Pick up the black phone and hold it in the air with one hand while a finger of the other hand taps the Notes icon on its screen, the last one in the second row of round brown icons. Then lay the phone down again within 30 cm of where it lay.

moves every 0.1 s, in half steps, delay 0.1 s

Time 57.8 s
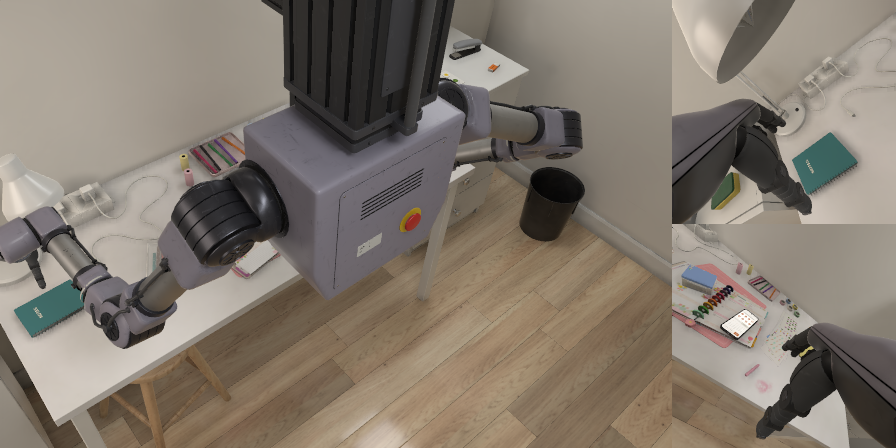C547 R552782568500600500437500577096t515488623i526605624m505606625r484606622l460602603e624695505 L337782478500600500563500423096t515512623i526395624m505394625r484394622l460398603e418735413

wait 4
Lr500505501
Lr502528499l503515506
Lr505559477l510545501
Lr504556451l512561476
Lr502530449l508543452
Lr500506470l503516461
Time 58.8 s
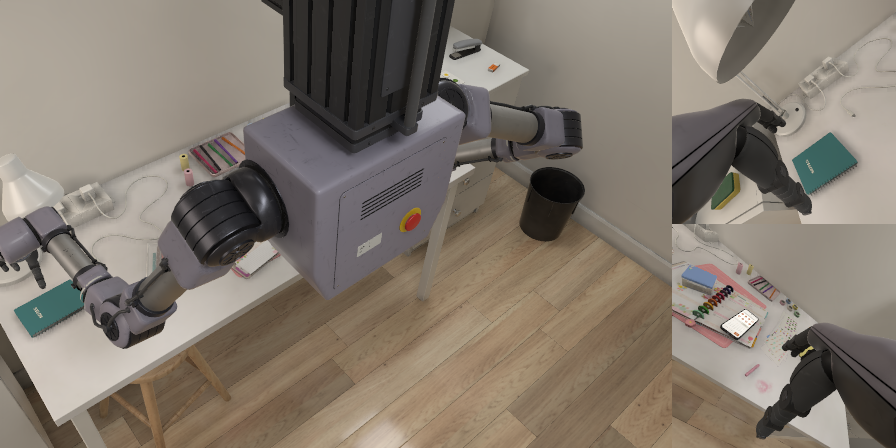C547 R552782568500600500437500577096t515488623i526605624m505606625r484606622l460602603e624695505 L337782478500600500564500423096t515512623i526395624m505394625r489454596l471447601e418735413

Lr500500491
Lr500500498l500500495
Lr500500499l500499496
hold
B499498500
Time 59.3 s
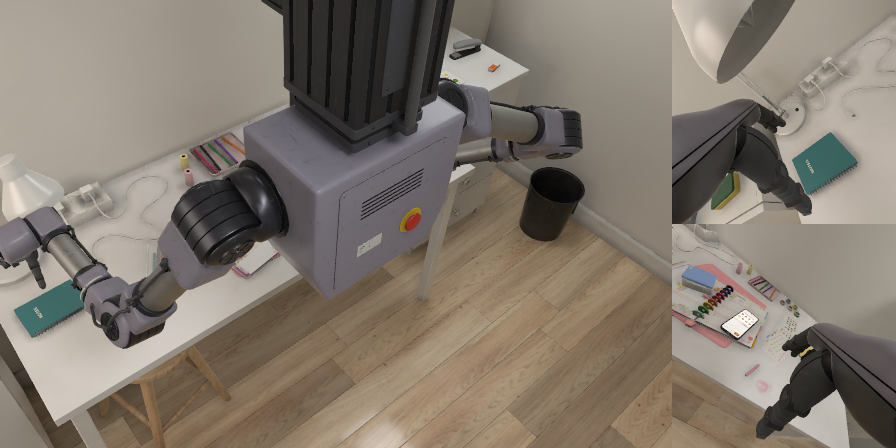C547 R552782568500600500437500577096t515488623i526605624m505606625r484606622l460602603e624695505 L337782478500600500564500423096t515512623i526395624m505394625r489460567l473463561e418735413

B496489500
B490476500
B485463500
B480453500
B478446500
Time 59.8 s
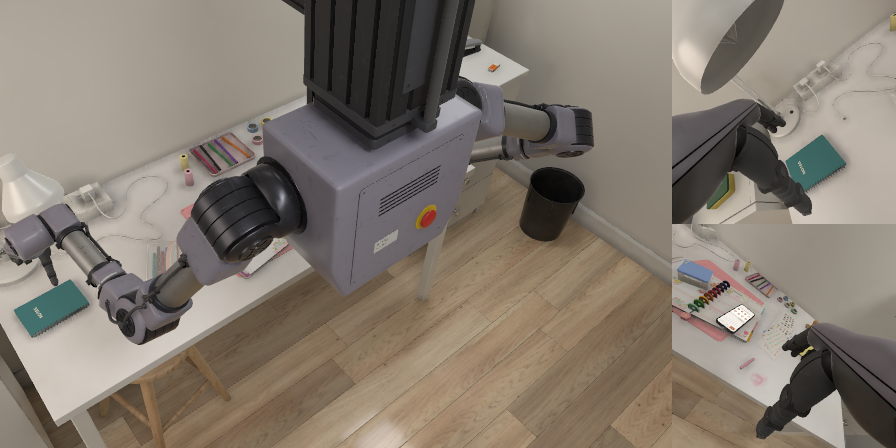C547 R561782571500600500437500577096t515488623i526605624m505606625r484606622l460602603e633695507 L346782481500600500563500423096t515512623i526395624m505394625r489460566l473462559e427735416

B478445500
B479448500
B481454500
B485465500
B491478500
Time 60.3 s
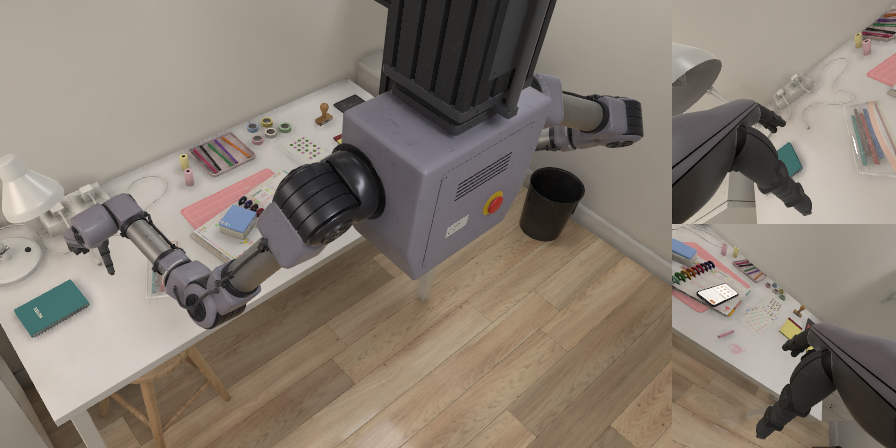C547 R590782580500600500437500577096t515488623i526605624m505606625r484606622l460602603e662695516 L375782490500600500563500423096t515512623i526395624m505394625r489460566l473462559e456735425

B497491500
B501493500
B505485500
B508473501
B511461501
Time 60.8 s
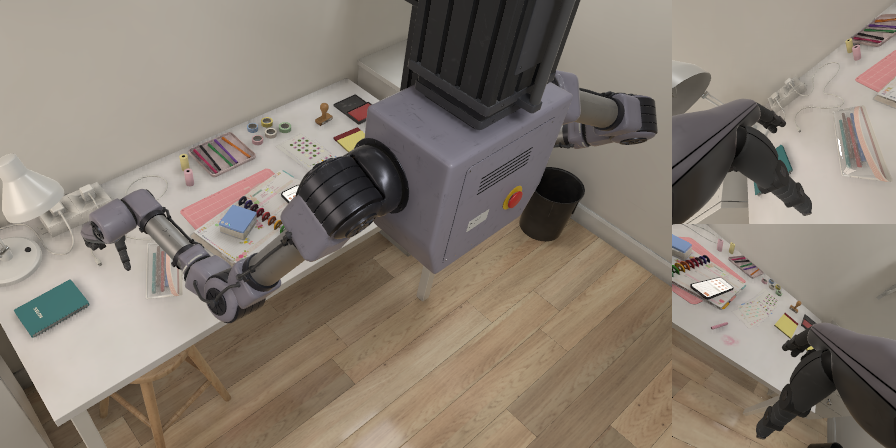C547 R597783583500600500437500577096t515488623i526605624m505606625r484606622l460602603e669695520 L382782494500600500564500423096t515512623i526395624m505394625r489460566l473462559e463735429

B513452502
B515446502
B516440502
B517436502
B518435502
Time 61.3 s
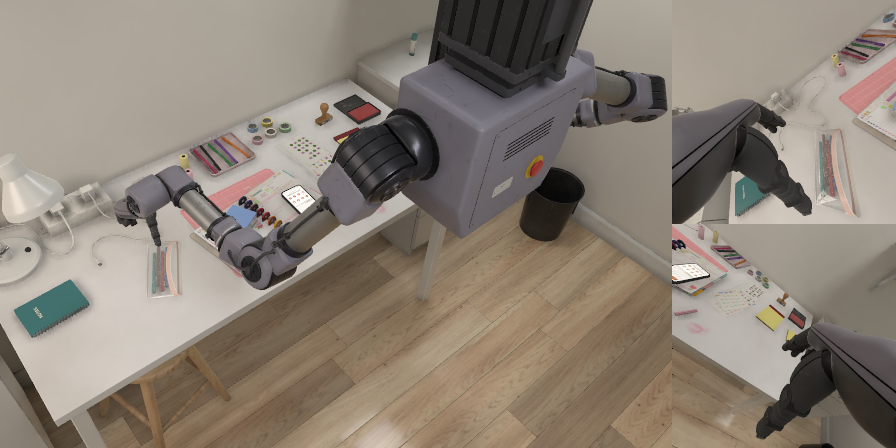C547 R612782606500600500436500577096t515488623i526605624m505606625r484606622l460602603e684695543 L397782515500600500564500423096t515512623i526395624m505394625r489460566l473462559e479735450

B518436502
B517440502
B516443502
B514449501
B512457501
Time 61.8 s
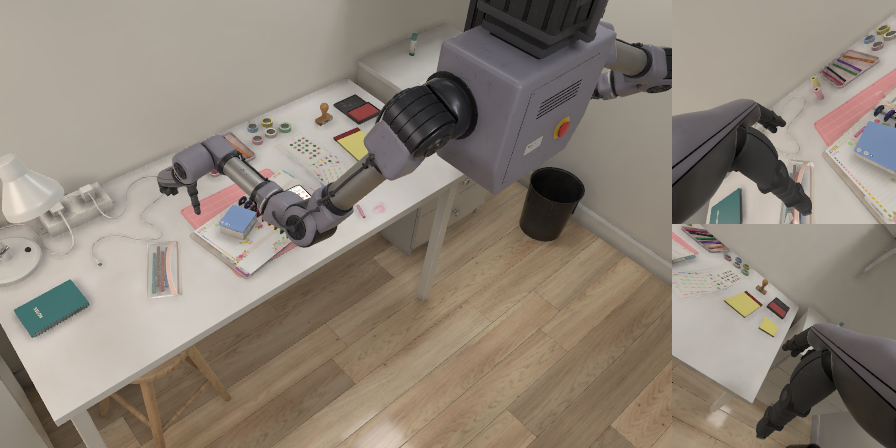C547 R630782635500600500435500576096t515488623i526605624m505606625r484606622l460602603e703695572 L417782542500600500565500424096t515512623i526395624m505394625r489460566l473462559e499735478

B509466501
B506478501
B503488500
hold
hold
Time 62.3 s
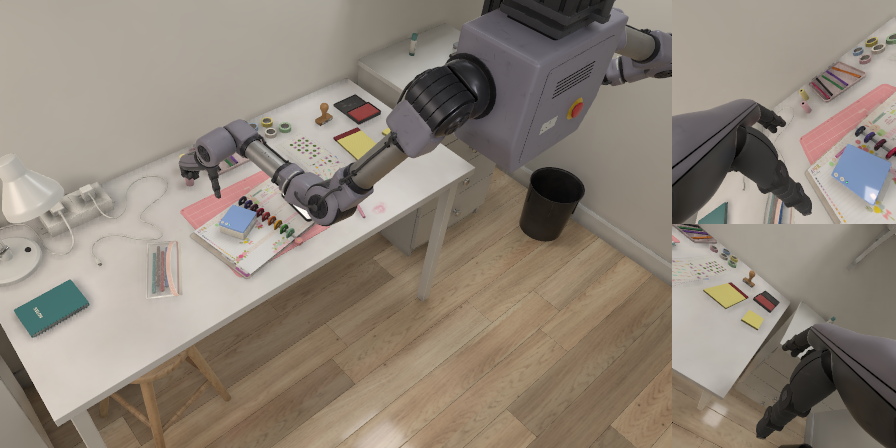C547 R639782649500600500435500576096t515488623i526605624m505606625r484606622l460602603e712695586 L426782555500600500565500424096t515512623i526395624m505394625r489460566l473462559e508735491

hold
hold
hold
hold
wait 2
R488498499500496500500 L512500505500506500500t500497501i500502501m500503500
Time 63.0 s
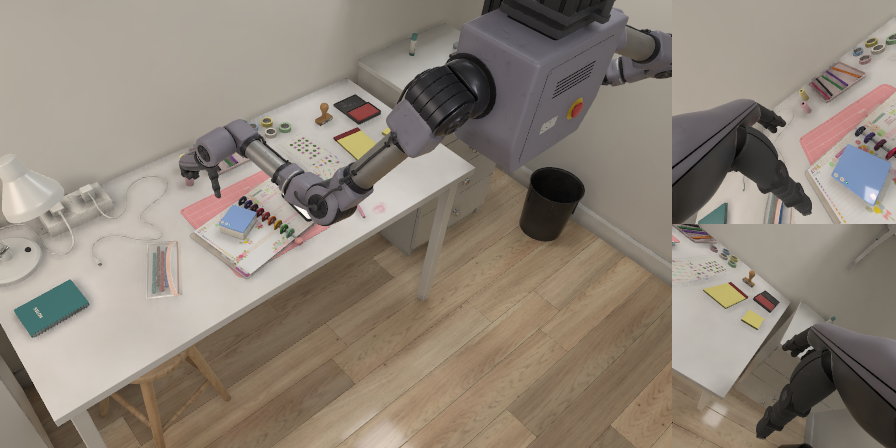C547 R639782648500600500435500576096t515488623i526605624m505606625r484606622l460602603e712695586 L426782555500600500565500424096t515512623i526395624m505394625r489460566l473462559e508735491

R475494499499488503500 L524502512500512500500t500495501i500505501m500505500
R453486499498480505500 L544504520500522500500
R436480501499472507500 L562506529500532500500t500492502i500505501m500505500r500500499
R419478499500468509500 L573508535500538500500t500499500i500500499m500501500r500500499
R414476499498466510500 L577506537500538500500t500501500i500499500r500501500
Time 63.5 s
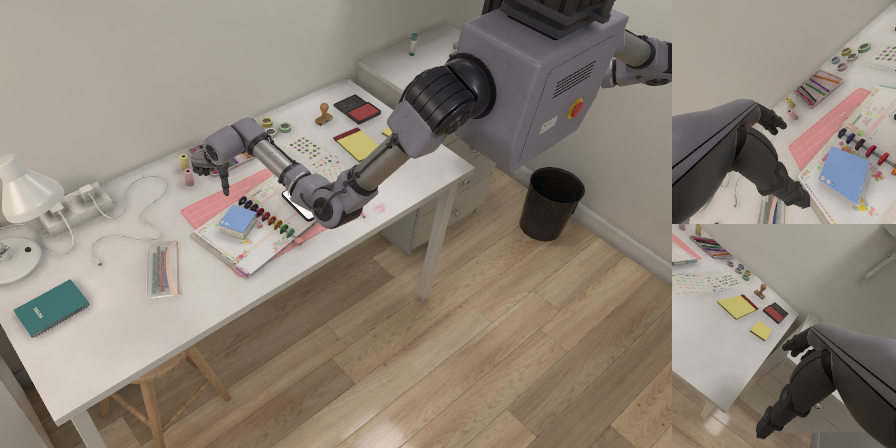C547 R630780648497600499425498567096t515488623i526605624m505606625r484606622l460602603e709702585 L435783559500600500552500415091t515506625i525400626m505399625r489460566l473462559e512737491

R408474499498462510500 L582506537499540498500r500500501
R411476500499464507500 L577506537501540497500
R405476499497464508500 L577508537501540497500
R405474499498464510500 L574506536500540500500
R403472499498464510500 L574506536500540500500
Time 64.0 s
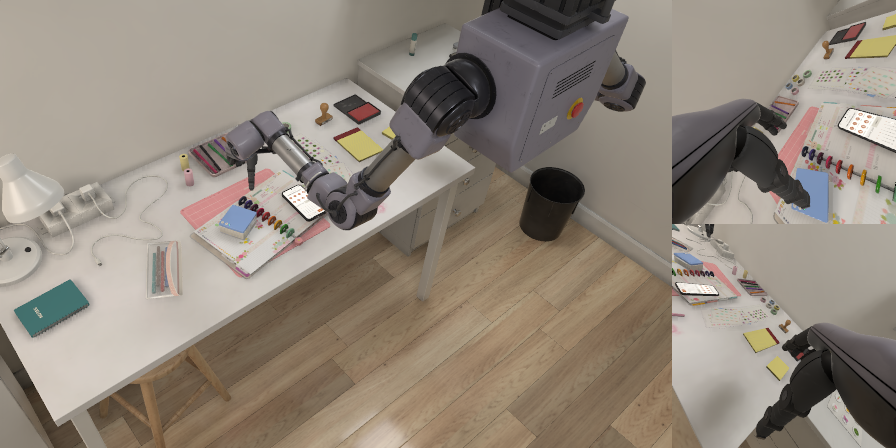C547 R606774647490599495408492540096t515488623i526605624m505606625r484606622l460602603e693722586 L455785569500600500519500402093t515507624i525399626m505399625r489460567l473462559e520741495

R401474499498464510500 L572506536501540497500
R400476497498464510500 L565506532501540497500
R400474497498464510500 L565508530499540498500
R397474496497464508500 L562508529500540500500
R397474496497466508500 L556506528500540500500
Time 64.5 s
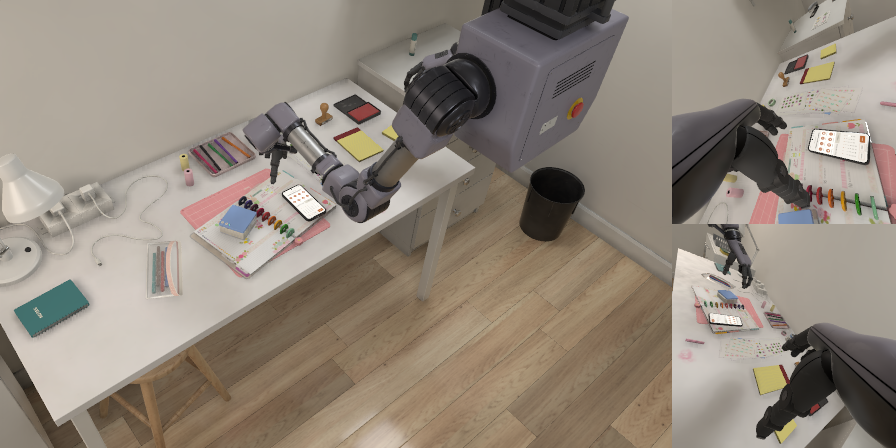C547 R579767646483598489402484507096t515488623i526605624m505606625r484606622l460602603e662737591 L474787578500600500482500402093t515507624i525399626m505399625r489460567l473462559e528742503

R395476497498466510500 L551506526499540498500
R397478496500466509500 L545506522499538498500
R396478494500464509500 L541506520499538498500
R395480492497464508500 L535506516500540500500
R399484491497466508500 L528506515502540499500
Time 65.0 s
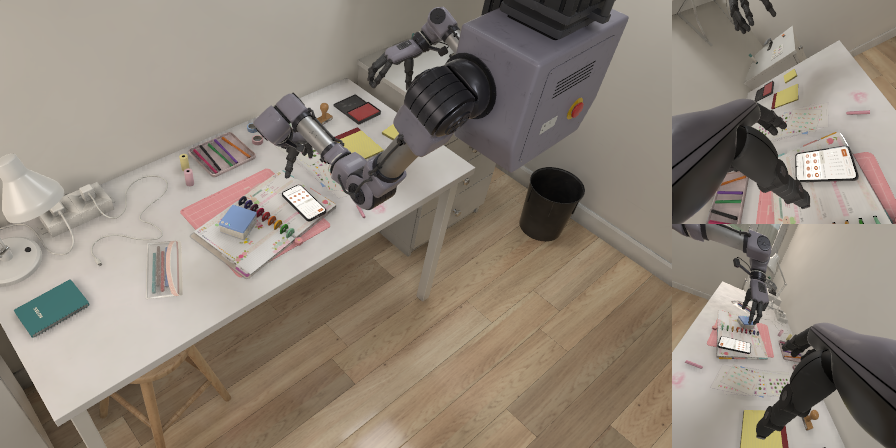C547 R552761645480596482406476476096t515488623i526605624m505606625r484606622l460602603e627737597 L487788584500600500448500415093t515507624i525399626m505399625r489460567l473462559e531740512

R406488487499468507500 L521506510501536497500
R421496486499472507500 L513506504499532498500
R442502487501478506500 L506504504500526500500
R465506488500486504500 L505502502500518500500
R482506491499492503500 L503500501500510500500
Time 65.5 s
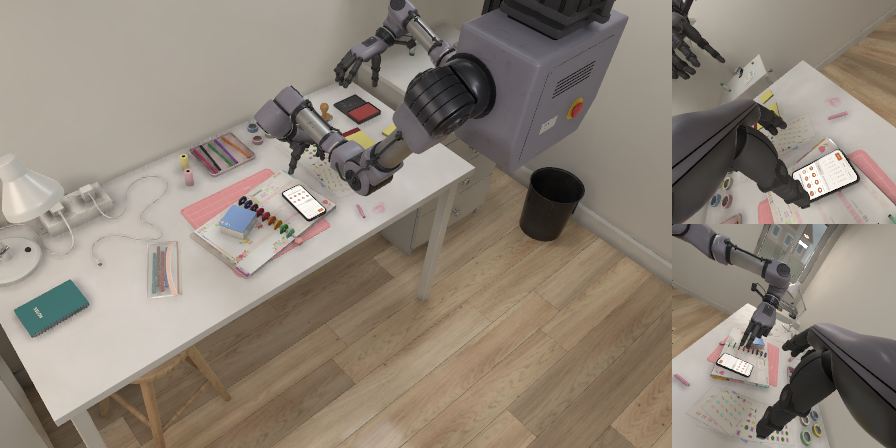C547 R529758641480595475418470451096t515488623i526605624m505606625r484606622l460602603e602724602 L492790587500600500424500435093t515507624i525399626m505399625r489460567l473462559e529737519

R494504496501496502500
hold
R500500500500500500500
hold
hold
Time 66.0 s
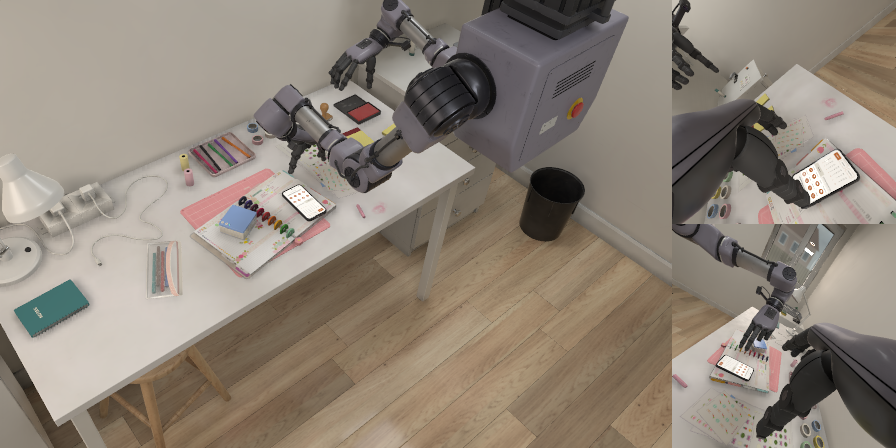C547 R527759640480594474421468448096t515488623i526605624m505606625r484606622l460602603e600723603 L493790587500600500421500439093t515507624i525399626m505399625r489460567l473462559e529736520

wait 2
R500502500 L500504500
R500510500e500510500 L500512500e498510501
R500524500e500526500 L500524500e498524501
R500540500e500538500 L500538500e500538500
R500550500e500542500 L500548500e498542501
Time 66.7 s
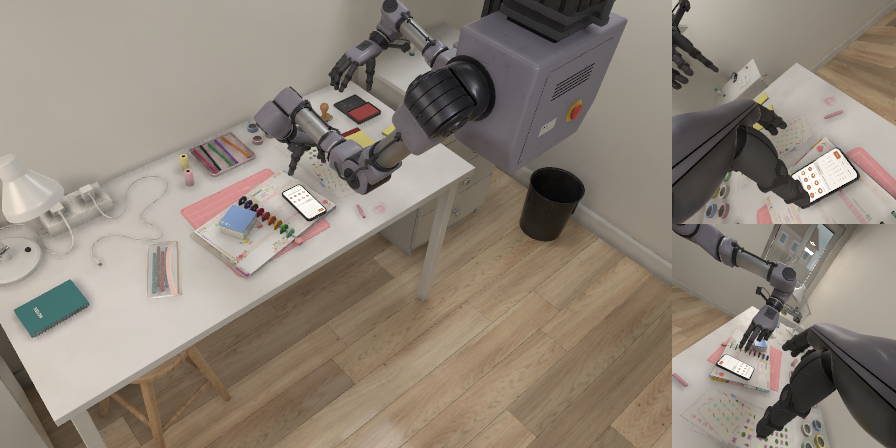C547 R527762640480594474421468448096t515488623i526605624m505606625r484606622l460602603e600725603 L493793587500600500421500439093t515507624i525399626m505399625r489460567l473462559e529738520

R500550500e500542500 L500550500e498540501
R500546500e500542500 L500546500e500540500
R500542500e500542500 L500542500e500542500
R500538500e500542500 L500540500e500542500
R500540500e500542500 L500540500e500542500
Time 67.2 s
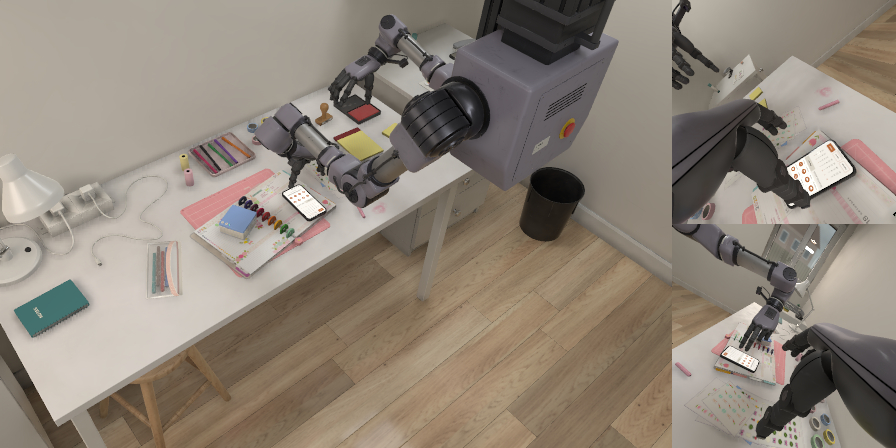C547 R527774640480594473421468448096t515488623i526605624m505606625r484606622l460602603e600736603 L493805587500600500421500439093t515507624i525399626m505399625r489460567l473462559e529749520

R500544500e500542500 L500544500e500542500
R500540500e500540500 L500540500e500540500
R500538500e500540500 L500538500e500540500
R500538500e500540500 L500536500e500540500
R500540500e500542500 L500540500e500542500
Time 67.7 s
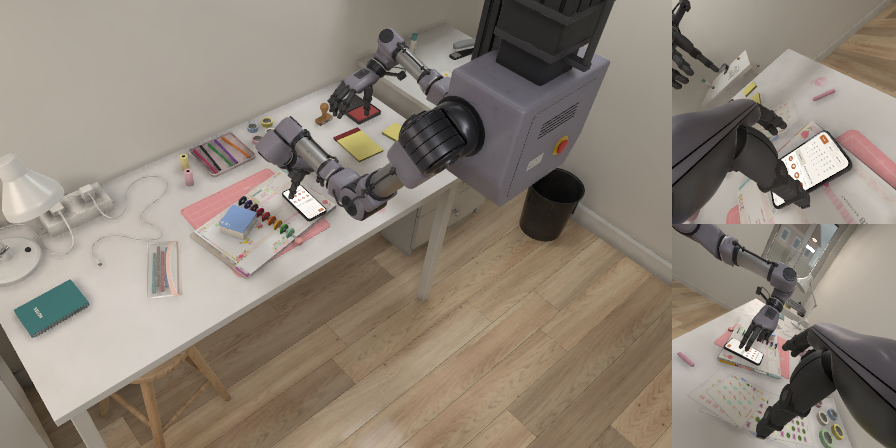C547 R527785640480594474421468448096t515488623i526605624m505606625r484606622l460602603e600747603 L493816587500600500421500438093t515507624i525399626m505399625r489460567l473462559e529760520

R500532500e500542500 L500532500e500542500
R500518500e500532500 L500518500e500532500
hold
L500502500
hold
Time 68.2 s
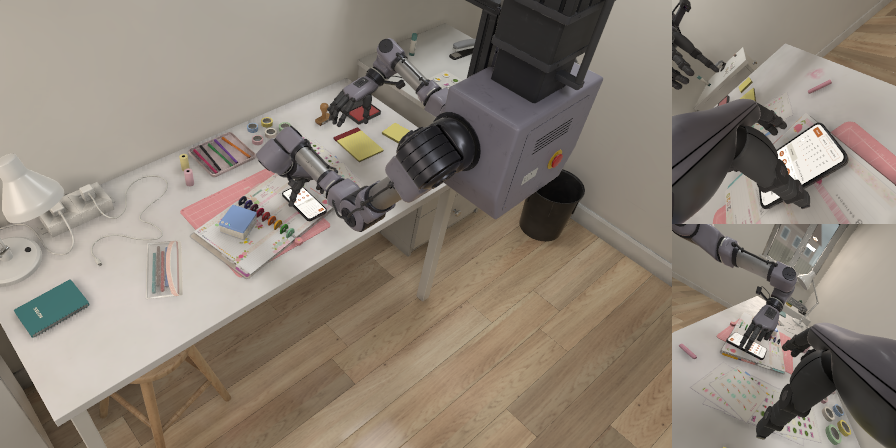C547 R527792640480594474421468448096t515488623i526605624m505606625r484606622l460602603e600756603 L493823587500600500421500438093t515507624i525399626m505399625r489460567l473462559e529769520

hold
hold
hold
hold
L499502498
L500504496
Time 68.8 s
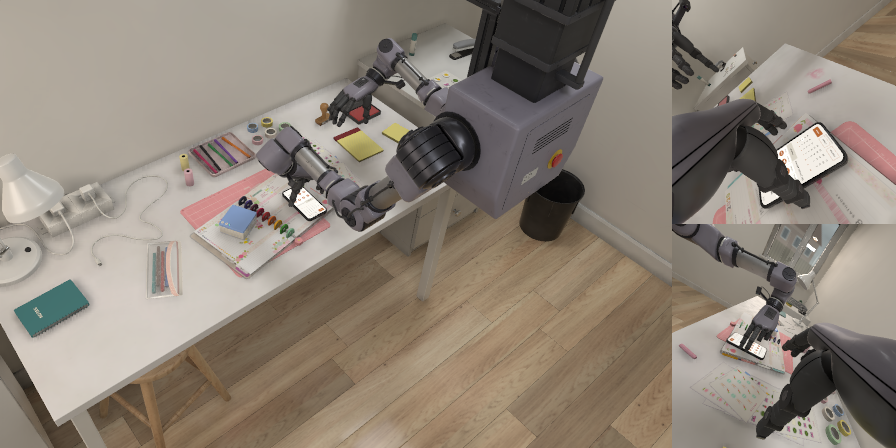C547 R527792640480594474421468448096t515488623i526605624m505606625r484606622l460602603e600755603 L493823587500600500421500438093t515507624i525399626m505399625r489460567l473462559e529769520

L501506493
L501508493499500498500
L500508496
L498508496
L501508497
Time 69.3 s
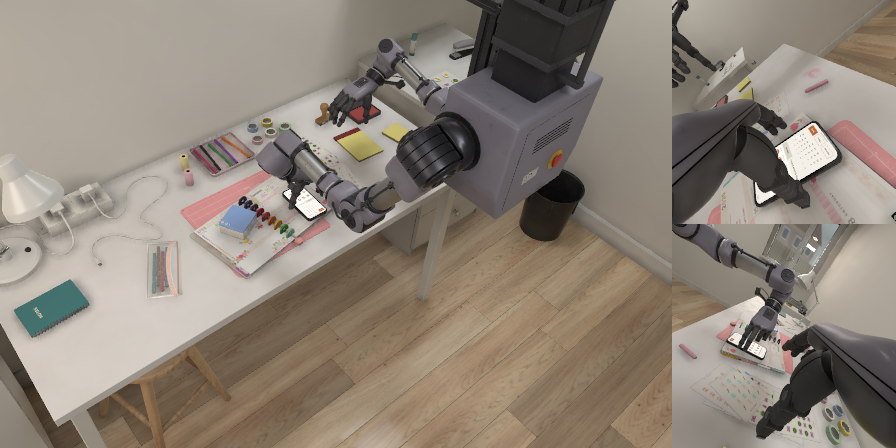C547 R527792640480594474421468448096t515488623i526605624m505606625r484606622l460602603e600755603 L493824585501600500421501439093t515507624i525399626m505399625r489460567l473462559e529769519

L501510497
L501510497500502500500
L499510498
L499508498
L500508500
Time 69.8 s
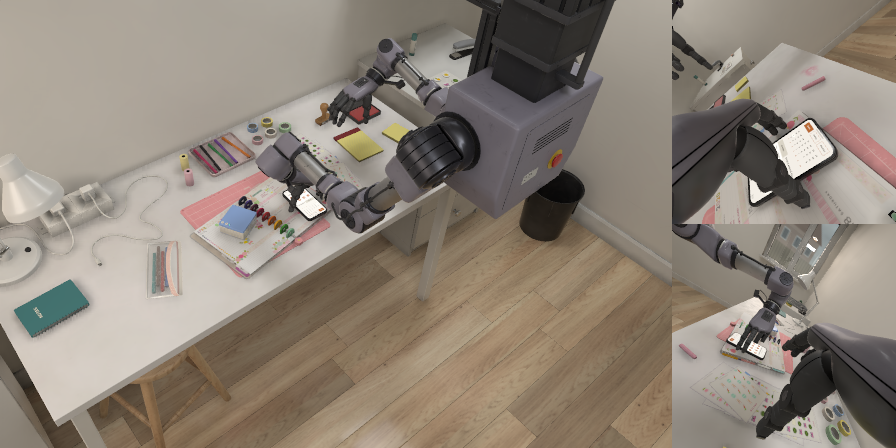C547 R527792640480594474421468448096t515488623i526605624m505606625r484606622l460602603e600755603 L493827585501600500421501439093t515507624i525399626m505399625r489460567l473462559e528769519

L500508500
L500508500
L500508500
L500508500
L500500500
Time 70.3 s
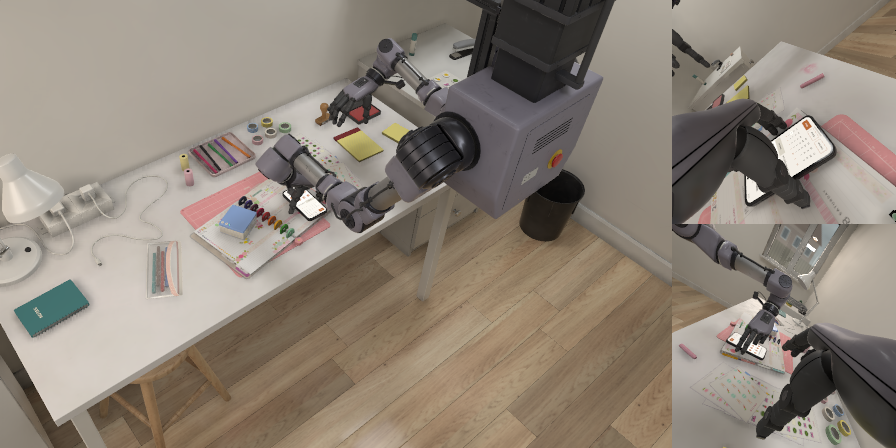C547 R527792640480594474421468448096t515488623i526605624m505606625r484606622l460602603e600755603 L493829585501600500421501439093t515507624i525399626m505399625r489460567l473462559e528769519

hold
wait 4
Lm500501500
L499500498t500496500i500504500m500505500
hold
Lt500496500i500504500m500505500
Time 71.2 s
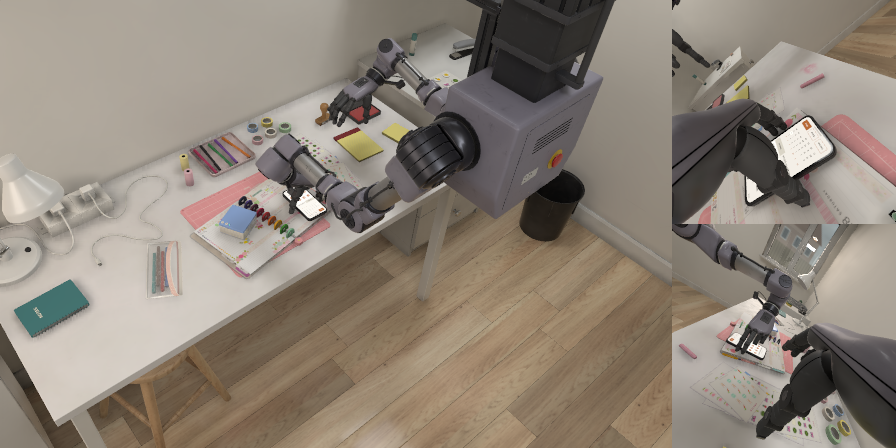C547 R527792640480594474421468448096t515488623i526605624m505606625r484606622l460602603e600755603 L493829585501600500421501439088t515505625i525402626m505402625r489460567l473462559e528769519

Lt500496500i500503500m500505500
Lt500496500i500504500m500505500
Lt500496500m500505501
Lt500496500i500503500m500505501
Lt500496500i500503500m500505500
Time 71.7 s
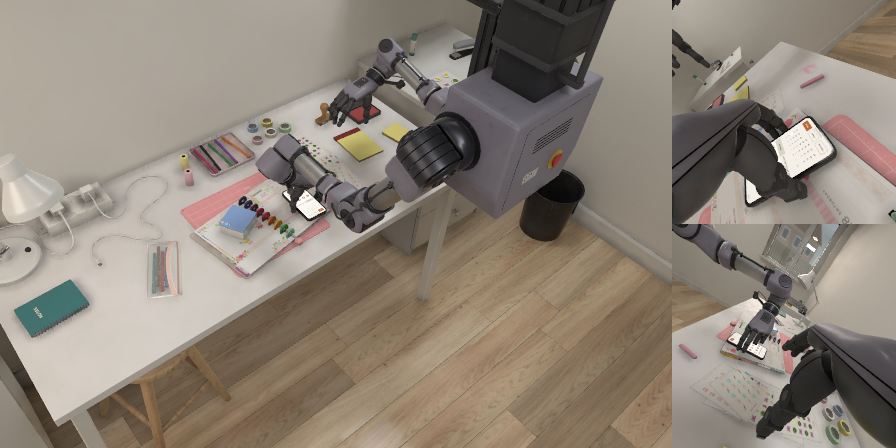C547 R527792640480594474421468448096t515488623i526605624m505606625r484606622l460602603e600755603 L493828585501600500421501439076t515498625i525407626m505407626r489460567l473462559e528769519

Lt499496500i500503500
Lt499496500i500503500m500505500
Lt500497500i500501500m500502500r500500499
Lt501488500i500505500m500507499r500500497l500500499
Lt501478499i499510500m500512499l500500497
Lt501474498i499513500m500514498r500500497
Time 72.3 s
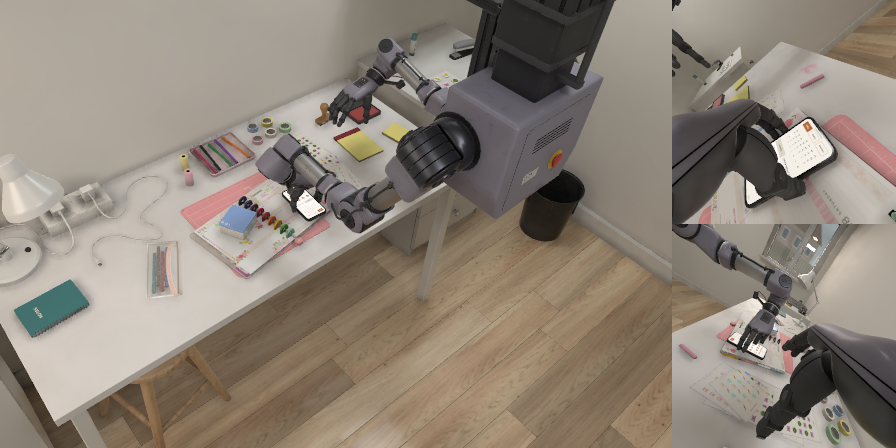C547 R527792640480594474421468448096t515488623i526605624m505606625r484606622l460602603e600755603 L493829585501600500421501439071t515495625i524410626m505409625r489460565l473462559e528769519

Lr500500497l500500498
Lt502474497r500500497l500500498
Lr500500497l500500498
Li499513500m500514499r500500497l500500498
hold
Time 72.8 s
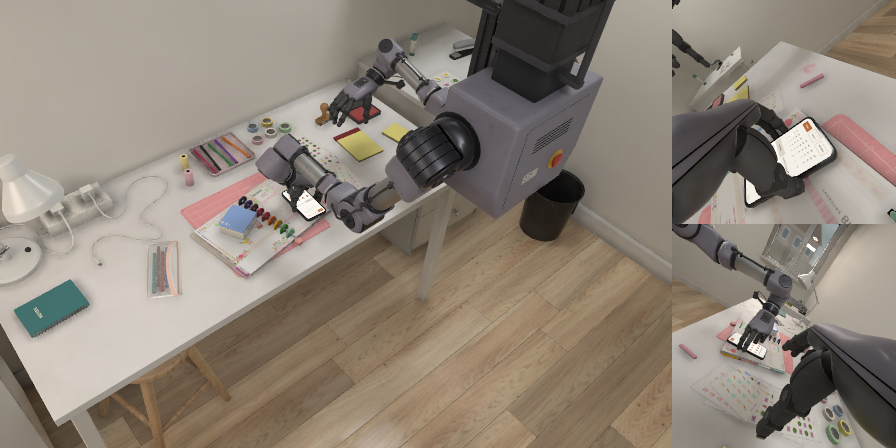C547 R527792640480594474421468448096t515488623i526605624m505606625r484606622l460602603e600755603 L492829585501600500421501439069t515494625i524410626m505410625r489460560l473462555e528769519

Rt511507502i501505498m500502500 Lm500515498r500499498l500499498
Rt543533499i502515493m500510498r499506498l500501499
Rt558563483i503529481m500522494r499515495l499506496
Rt542583463i503528479m500534486r497527485l497514489 Lt502474497i499514500r500499499l500499498
Rt498583454i503523479m500531483r497529481l496516486
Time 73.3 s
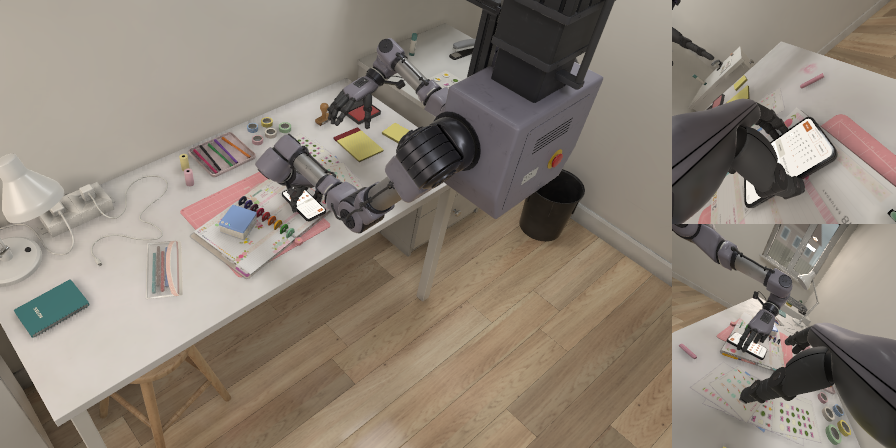C547 R527792640480594474421468448085t560520621i528622616m505618623r483614620l460602603e600755603 L493829585501600500421501439069t515494624i524410626m505410625r488459557l473461552e528769519

Rt482552469i501512488r498519485l497513488
Rt484521488i500503496m500508493r499507494l498508492 Lt502473497r500499499l500499500
Rt491505499m500498502r500499500
Rt493496507i499490509m500459520r502481512l500500499
Rt489488514i498482514m500407505r507430515l507467515
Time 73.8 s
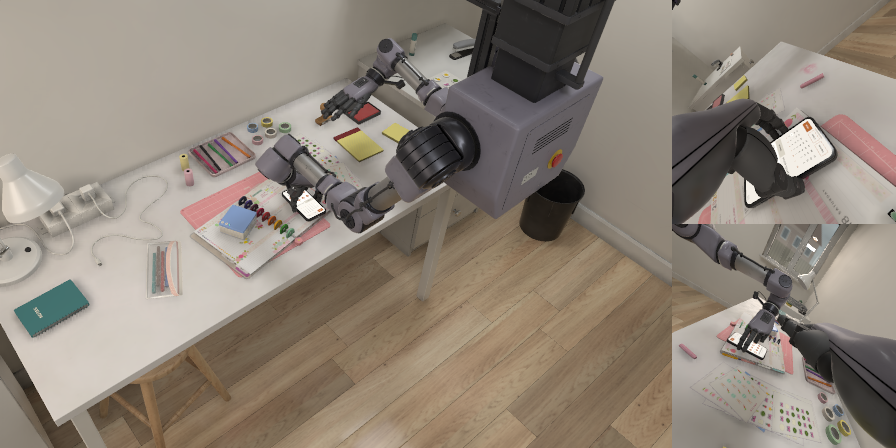C547 R527792640480594474421468448028t561600576i530639603m505649606r480640603l457618590e600755603 L493829585501600500421501439069t515494624i524411626m505410625r488457556l472460551e528769519

Rt482482515i497478514m500403463r508402479l515428500
Rt480485510i498484508m500442439r506426445l515426466
Rt485490505i499493502r502471447l508458453
Rt492494502i500499499r500497475
Ri500501499m500500495l500499490
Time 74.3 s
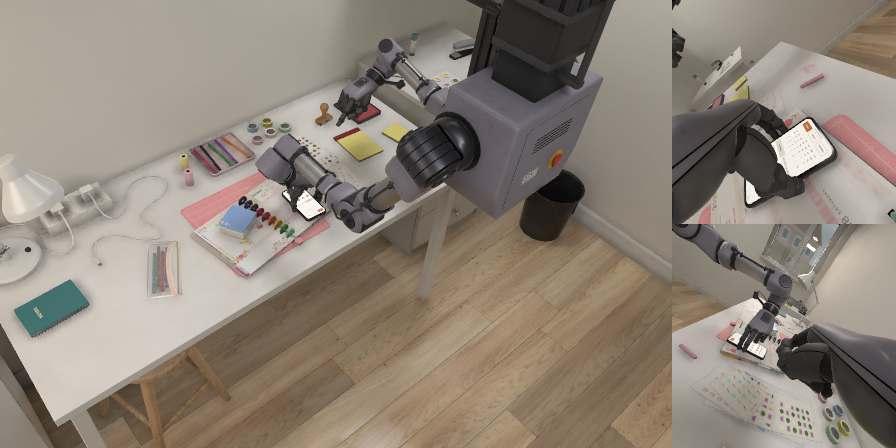C547 R527792640480594474421468448000t536582594i526608623m505540569r489536569l473536568e600755603 L493829585501600500421501439069t515494624i524411626m505410625r488457556l472460551e528769519

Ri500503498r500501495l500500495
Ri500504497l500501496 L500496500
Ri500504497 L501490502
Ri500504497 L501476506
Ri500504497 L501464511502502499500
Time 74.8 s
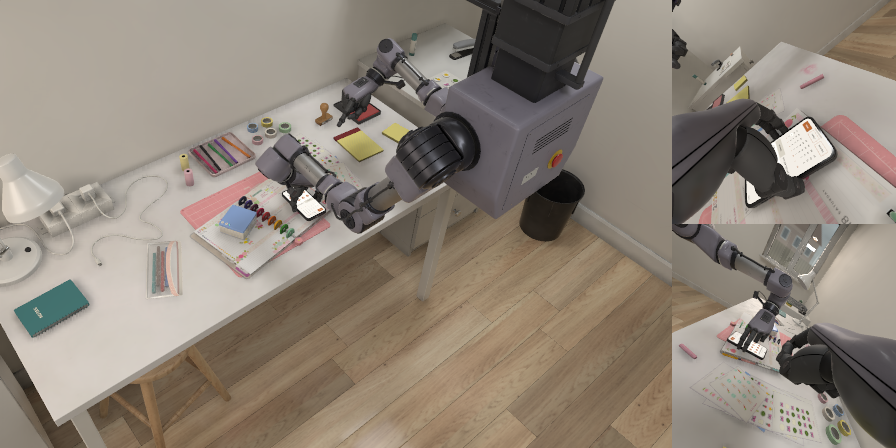C547 R527792640480594474421468448000t533578595i526606624m505540564r489537559l473536555e600755603 L493828585501600500421501439068t515494624i524411626m505410625r488457556l472460551e528769519

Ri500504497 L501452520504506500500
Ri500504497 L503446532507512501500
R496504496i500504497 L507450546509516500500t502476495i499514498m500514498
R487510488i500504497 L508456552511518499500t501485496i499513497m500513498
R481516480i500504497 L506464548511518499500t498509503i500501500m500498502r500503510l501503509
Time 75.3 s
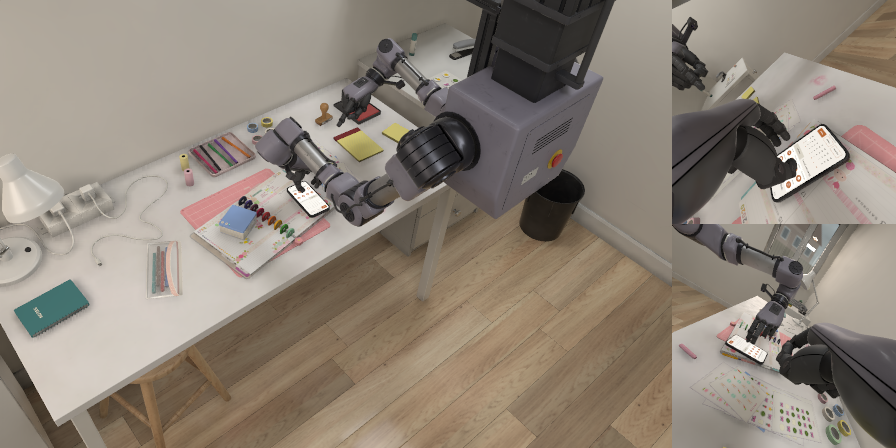C547 R526792640480594474421468448000t533578595i526606624m505540564r489537558l473536555e600755602 L494816592501600505416503446026t517467621i523426625m505426623r488457556l472460551e528766524

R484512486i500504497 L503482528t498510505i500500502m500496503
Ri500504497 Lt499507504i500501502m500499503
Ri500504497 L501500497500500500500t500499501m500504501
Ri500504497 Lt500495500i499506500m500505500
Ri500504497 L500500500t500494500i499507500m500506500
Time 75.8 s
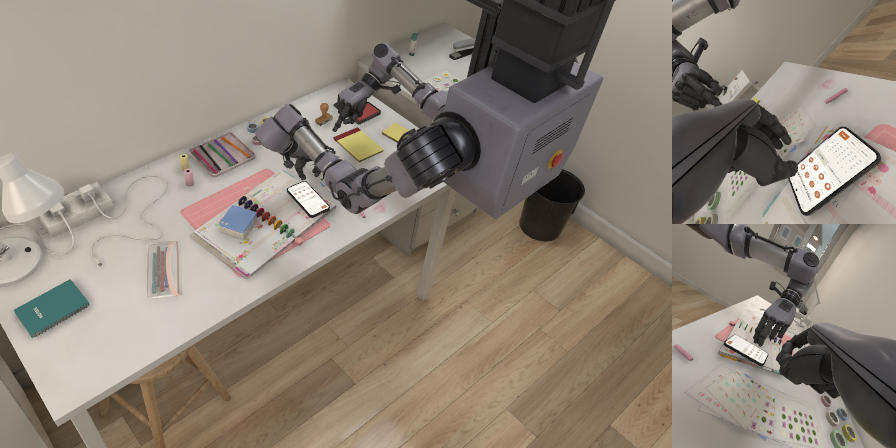C547 R524794637480594474421468448000t533578595i526606624m505540564r489537558l473536555e598756600 L494811598502600509412506453025t515471625i522432626m505430626r489460566l473463560e526762529

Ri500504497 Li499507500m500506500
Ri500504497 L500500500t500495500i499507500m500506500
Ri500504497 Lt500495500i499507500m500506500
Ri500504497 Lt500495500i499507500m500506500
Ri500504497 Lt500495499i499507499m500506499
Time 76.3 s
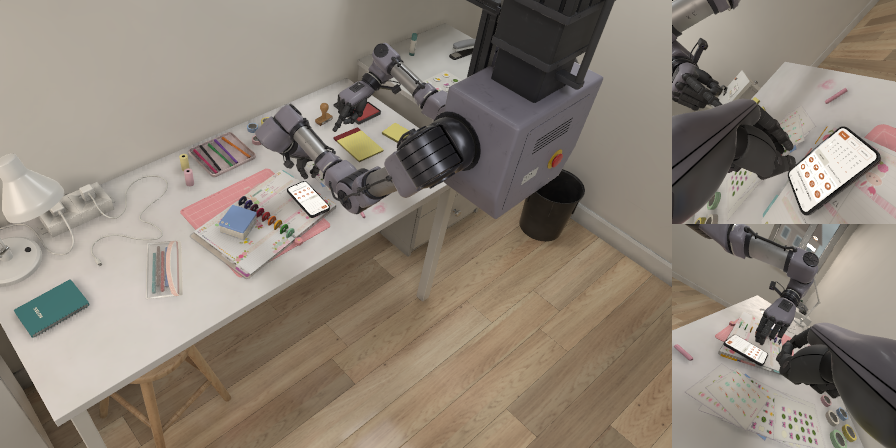C547 R524794637480594474421468448000t533578595i526606624m505540564r489537558l473536555e598756600 L494811598502600509412506453007t515463625i521443626m505439626r489460566l473463560e526762529

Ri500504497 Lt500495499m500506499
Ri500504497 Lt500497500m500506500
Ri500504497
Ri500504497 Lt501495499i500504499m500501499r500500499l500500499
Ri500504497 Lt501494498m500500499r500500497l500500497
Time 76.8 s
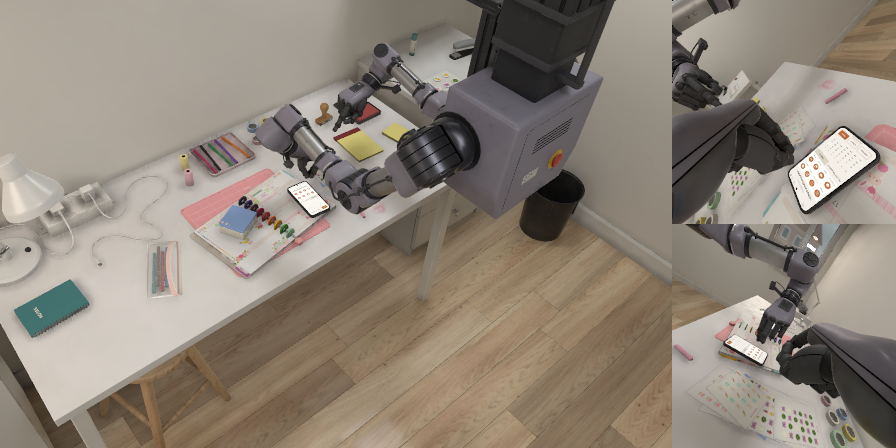C547 R524794637480594474421468448000t533578595i526606624m505540564r489537558l473536555e598756600 L494811598502600509412506453000t515459625i521448626m505448626r489460566l473463560e526762529

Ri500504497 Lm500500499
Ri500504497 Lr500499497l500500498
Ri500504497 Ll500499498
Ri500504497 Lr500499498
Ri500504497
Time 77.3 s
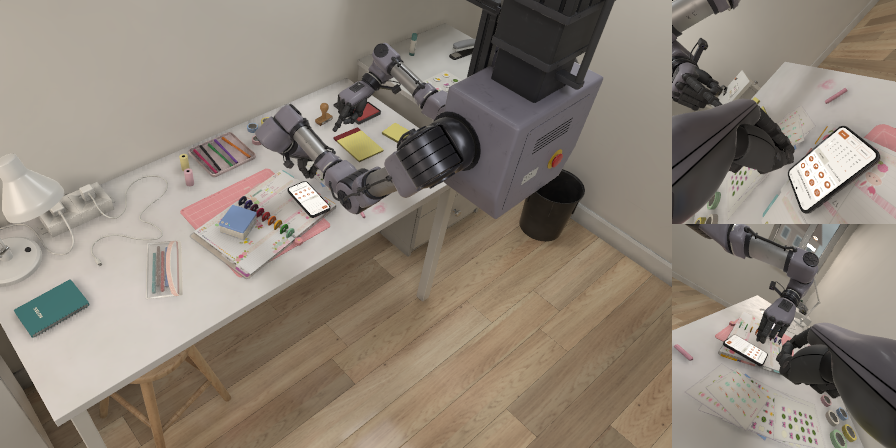C547 R524794637480594474421468448000t533578595i526606624m505540564r489537558l473536555e598756600 L494811598502600509412506453000t515457624i521448626m505448625r489459562l473462556e526762529

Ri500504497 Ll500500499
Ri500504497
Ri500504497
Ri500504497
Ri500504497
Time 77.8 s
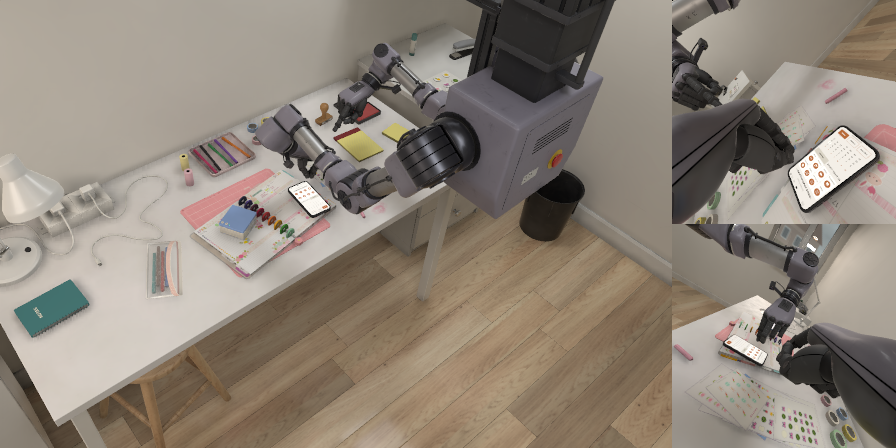C547 R524794637480594474421468448000t533578595i526606624m505540564r489537558l473536555e598756600 L494811598502600509412506453000t515457624i521448626m505448625r488459561l473462555e526762529

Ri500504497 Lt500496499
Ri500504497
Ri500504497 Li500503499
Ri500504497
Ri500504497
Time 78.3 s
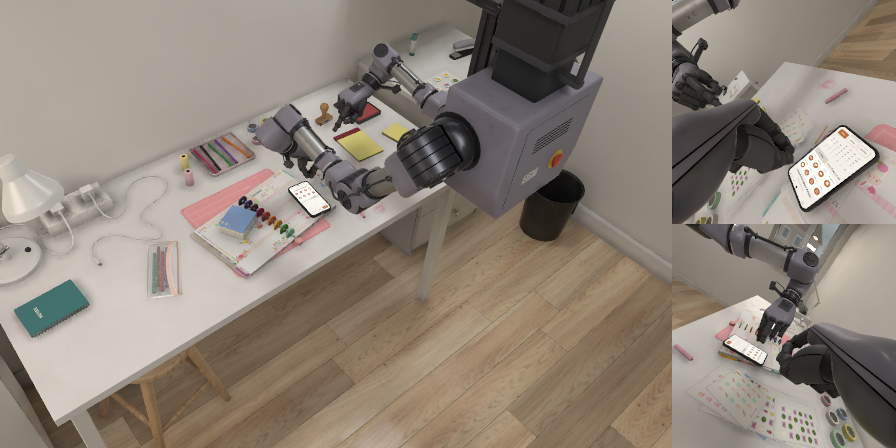C547 R524794637480594474421468448000t533578595i526606624m505540564r489537558l473536555e598756600 L494811598502600509412506453000t514458625i521448626m505448625r488459561l473462555e526762529

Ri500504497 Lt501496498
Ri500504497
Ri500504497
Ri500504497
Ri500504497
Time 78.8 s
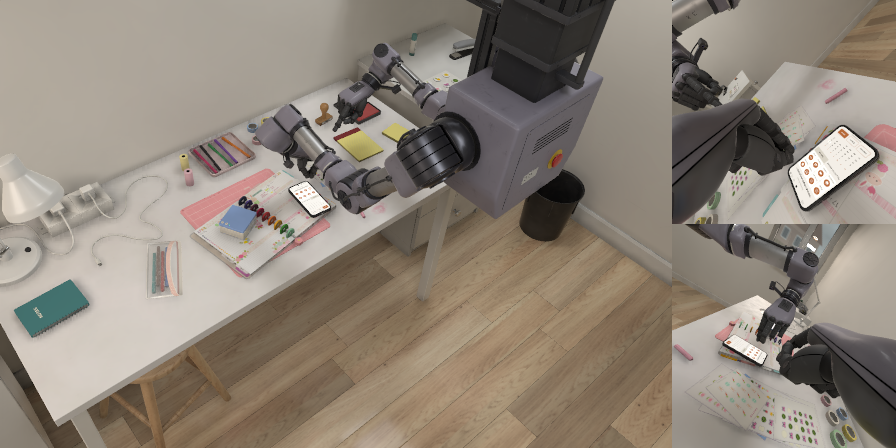C547 R524794637480594474421468448000t533578595i526606624m505540564r489537558l473536555e598756600 L494811598502600509412506453000t515458624i521448626m505448625r488459561l473462555e526762529

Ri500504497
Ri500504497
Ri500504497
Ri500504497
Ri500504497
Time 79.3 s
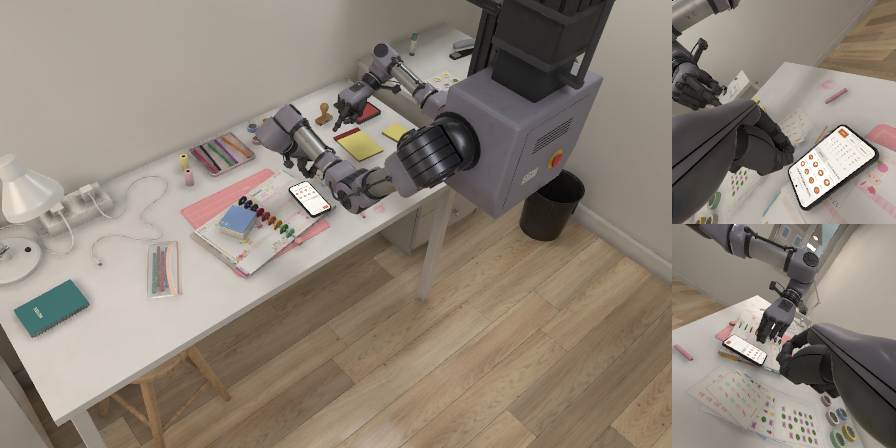C547 R524794637480594474421468448000t533578595i526606624m505540564r489537558l473536555e598756600 L494811598502600509412506453000t515458624i521448626m505448625r488459561l473462555e526762529

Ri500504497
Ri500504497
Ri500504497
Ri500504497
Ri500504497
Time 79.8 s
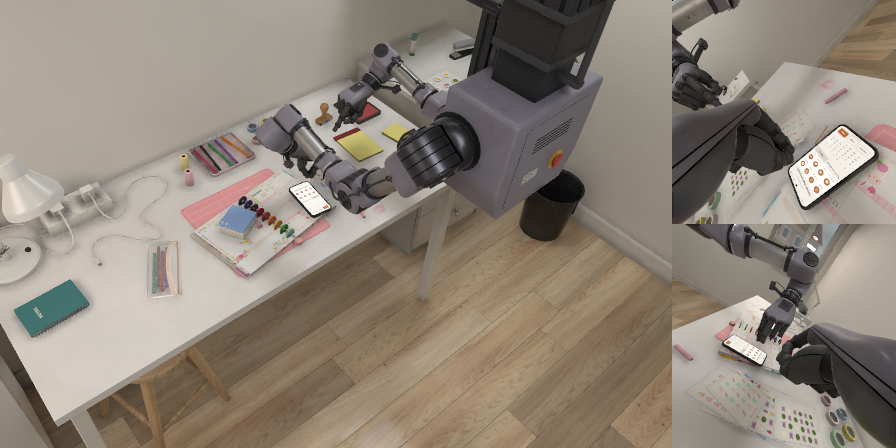C547 R524794637480594474421468448000t533578595i526606624m505540564r489537558l473536555e598756600 L494811598502600509412506453000t515458624i521448626m505448625r488459561l473462555e526762529

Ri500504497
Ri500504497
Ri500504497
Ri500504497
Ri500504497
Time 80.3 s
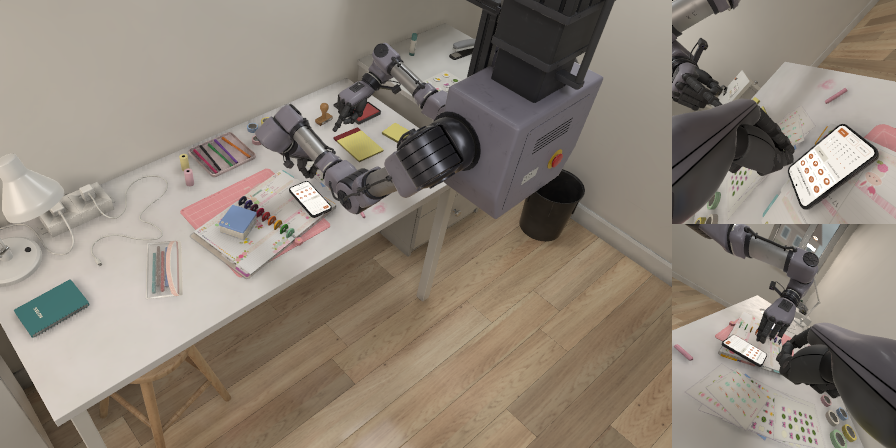C547 R524794637480594474421468448000t533578595i526606624m505540564r489537558l473536555e598756600 L494811598502600509412506453000t515458624i521448626m505448625r488459561l473462555e526762529

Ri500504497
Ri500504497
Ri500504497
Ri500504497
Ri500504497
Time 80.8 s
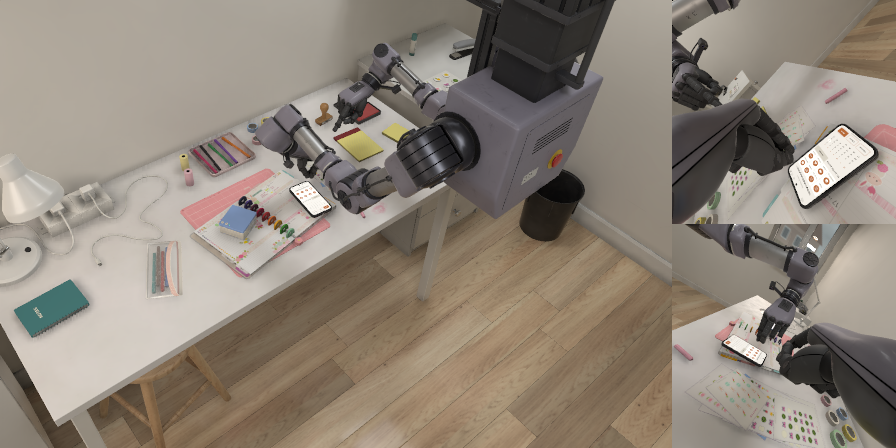C547 R524794637480594474421468448000t533578595i526606624m505540564r489537558l473536555e598756600 L494811598502600509412506453000t515458624i521448626m505448625r488459561l473462555e526762529

Ri500504497
Ri500504497 Lt500499500i500500499m500498501
Ri500504497 L503498496t500518503i502482503m500481504r500501502l500500502
Ri500504497 L503500492498498501500t500540502i504461502m500464503r500501504l500501504
Ri500504497 L505506488496496500500t500545499i504460500m500463500r500501505l500501504
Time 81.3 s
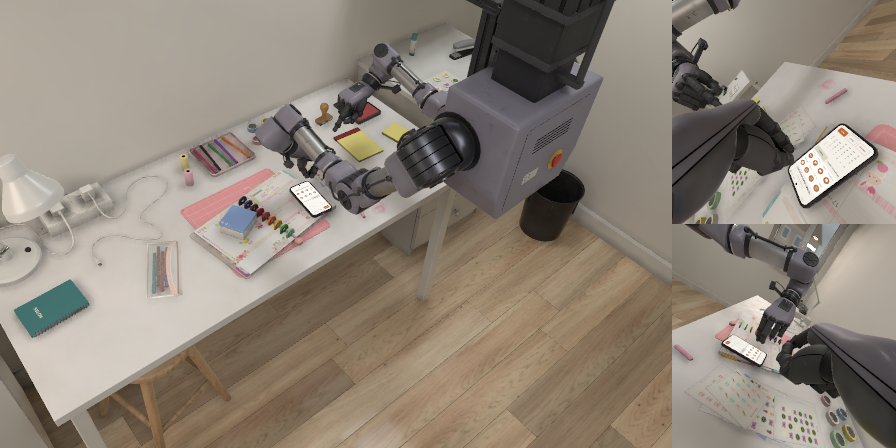C547 R524794637480594474421468448000t533578595i526606624m505540564r489537558l473536555e598756600 L495811598502600509412506453004t515462625i521443627m505442626r489459561l473462555e527763529

Ri500504497 L505512488496496500500t500531497m500471497
Ri500504497 L505514488496496500500i501487497l500500501
Ri500504497 L505514488496496502500
Ri500504497 L505516488496496502500
Ri500504497 L504516489496498500500
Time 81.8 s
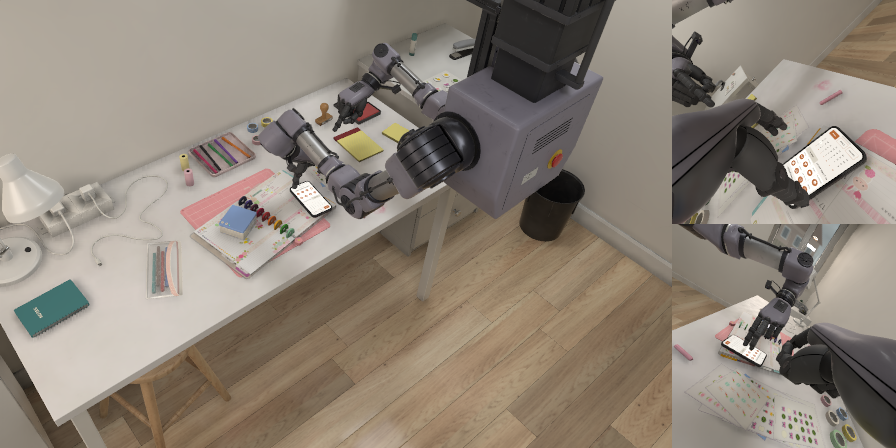C547 R524794637480594474421468448000t533578595i526606624m505540564r489537558l473536555e598756600 L496814594501600506414504449092t514506624i525400626m505400626r489460566l473463559e529765527

Ri500504497 L504514489496498500500
Ri500504497 L504514489
Ri500504497 L505518488498496501500
Ri500504497 L504518489496496502500
Ri500504497 L504516491
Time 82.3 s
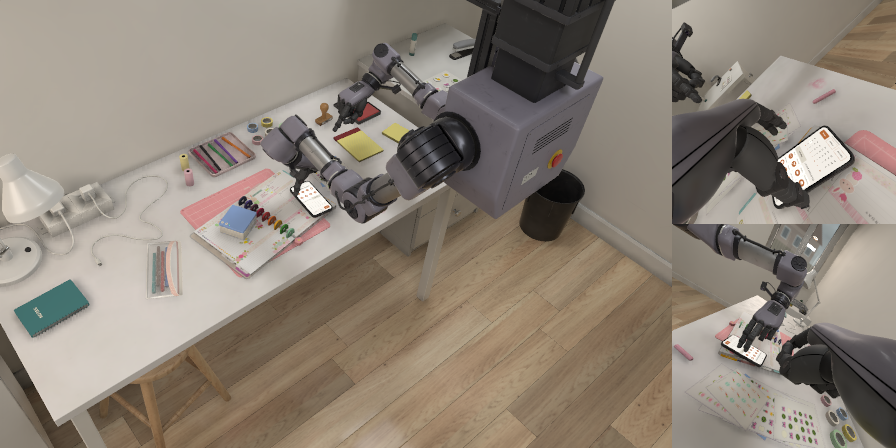C547 R524794637480594474421468448000t533578595i526606624m505540564r489537558l473536555e598756600 L497818591500600503415502447093t514507624i525399626m505399626r489460566l473463559e531767525

Ri500504497 L505516493497498499500
Ri500504497 L503518492497498499500
Ri500504497 L501516493
Ri500504497 L501510497498498501500
Ri500504497 L500506500
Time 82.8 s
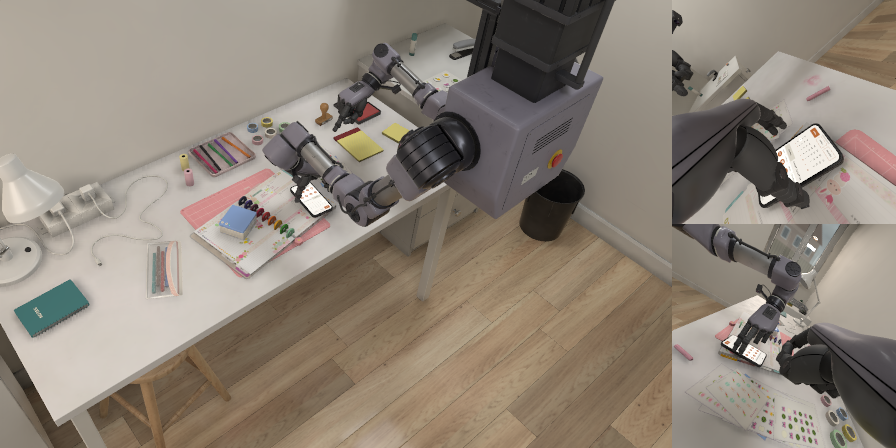C547 R524794637480594474421468448000t533578595i526606624m505540564r489537558l473536555e598756600 L498822589500600500416500446093t514507624i525399626m505399626r489460566l473463559e532768523

Ri500504497 L500502500
Ri500504497
Ri500504497
Ri500504497
Ri500504497
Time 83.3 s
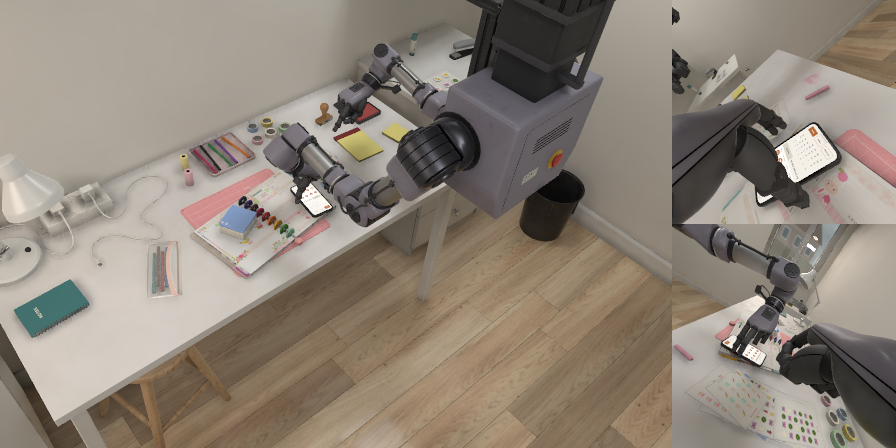C547 R524794637480594474421468448000t533578595i526606624m505540564r489537558l473536555e598756600 L498823589500600500417500445093t514507624i525399626m505399626r489460566l473463559e532768523

Ri500504497
Ri500504497 L500502500
Ri500504497 L503506501502502499500
Ri500504497 L503508501
Ri500504497 L502508499501502497500
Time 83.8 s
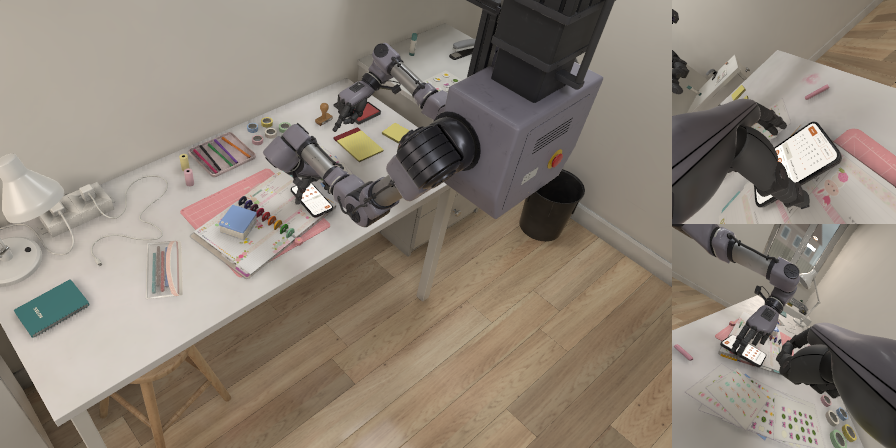C547 R524794637480594474421468448000t533578595i526606624m505540564r489537558l473536555e598756600 L498824589500600501416500446093t514507624i525399626m505399626r489460566l473463559e532768523

Ri500504497 L502508499
Ri500504497 L500510500
Ri500504497 L503510501
Ri500504497 L500510500
Ri500504497 L500510500
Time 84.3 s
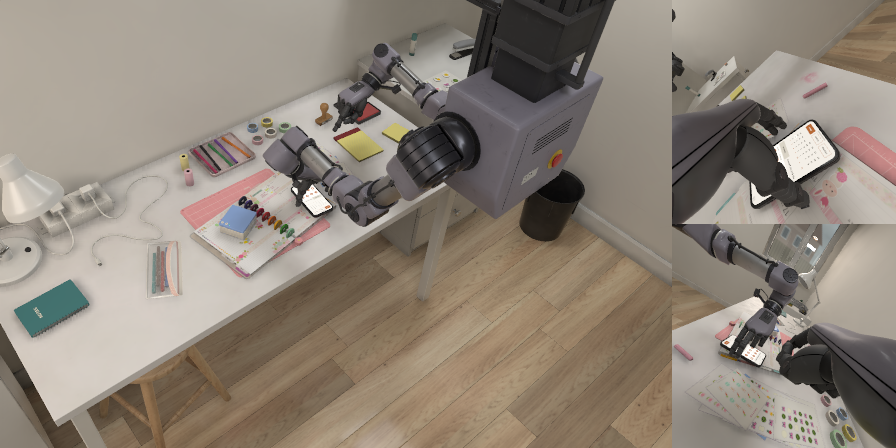C547 R524794637480594474421468448000t533578595i526606624m505540564r489537558l473536555e598756600 L499826589501600501416501446093t514507624i525399626m505399626r489460566l473463559e531768523

Ri500504497 L500508500
Ri500504497 L500506500
Ri500504497 L502508499
Ri500504497 L500508500
Ri500504497 L500508500
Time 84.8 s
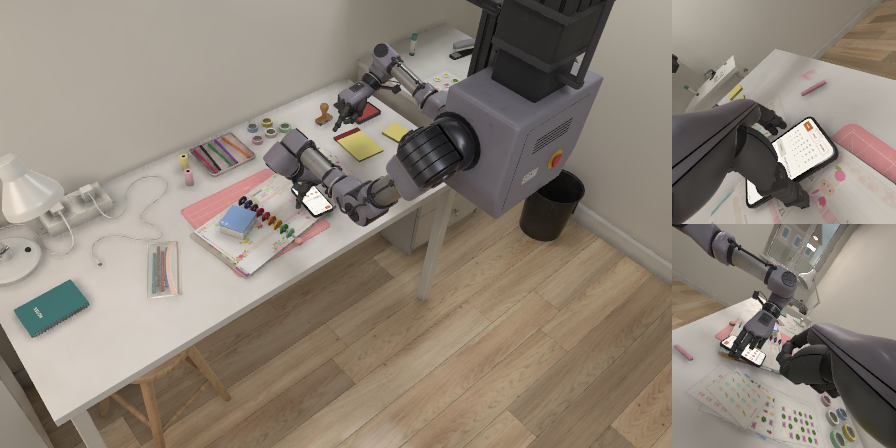C547 R524794637480594474421468448000t533578595i526606624m505540564r489537558l473536555e598756600 L499829589501600501416501446093t514507624i525399626m505399626r489460566l473463559e531767523

Ri500504497 L500506500
Ri500504497 L502500499
Ri500504497
Ri500504497
Ri500504497 Lt501500501
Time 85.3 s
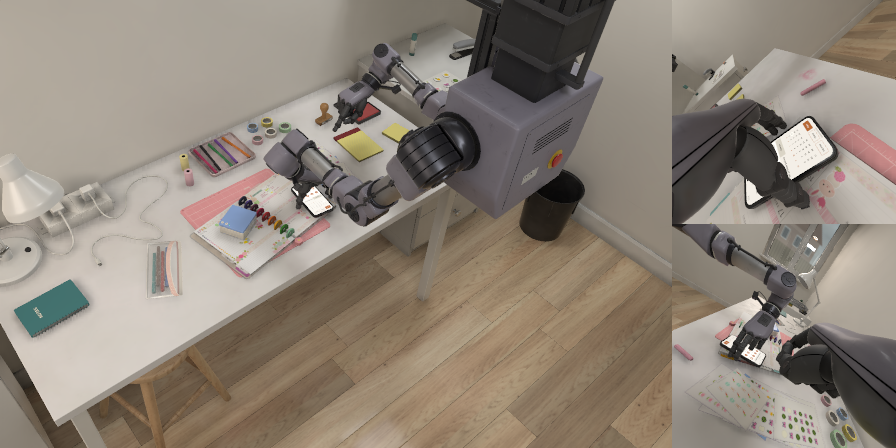C547 R524794637480594474421468448000t533578595i526606624m505540564r489537558l473536555e598756600 L499829589501600501416501446093t514507624i525399626m505399626r489460566l473463559e531768523

Ri500504497
Ri500504497
Ri500504497 Lt500499500
Ri500504497 L499502498t500496500i500504500m500504500
Ri500504497 Lt500496500i500505500
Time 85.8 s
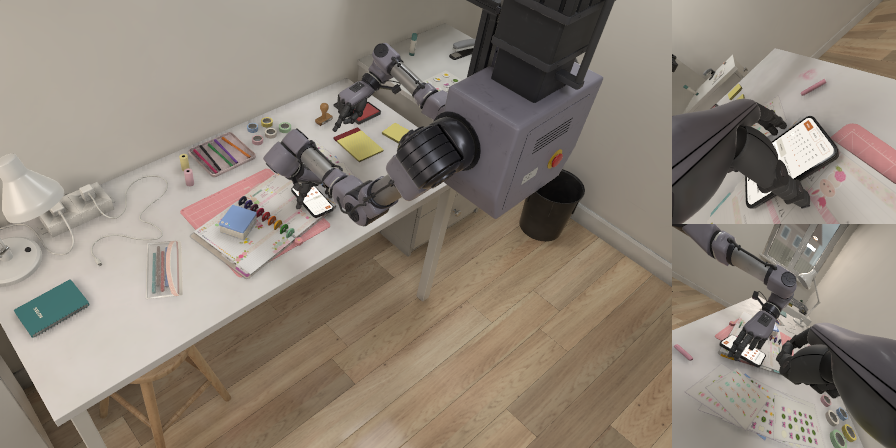C547 R524794637480594474421468448000t533578595i526606624m505540564r489537558l473536555e598756600 L499829589501600501416501446092t515507624i525400626m505399626r489460566l473463559e531767523

Ri500504497 Lt500495500i500504500m500505500
Ri500504497 Lt500494500i500504500m500505500
Ri500504497 Lt500494501i500504500m500505500
Ri500504497 Lt500493501i500504500m500505500
Ri500504497 Lt501493501i500504500m500505500
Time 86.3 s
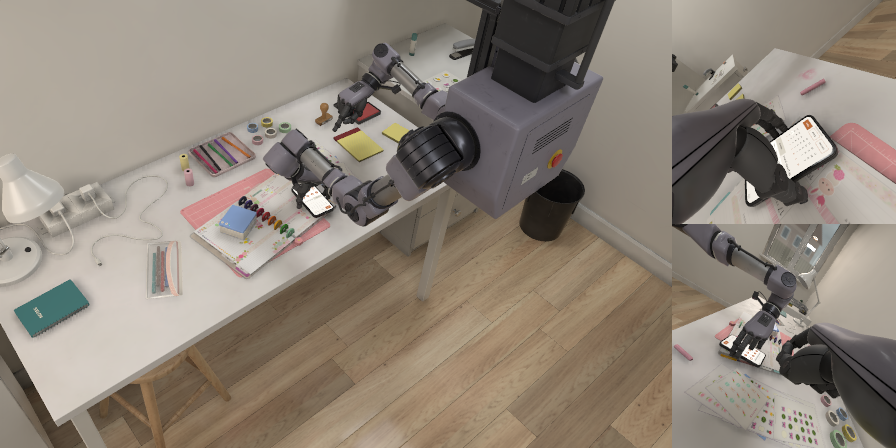C547 R524794637480594474421468448000t533578595i526606624m505540564r489537558l473536555e598756600 L498829589501600501416501446080t514503624i525407626m505407625r489460566l473463559e531768523

Ri500504497 Lt501495500i500504500m500505500
Ri500504497 Li500504500m500499500
Ri500504497 Lt500495500i500504500
Ri500504497 Lt500494500i500505500
Ri500504497
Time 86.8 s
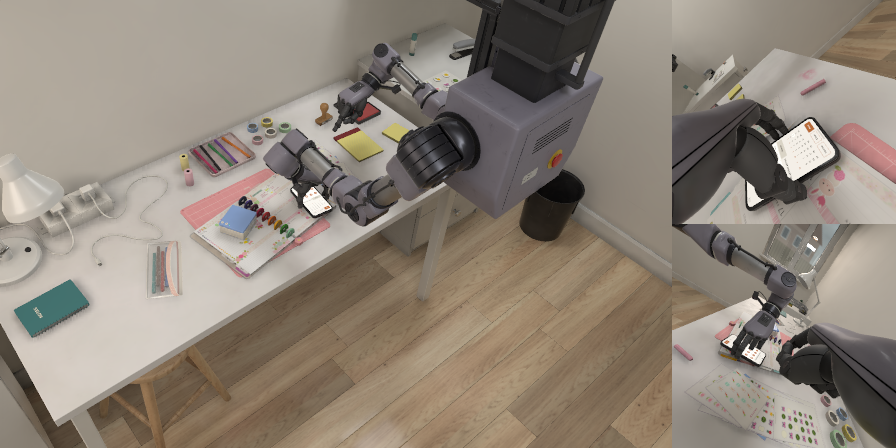C547 R524794637480594474421468448000t533578595i526606624m505540564r489537558l473536555e598756600 L498829589501600501416501446074t515500624i524412625m505409626r489460566l473463559e531768523

Ri500504497 Lt500497501i500501500m500501500
Ri500504497 Lt501487501i500506500m500506499r500500499l500500499
Ri500504497 Lt501477500i499510500m500511499r500500497l500500497
Ri500504497 Lt502471498i499513499m500512498
Ri500504497 Li499513499m500510499r500500497l500500497
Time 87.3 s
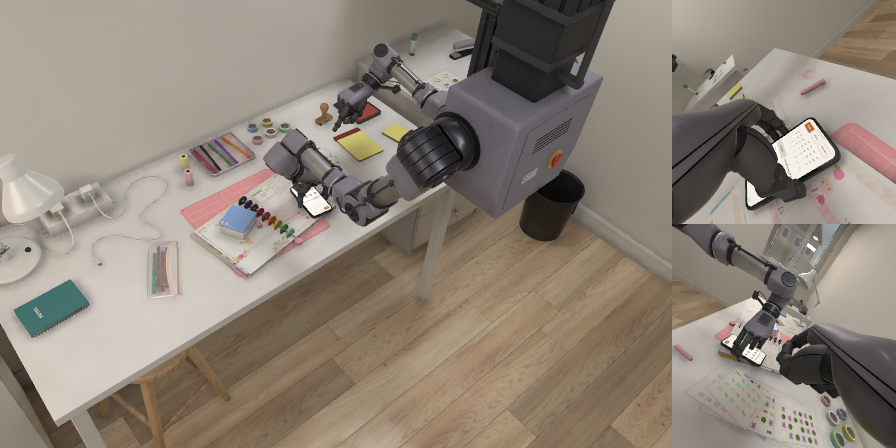C547 R523794637480594474421468448000t533578595i526606624m505540564r489537558l473536555e598756600 L498829589501600500416501446070t514498624i524414625m505413625r489460564l473463557e531768523

Ri500504497 Lt502472498i499514499m500510499r500500497
Ri500504497 Lm500511499r500500497l500500498
Ri500504497 Lr500500497l500499498
Ri500504497 Lr500499497l500499498
Ri500504497 L501496502
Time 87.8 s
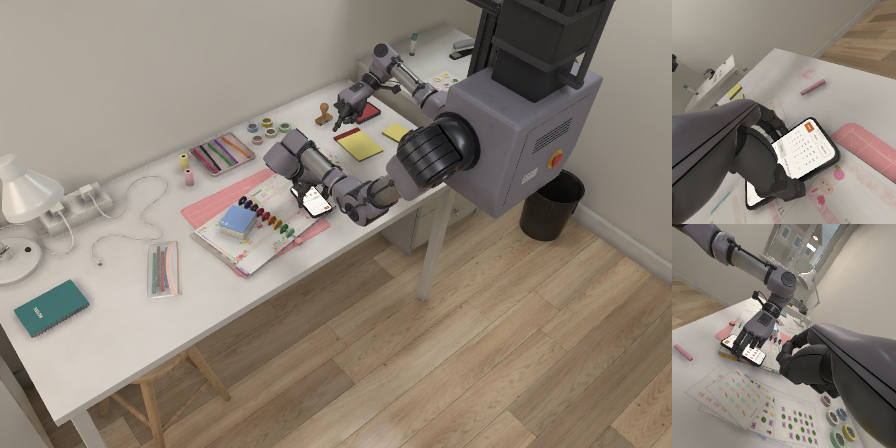C547 R524794637480594474421468448000t533578595i526606624m505540564r489537558l473536555e598756600 L498829589501600501416501446069t514497624i524414625m505413625r489460559l473462554e531768523

Ri500504497 L501490502r500499498l500499498
Ri500504497 L500476504502502499500
Ri500504497 L497460508503504501500
Ri500504497 L495446521504506500500r500499499l500499499
Ri500504497 L495440534506510499500
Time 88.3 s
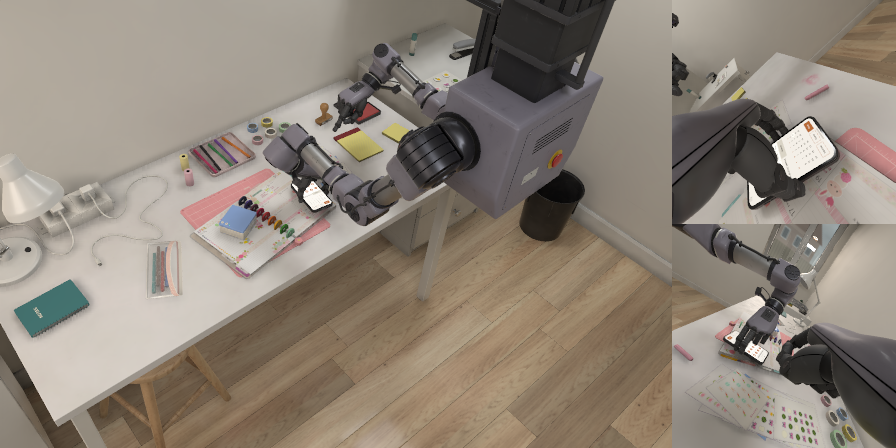C547 R524794637480594474421468448000t533578595i526606624m505540564r489537558l473536555e598756600 L498823590501600502415502448069t514497624i524414625m505413625r488459557l472461551e531767524

R494504496i500504497 L492440547511516499500
R487510487i500504497 L490444556515520499500
R473522473i500504497 L490452556518522500500
R461534462i500504497 L490462547516522501500
R460538460i500504497 L493476530513516500500
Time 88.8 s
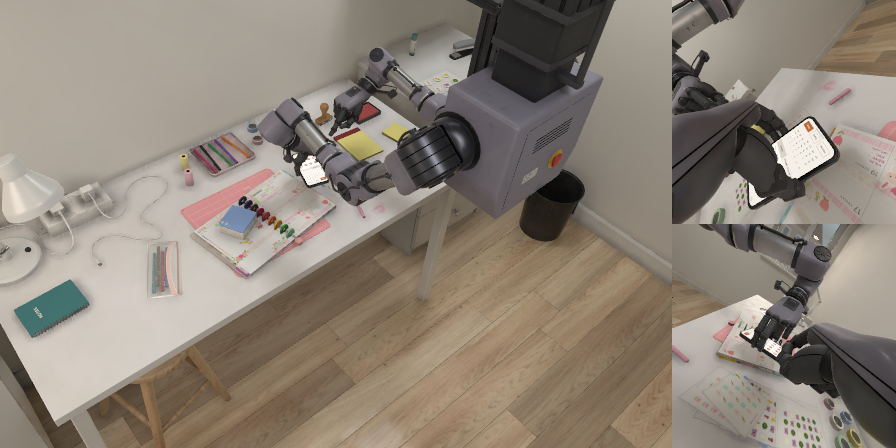C547 R520798633480594473421468448000t533578595i526606624m505540564r489537558l473536555e596756598 L496809604502599514407507463069t514497624i524414625m505413625r488458556l472460551e526759533

R464534464i500504497 L496484515509510500500
R476524474i500504497 L498492505504506500500
R485516483i500504497
R492508493i500504497
Ri500504497
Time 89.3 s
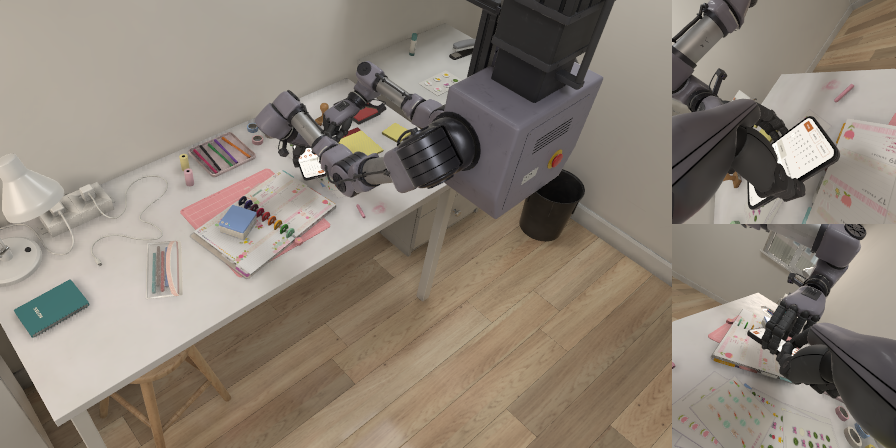C547 R512805626480594473421468448000t533578595i526606624m505540564r489537558l473536555e591755594 L496806607504598519405509470069t514497624i524414625m505413625r488458556l472460551e523755536

Ri500504497
Ri500504497
Ri500504497
R496504497i500504497
R490508494i500504497
R487510491i500504497
R487510493i500504497
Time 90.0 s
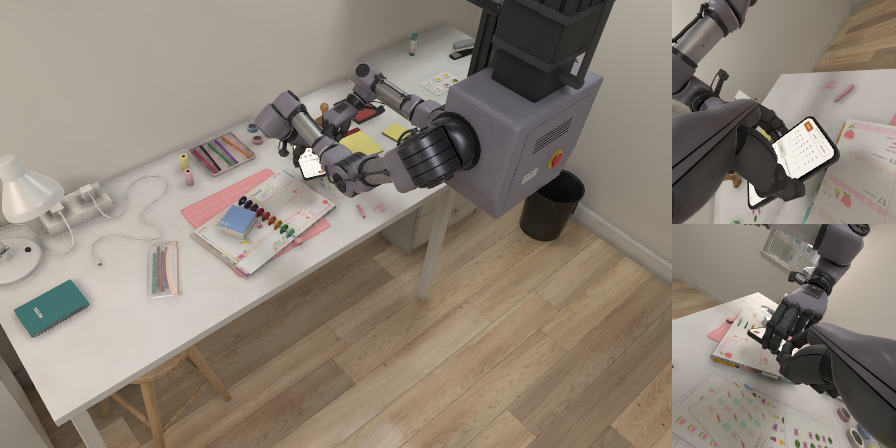C547 R511806625480594473421468448000t533578595i526606624m505540564r489537558l473536555e590755593 L496806607504598519405509470069t514497624i524414625m505413625r488458556l472460551e523755536

R494512496i500504497
R497510499i500504497
R501510502i500504497
R501508502i500504497
R501506502i501504496
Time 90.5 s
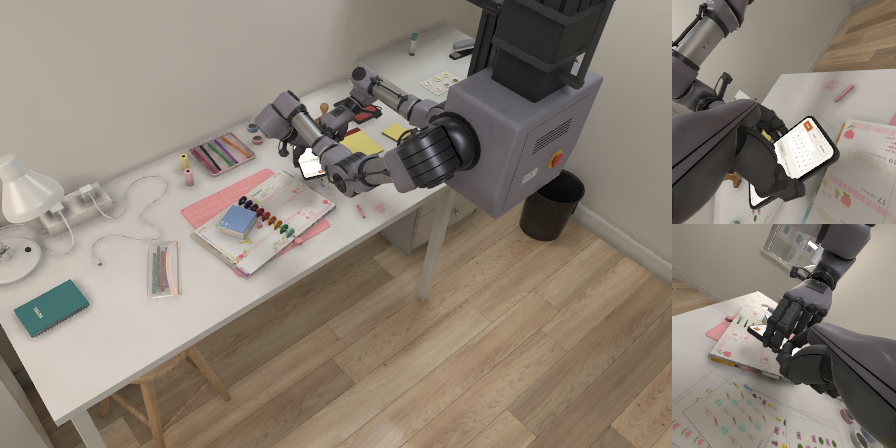C547 R510808624480594473421468448000t533578595i526607624m505540564r489537558l473536555e589753594 L496806607504598519405509470069t514497624i524414625m505413625r488458556l472460551e523755536

hold
R499498498i500502496
R499490498i500502498
R504482503i500499500
R509478509i500499502
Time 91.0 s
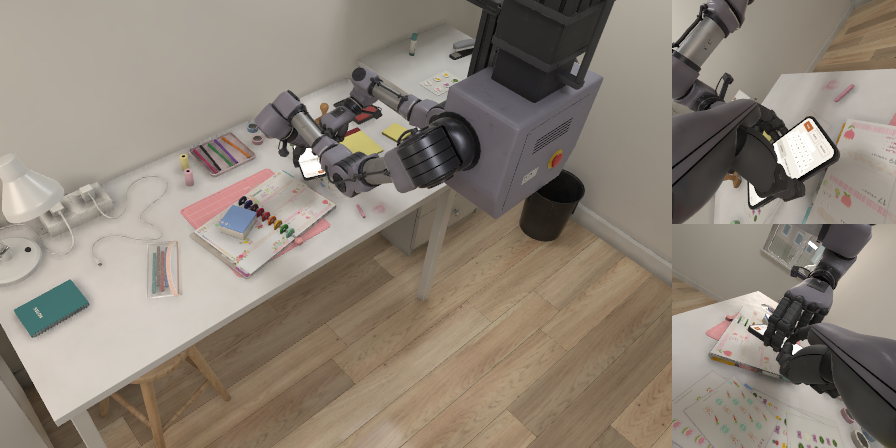C547 R510808624480594474421468448000t533578595i527611619m505540564r489537558l473536555e589753594 L496806607504598519405509470069t514497624i524414625m505413625r488458556l472460551e523755536

R509484509
R504492504
hold
hold
R507492510
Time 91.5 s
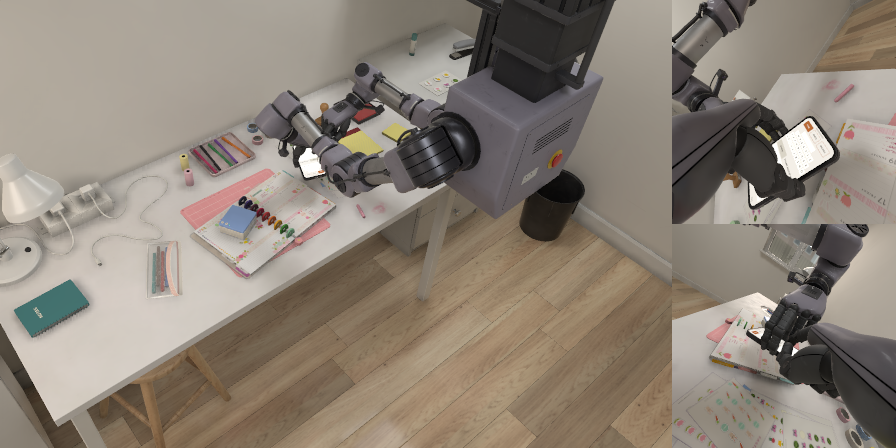C547 R511805625480594473421468448000t533578595i526610621m505540564r489537558l473536555e590754594 L496806607504598519405509470069t514497624i524414625m505413625r488458556l472460551e523755536

R519480520 L499500498
R529468530 L493502495498496501500
R535458534 L483506484496490500500
R539452537 L469514469488482499500
R539452537 L455524455484474499500
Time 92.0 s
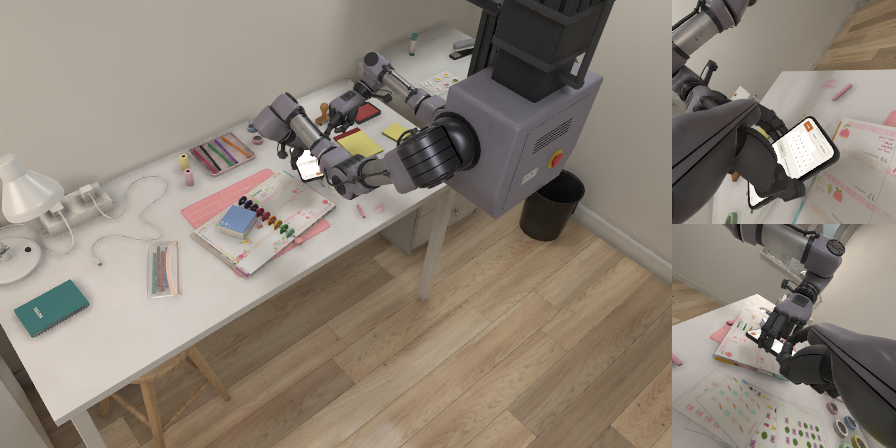C547 R518797632480594474421469448000t533578595i526610621m505540564r489537558l473536555e593755596 L493807605503599516407509465069t514497624i524414625m505413625r488458556l472460551e523756535

R532456533 L448538450484470499500
R527462527 L449550452484470499500
R520470521 L457564459485476501500
R512482514 L470566472489484501500
R505490506 L483556484496490500500
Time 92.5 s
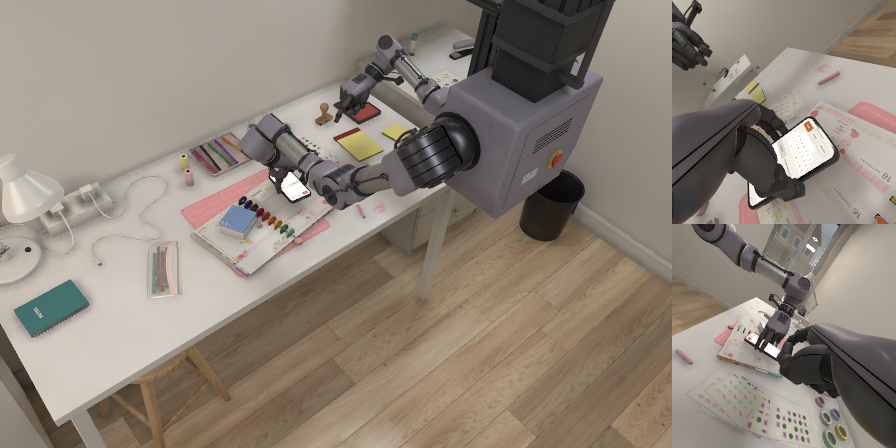C547 R525787639480594474421468448000t533578595i526610621m505540564r489537558l473536555e599755602 L481820592501600502418502443069t514497624i524414625m505413625r488458556l472460551e517758528

L493536495
L500524500
L501512502499500503500
L501506502
L500504500
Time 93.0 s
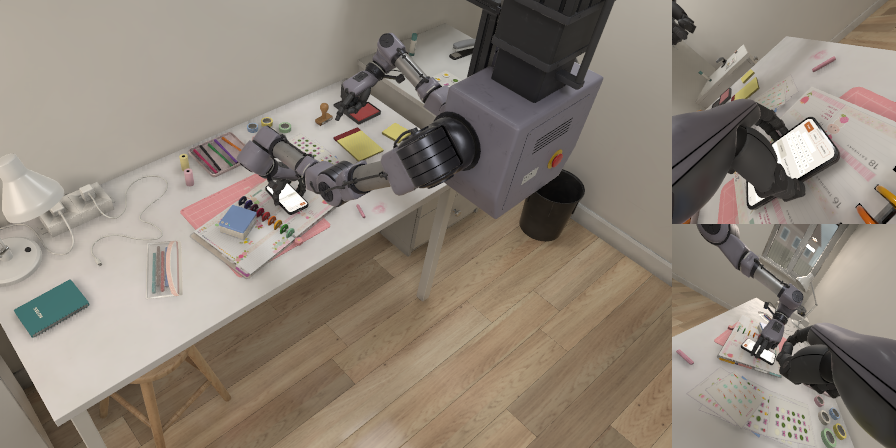C547 R526787640480594474421468448000t533578595i526610621m505540564r489537558l473536555e599755603 L480828591501600501420501440069t514497624i524414625m505413625r488458556l472460551e514756529

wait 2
Lr500499500
Lt502481501i500507501m500505500r500500502l500501502
Lt501498501i500496501m500494500r500501505l501502505
Lt501509500i501489500m500487500r500504508l501502507
L501502502t501512499i501490500m500488500r500502507l500501506
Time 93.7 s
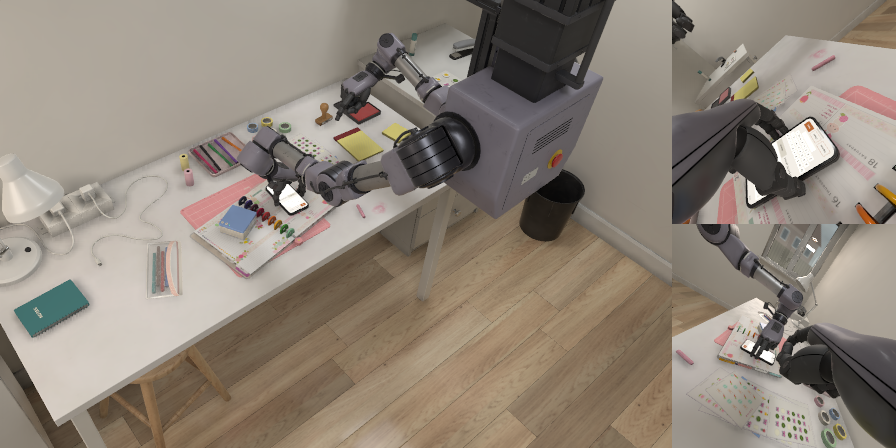C547 R526787640480594474421468448000t533578595i526610621m505540564r489537558l473536555e599755603 L479828591501600501420501440072t515496625i524410626m505409626r488459560l473462554e514756529

Lt500512498i501490499r500500505l500500504
Lt500508499i500496500
Lt500501500i500499500r500500501
L502500499t500498501
L500490500
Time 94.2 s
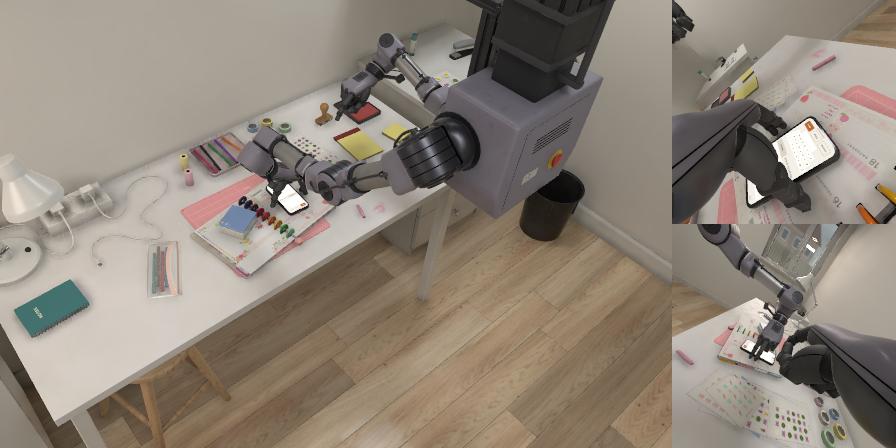C547 R526787640480594474421468448000t533578595i526610621m505540564r489537558l473536555e599755603 L479829591501600501420501440095t515509624i525399626m505400626r489460566l473462560e514756529

L500476500
L499452498
L498434496
L493428495
L487430493
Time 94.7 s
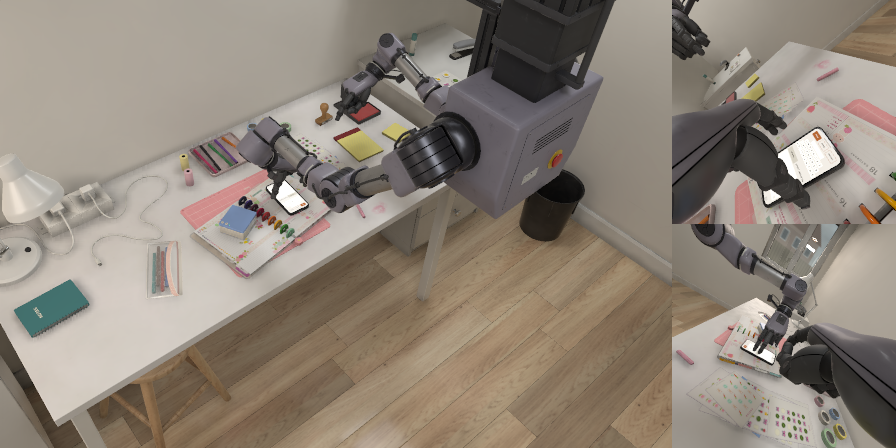C547 R526787640480594473421468448000t533578595i526610621m505540564r489537558l473536555e599755603 L479817591500600501420501440093t515507624i525399626m505399626r489460566l473462560e516759526

L486448489
L488468490
L493486495
hold
hold
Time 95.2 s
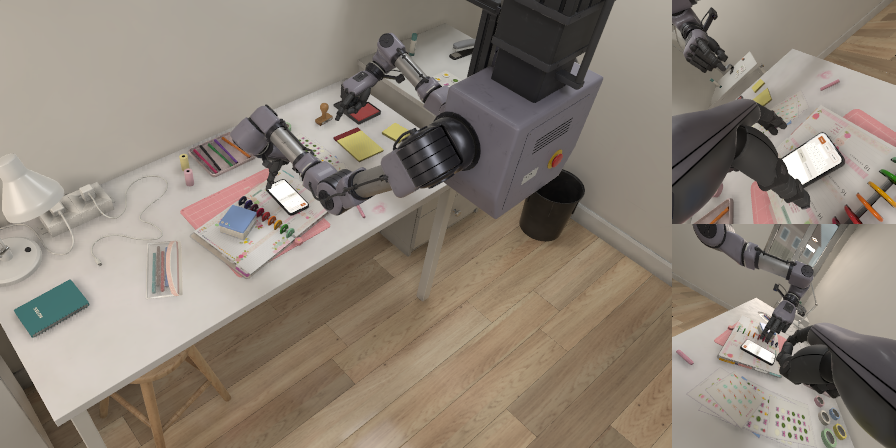C547 R526787640480594474421468448000t533578595i526610621m505540564r489537558l473536555e599755603 L476807589500600501420501440093t515507624i525399626m505399626r489460566l473462560e515759524

hold
hold
hold
hold
hold
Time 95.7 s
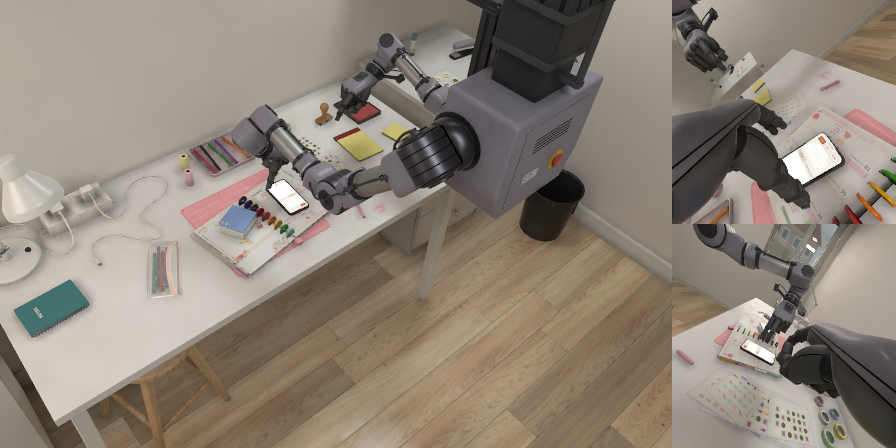C547 R526787640480594474421468448000t533578595i526610621m505540564r489537558l473536555e599755603 L476807589501600501420501440093t515507624i525399626m505399626r489460566l473462560e514759524

hold
hold
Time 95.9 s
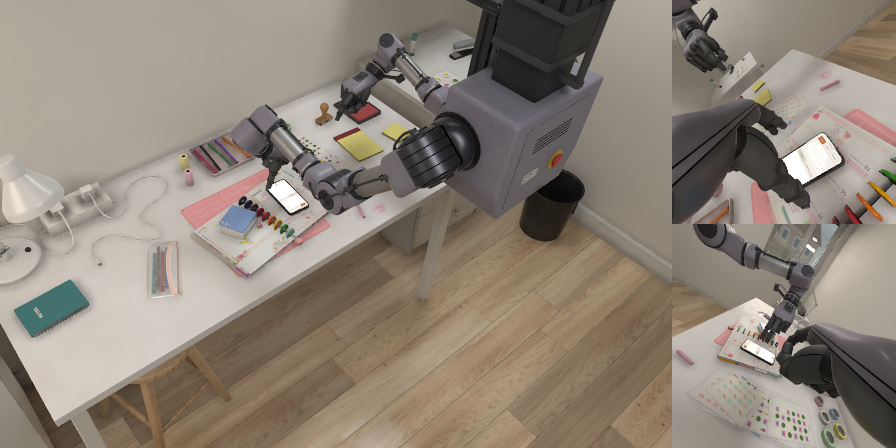C547 R526787640480594474421468448000t533578595i526610621m505540564r489537558l473536555e599755603 L476807589501600501420501440093t515507624i525399626m505399626r489460566l473462560e514759524

hold
hold
hold
hold
hold
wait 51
done
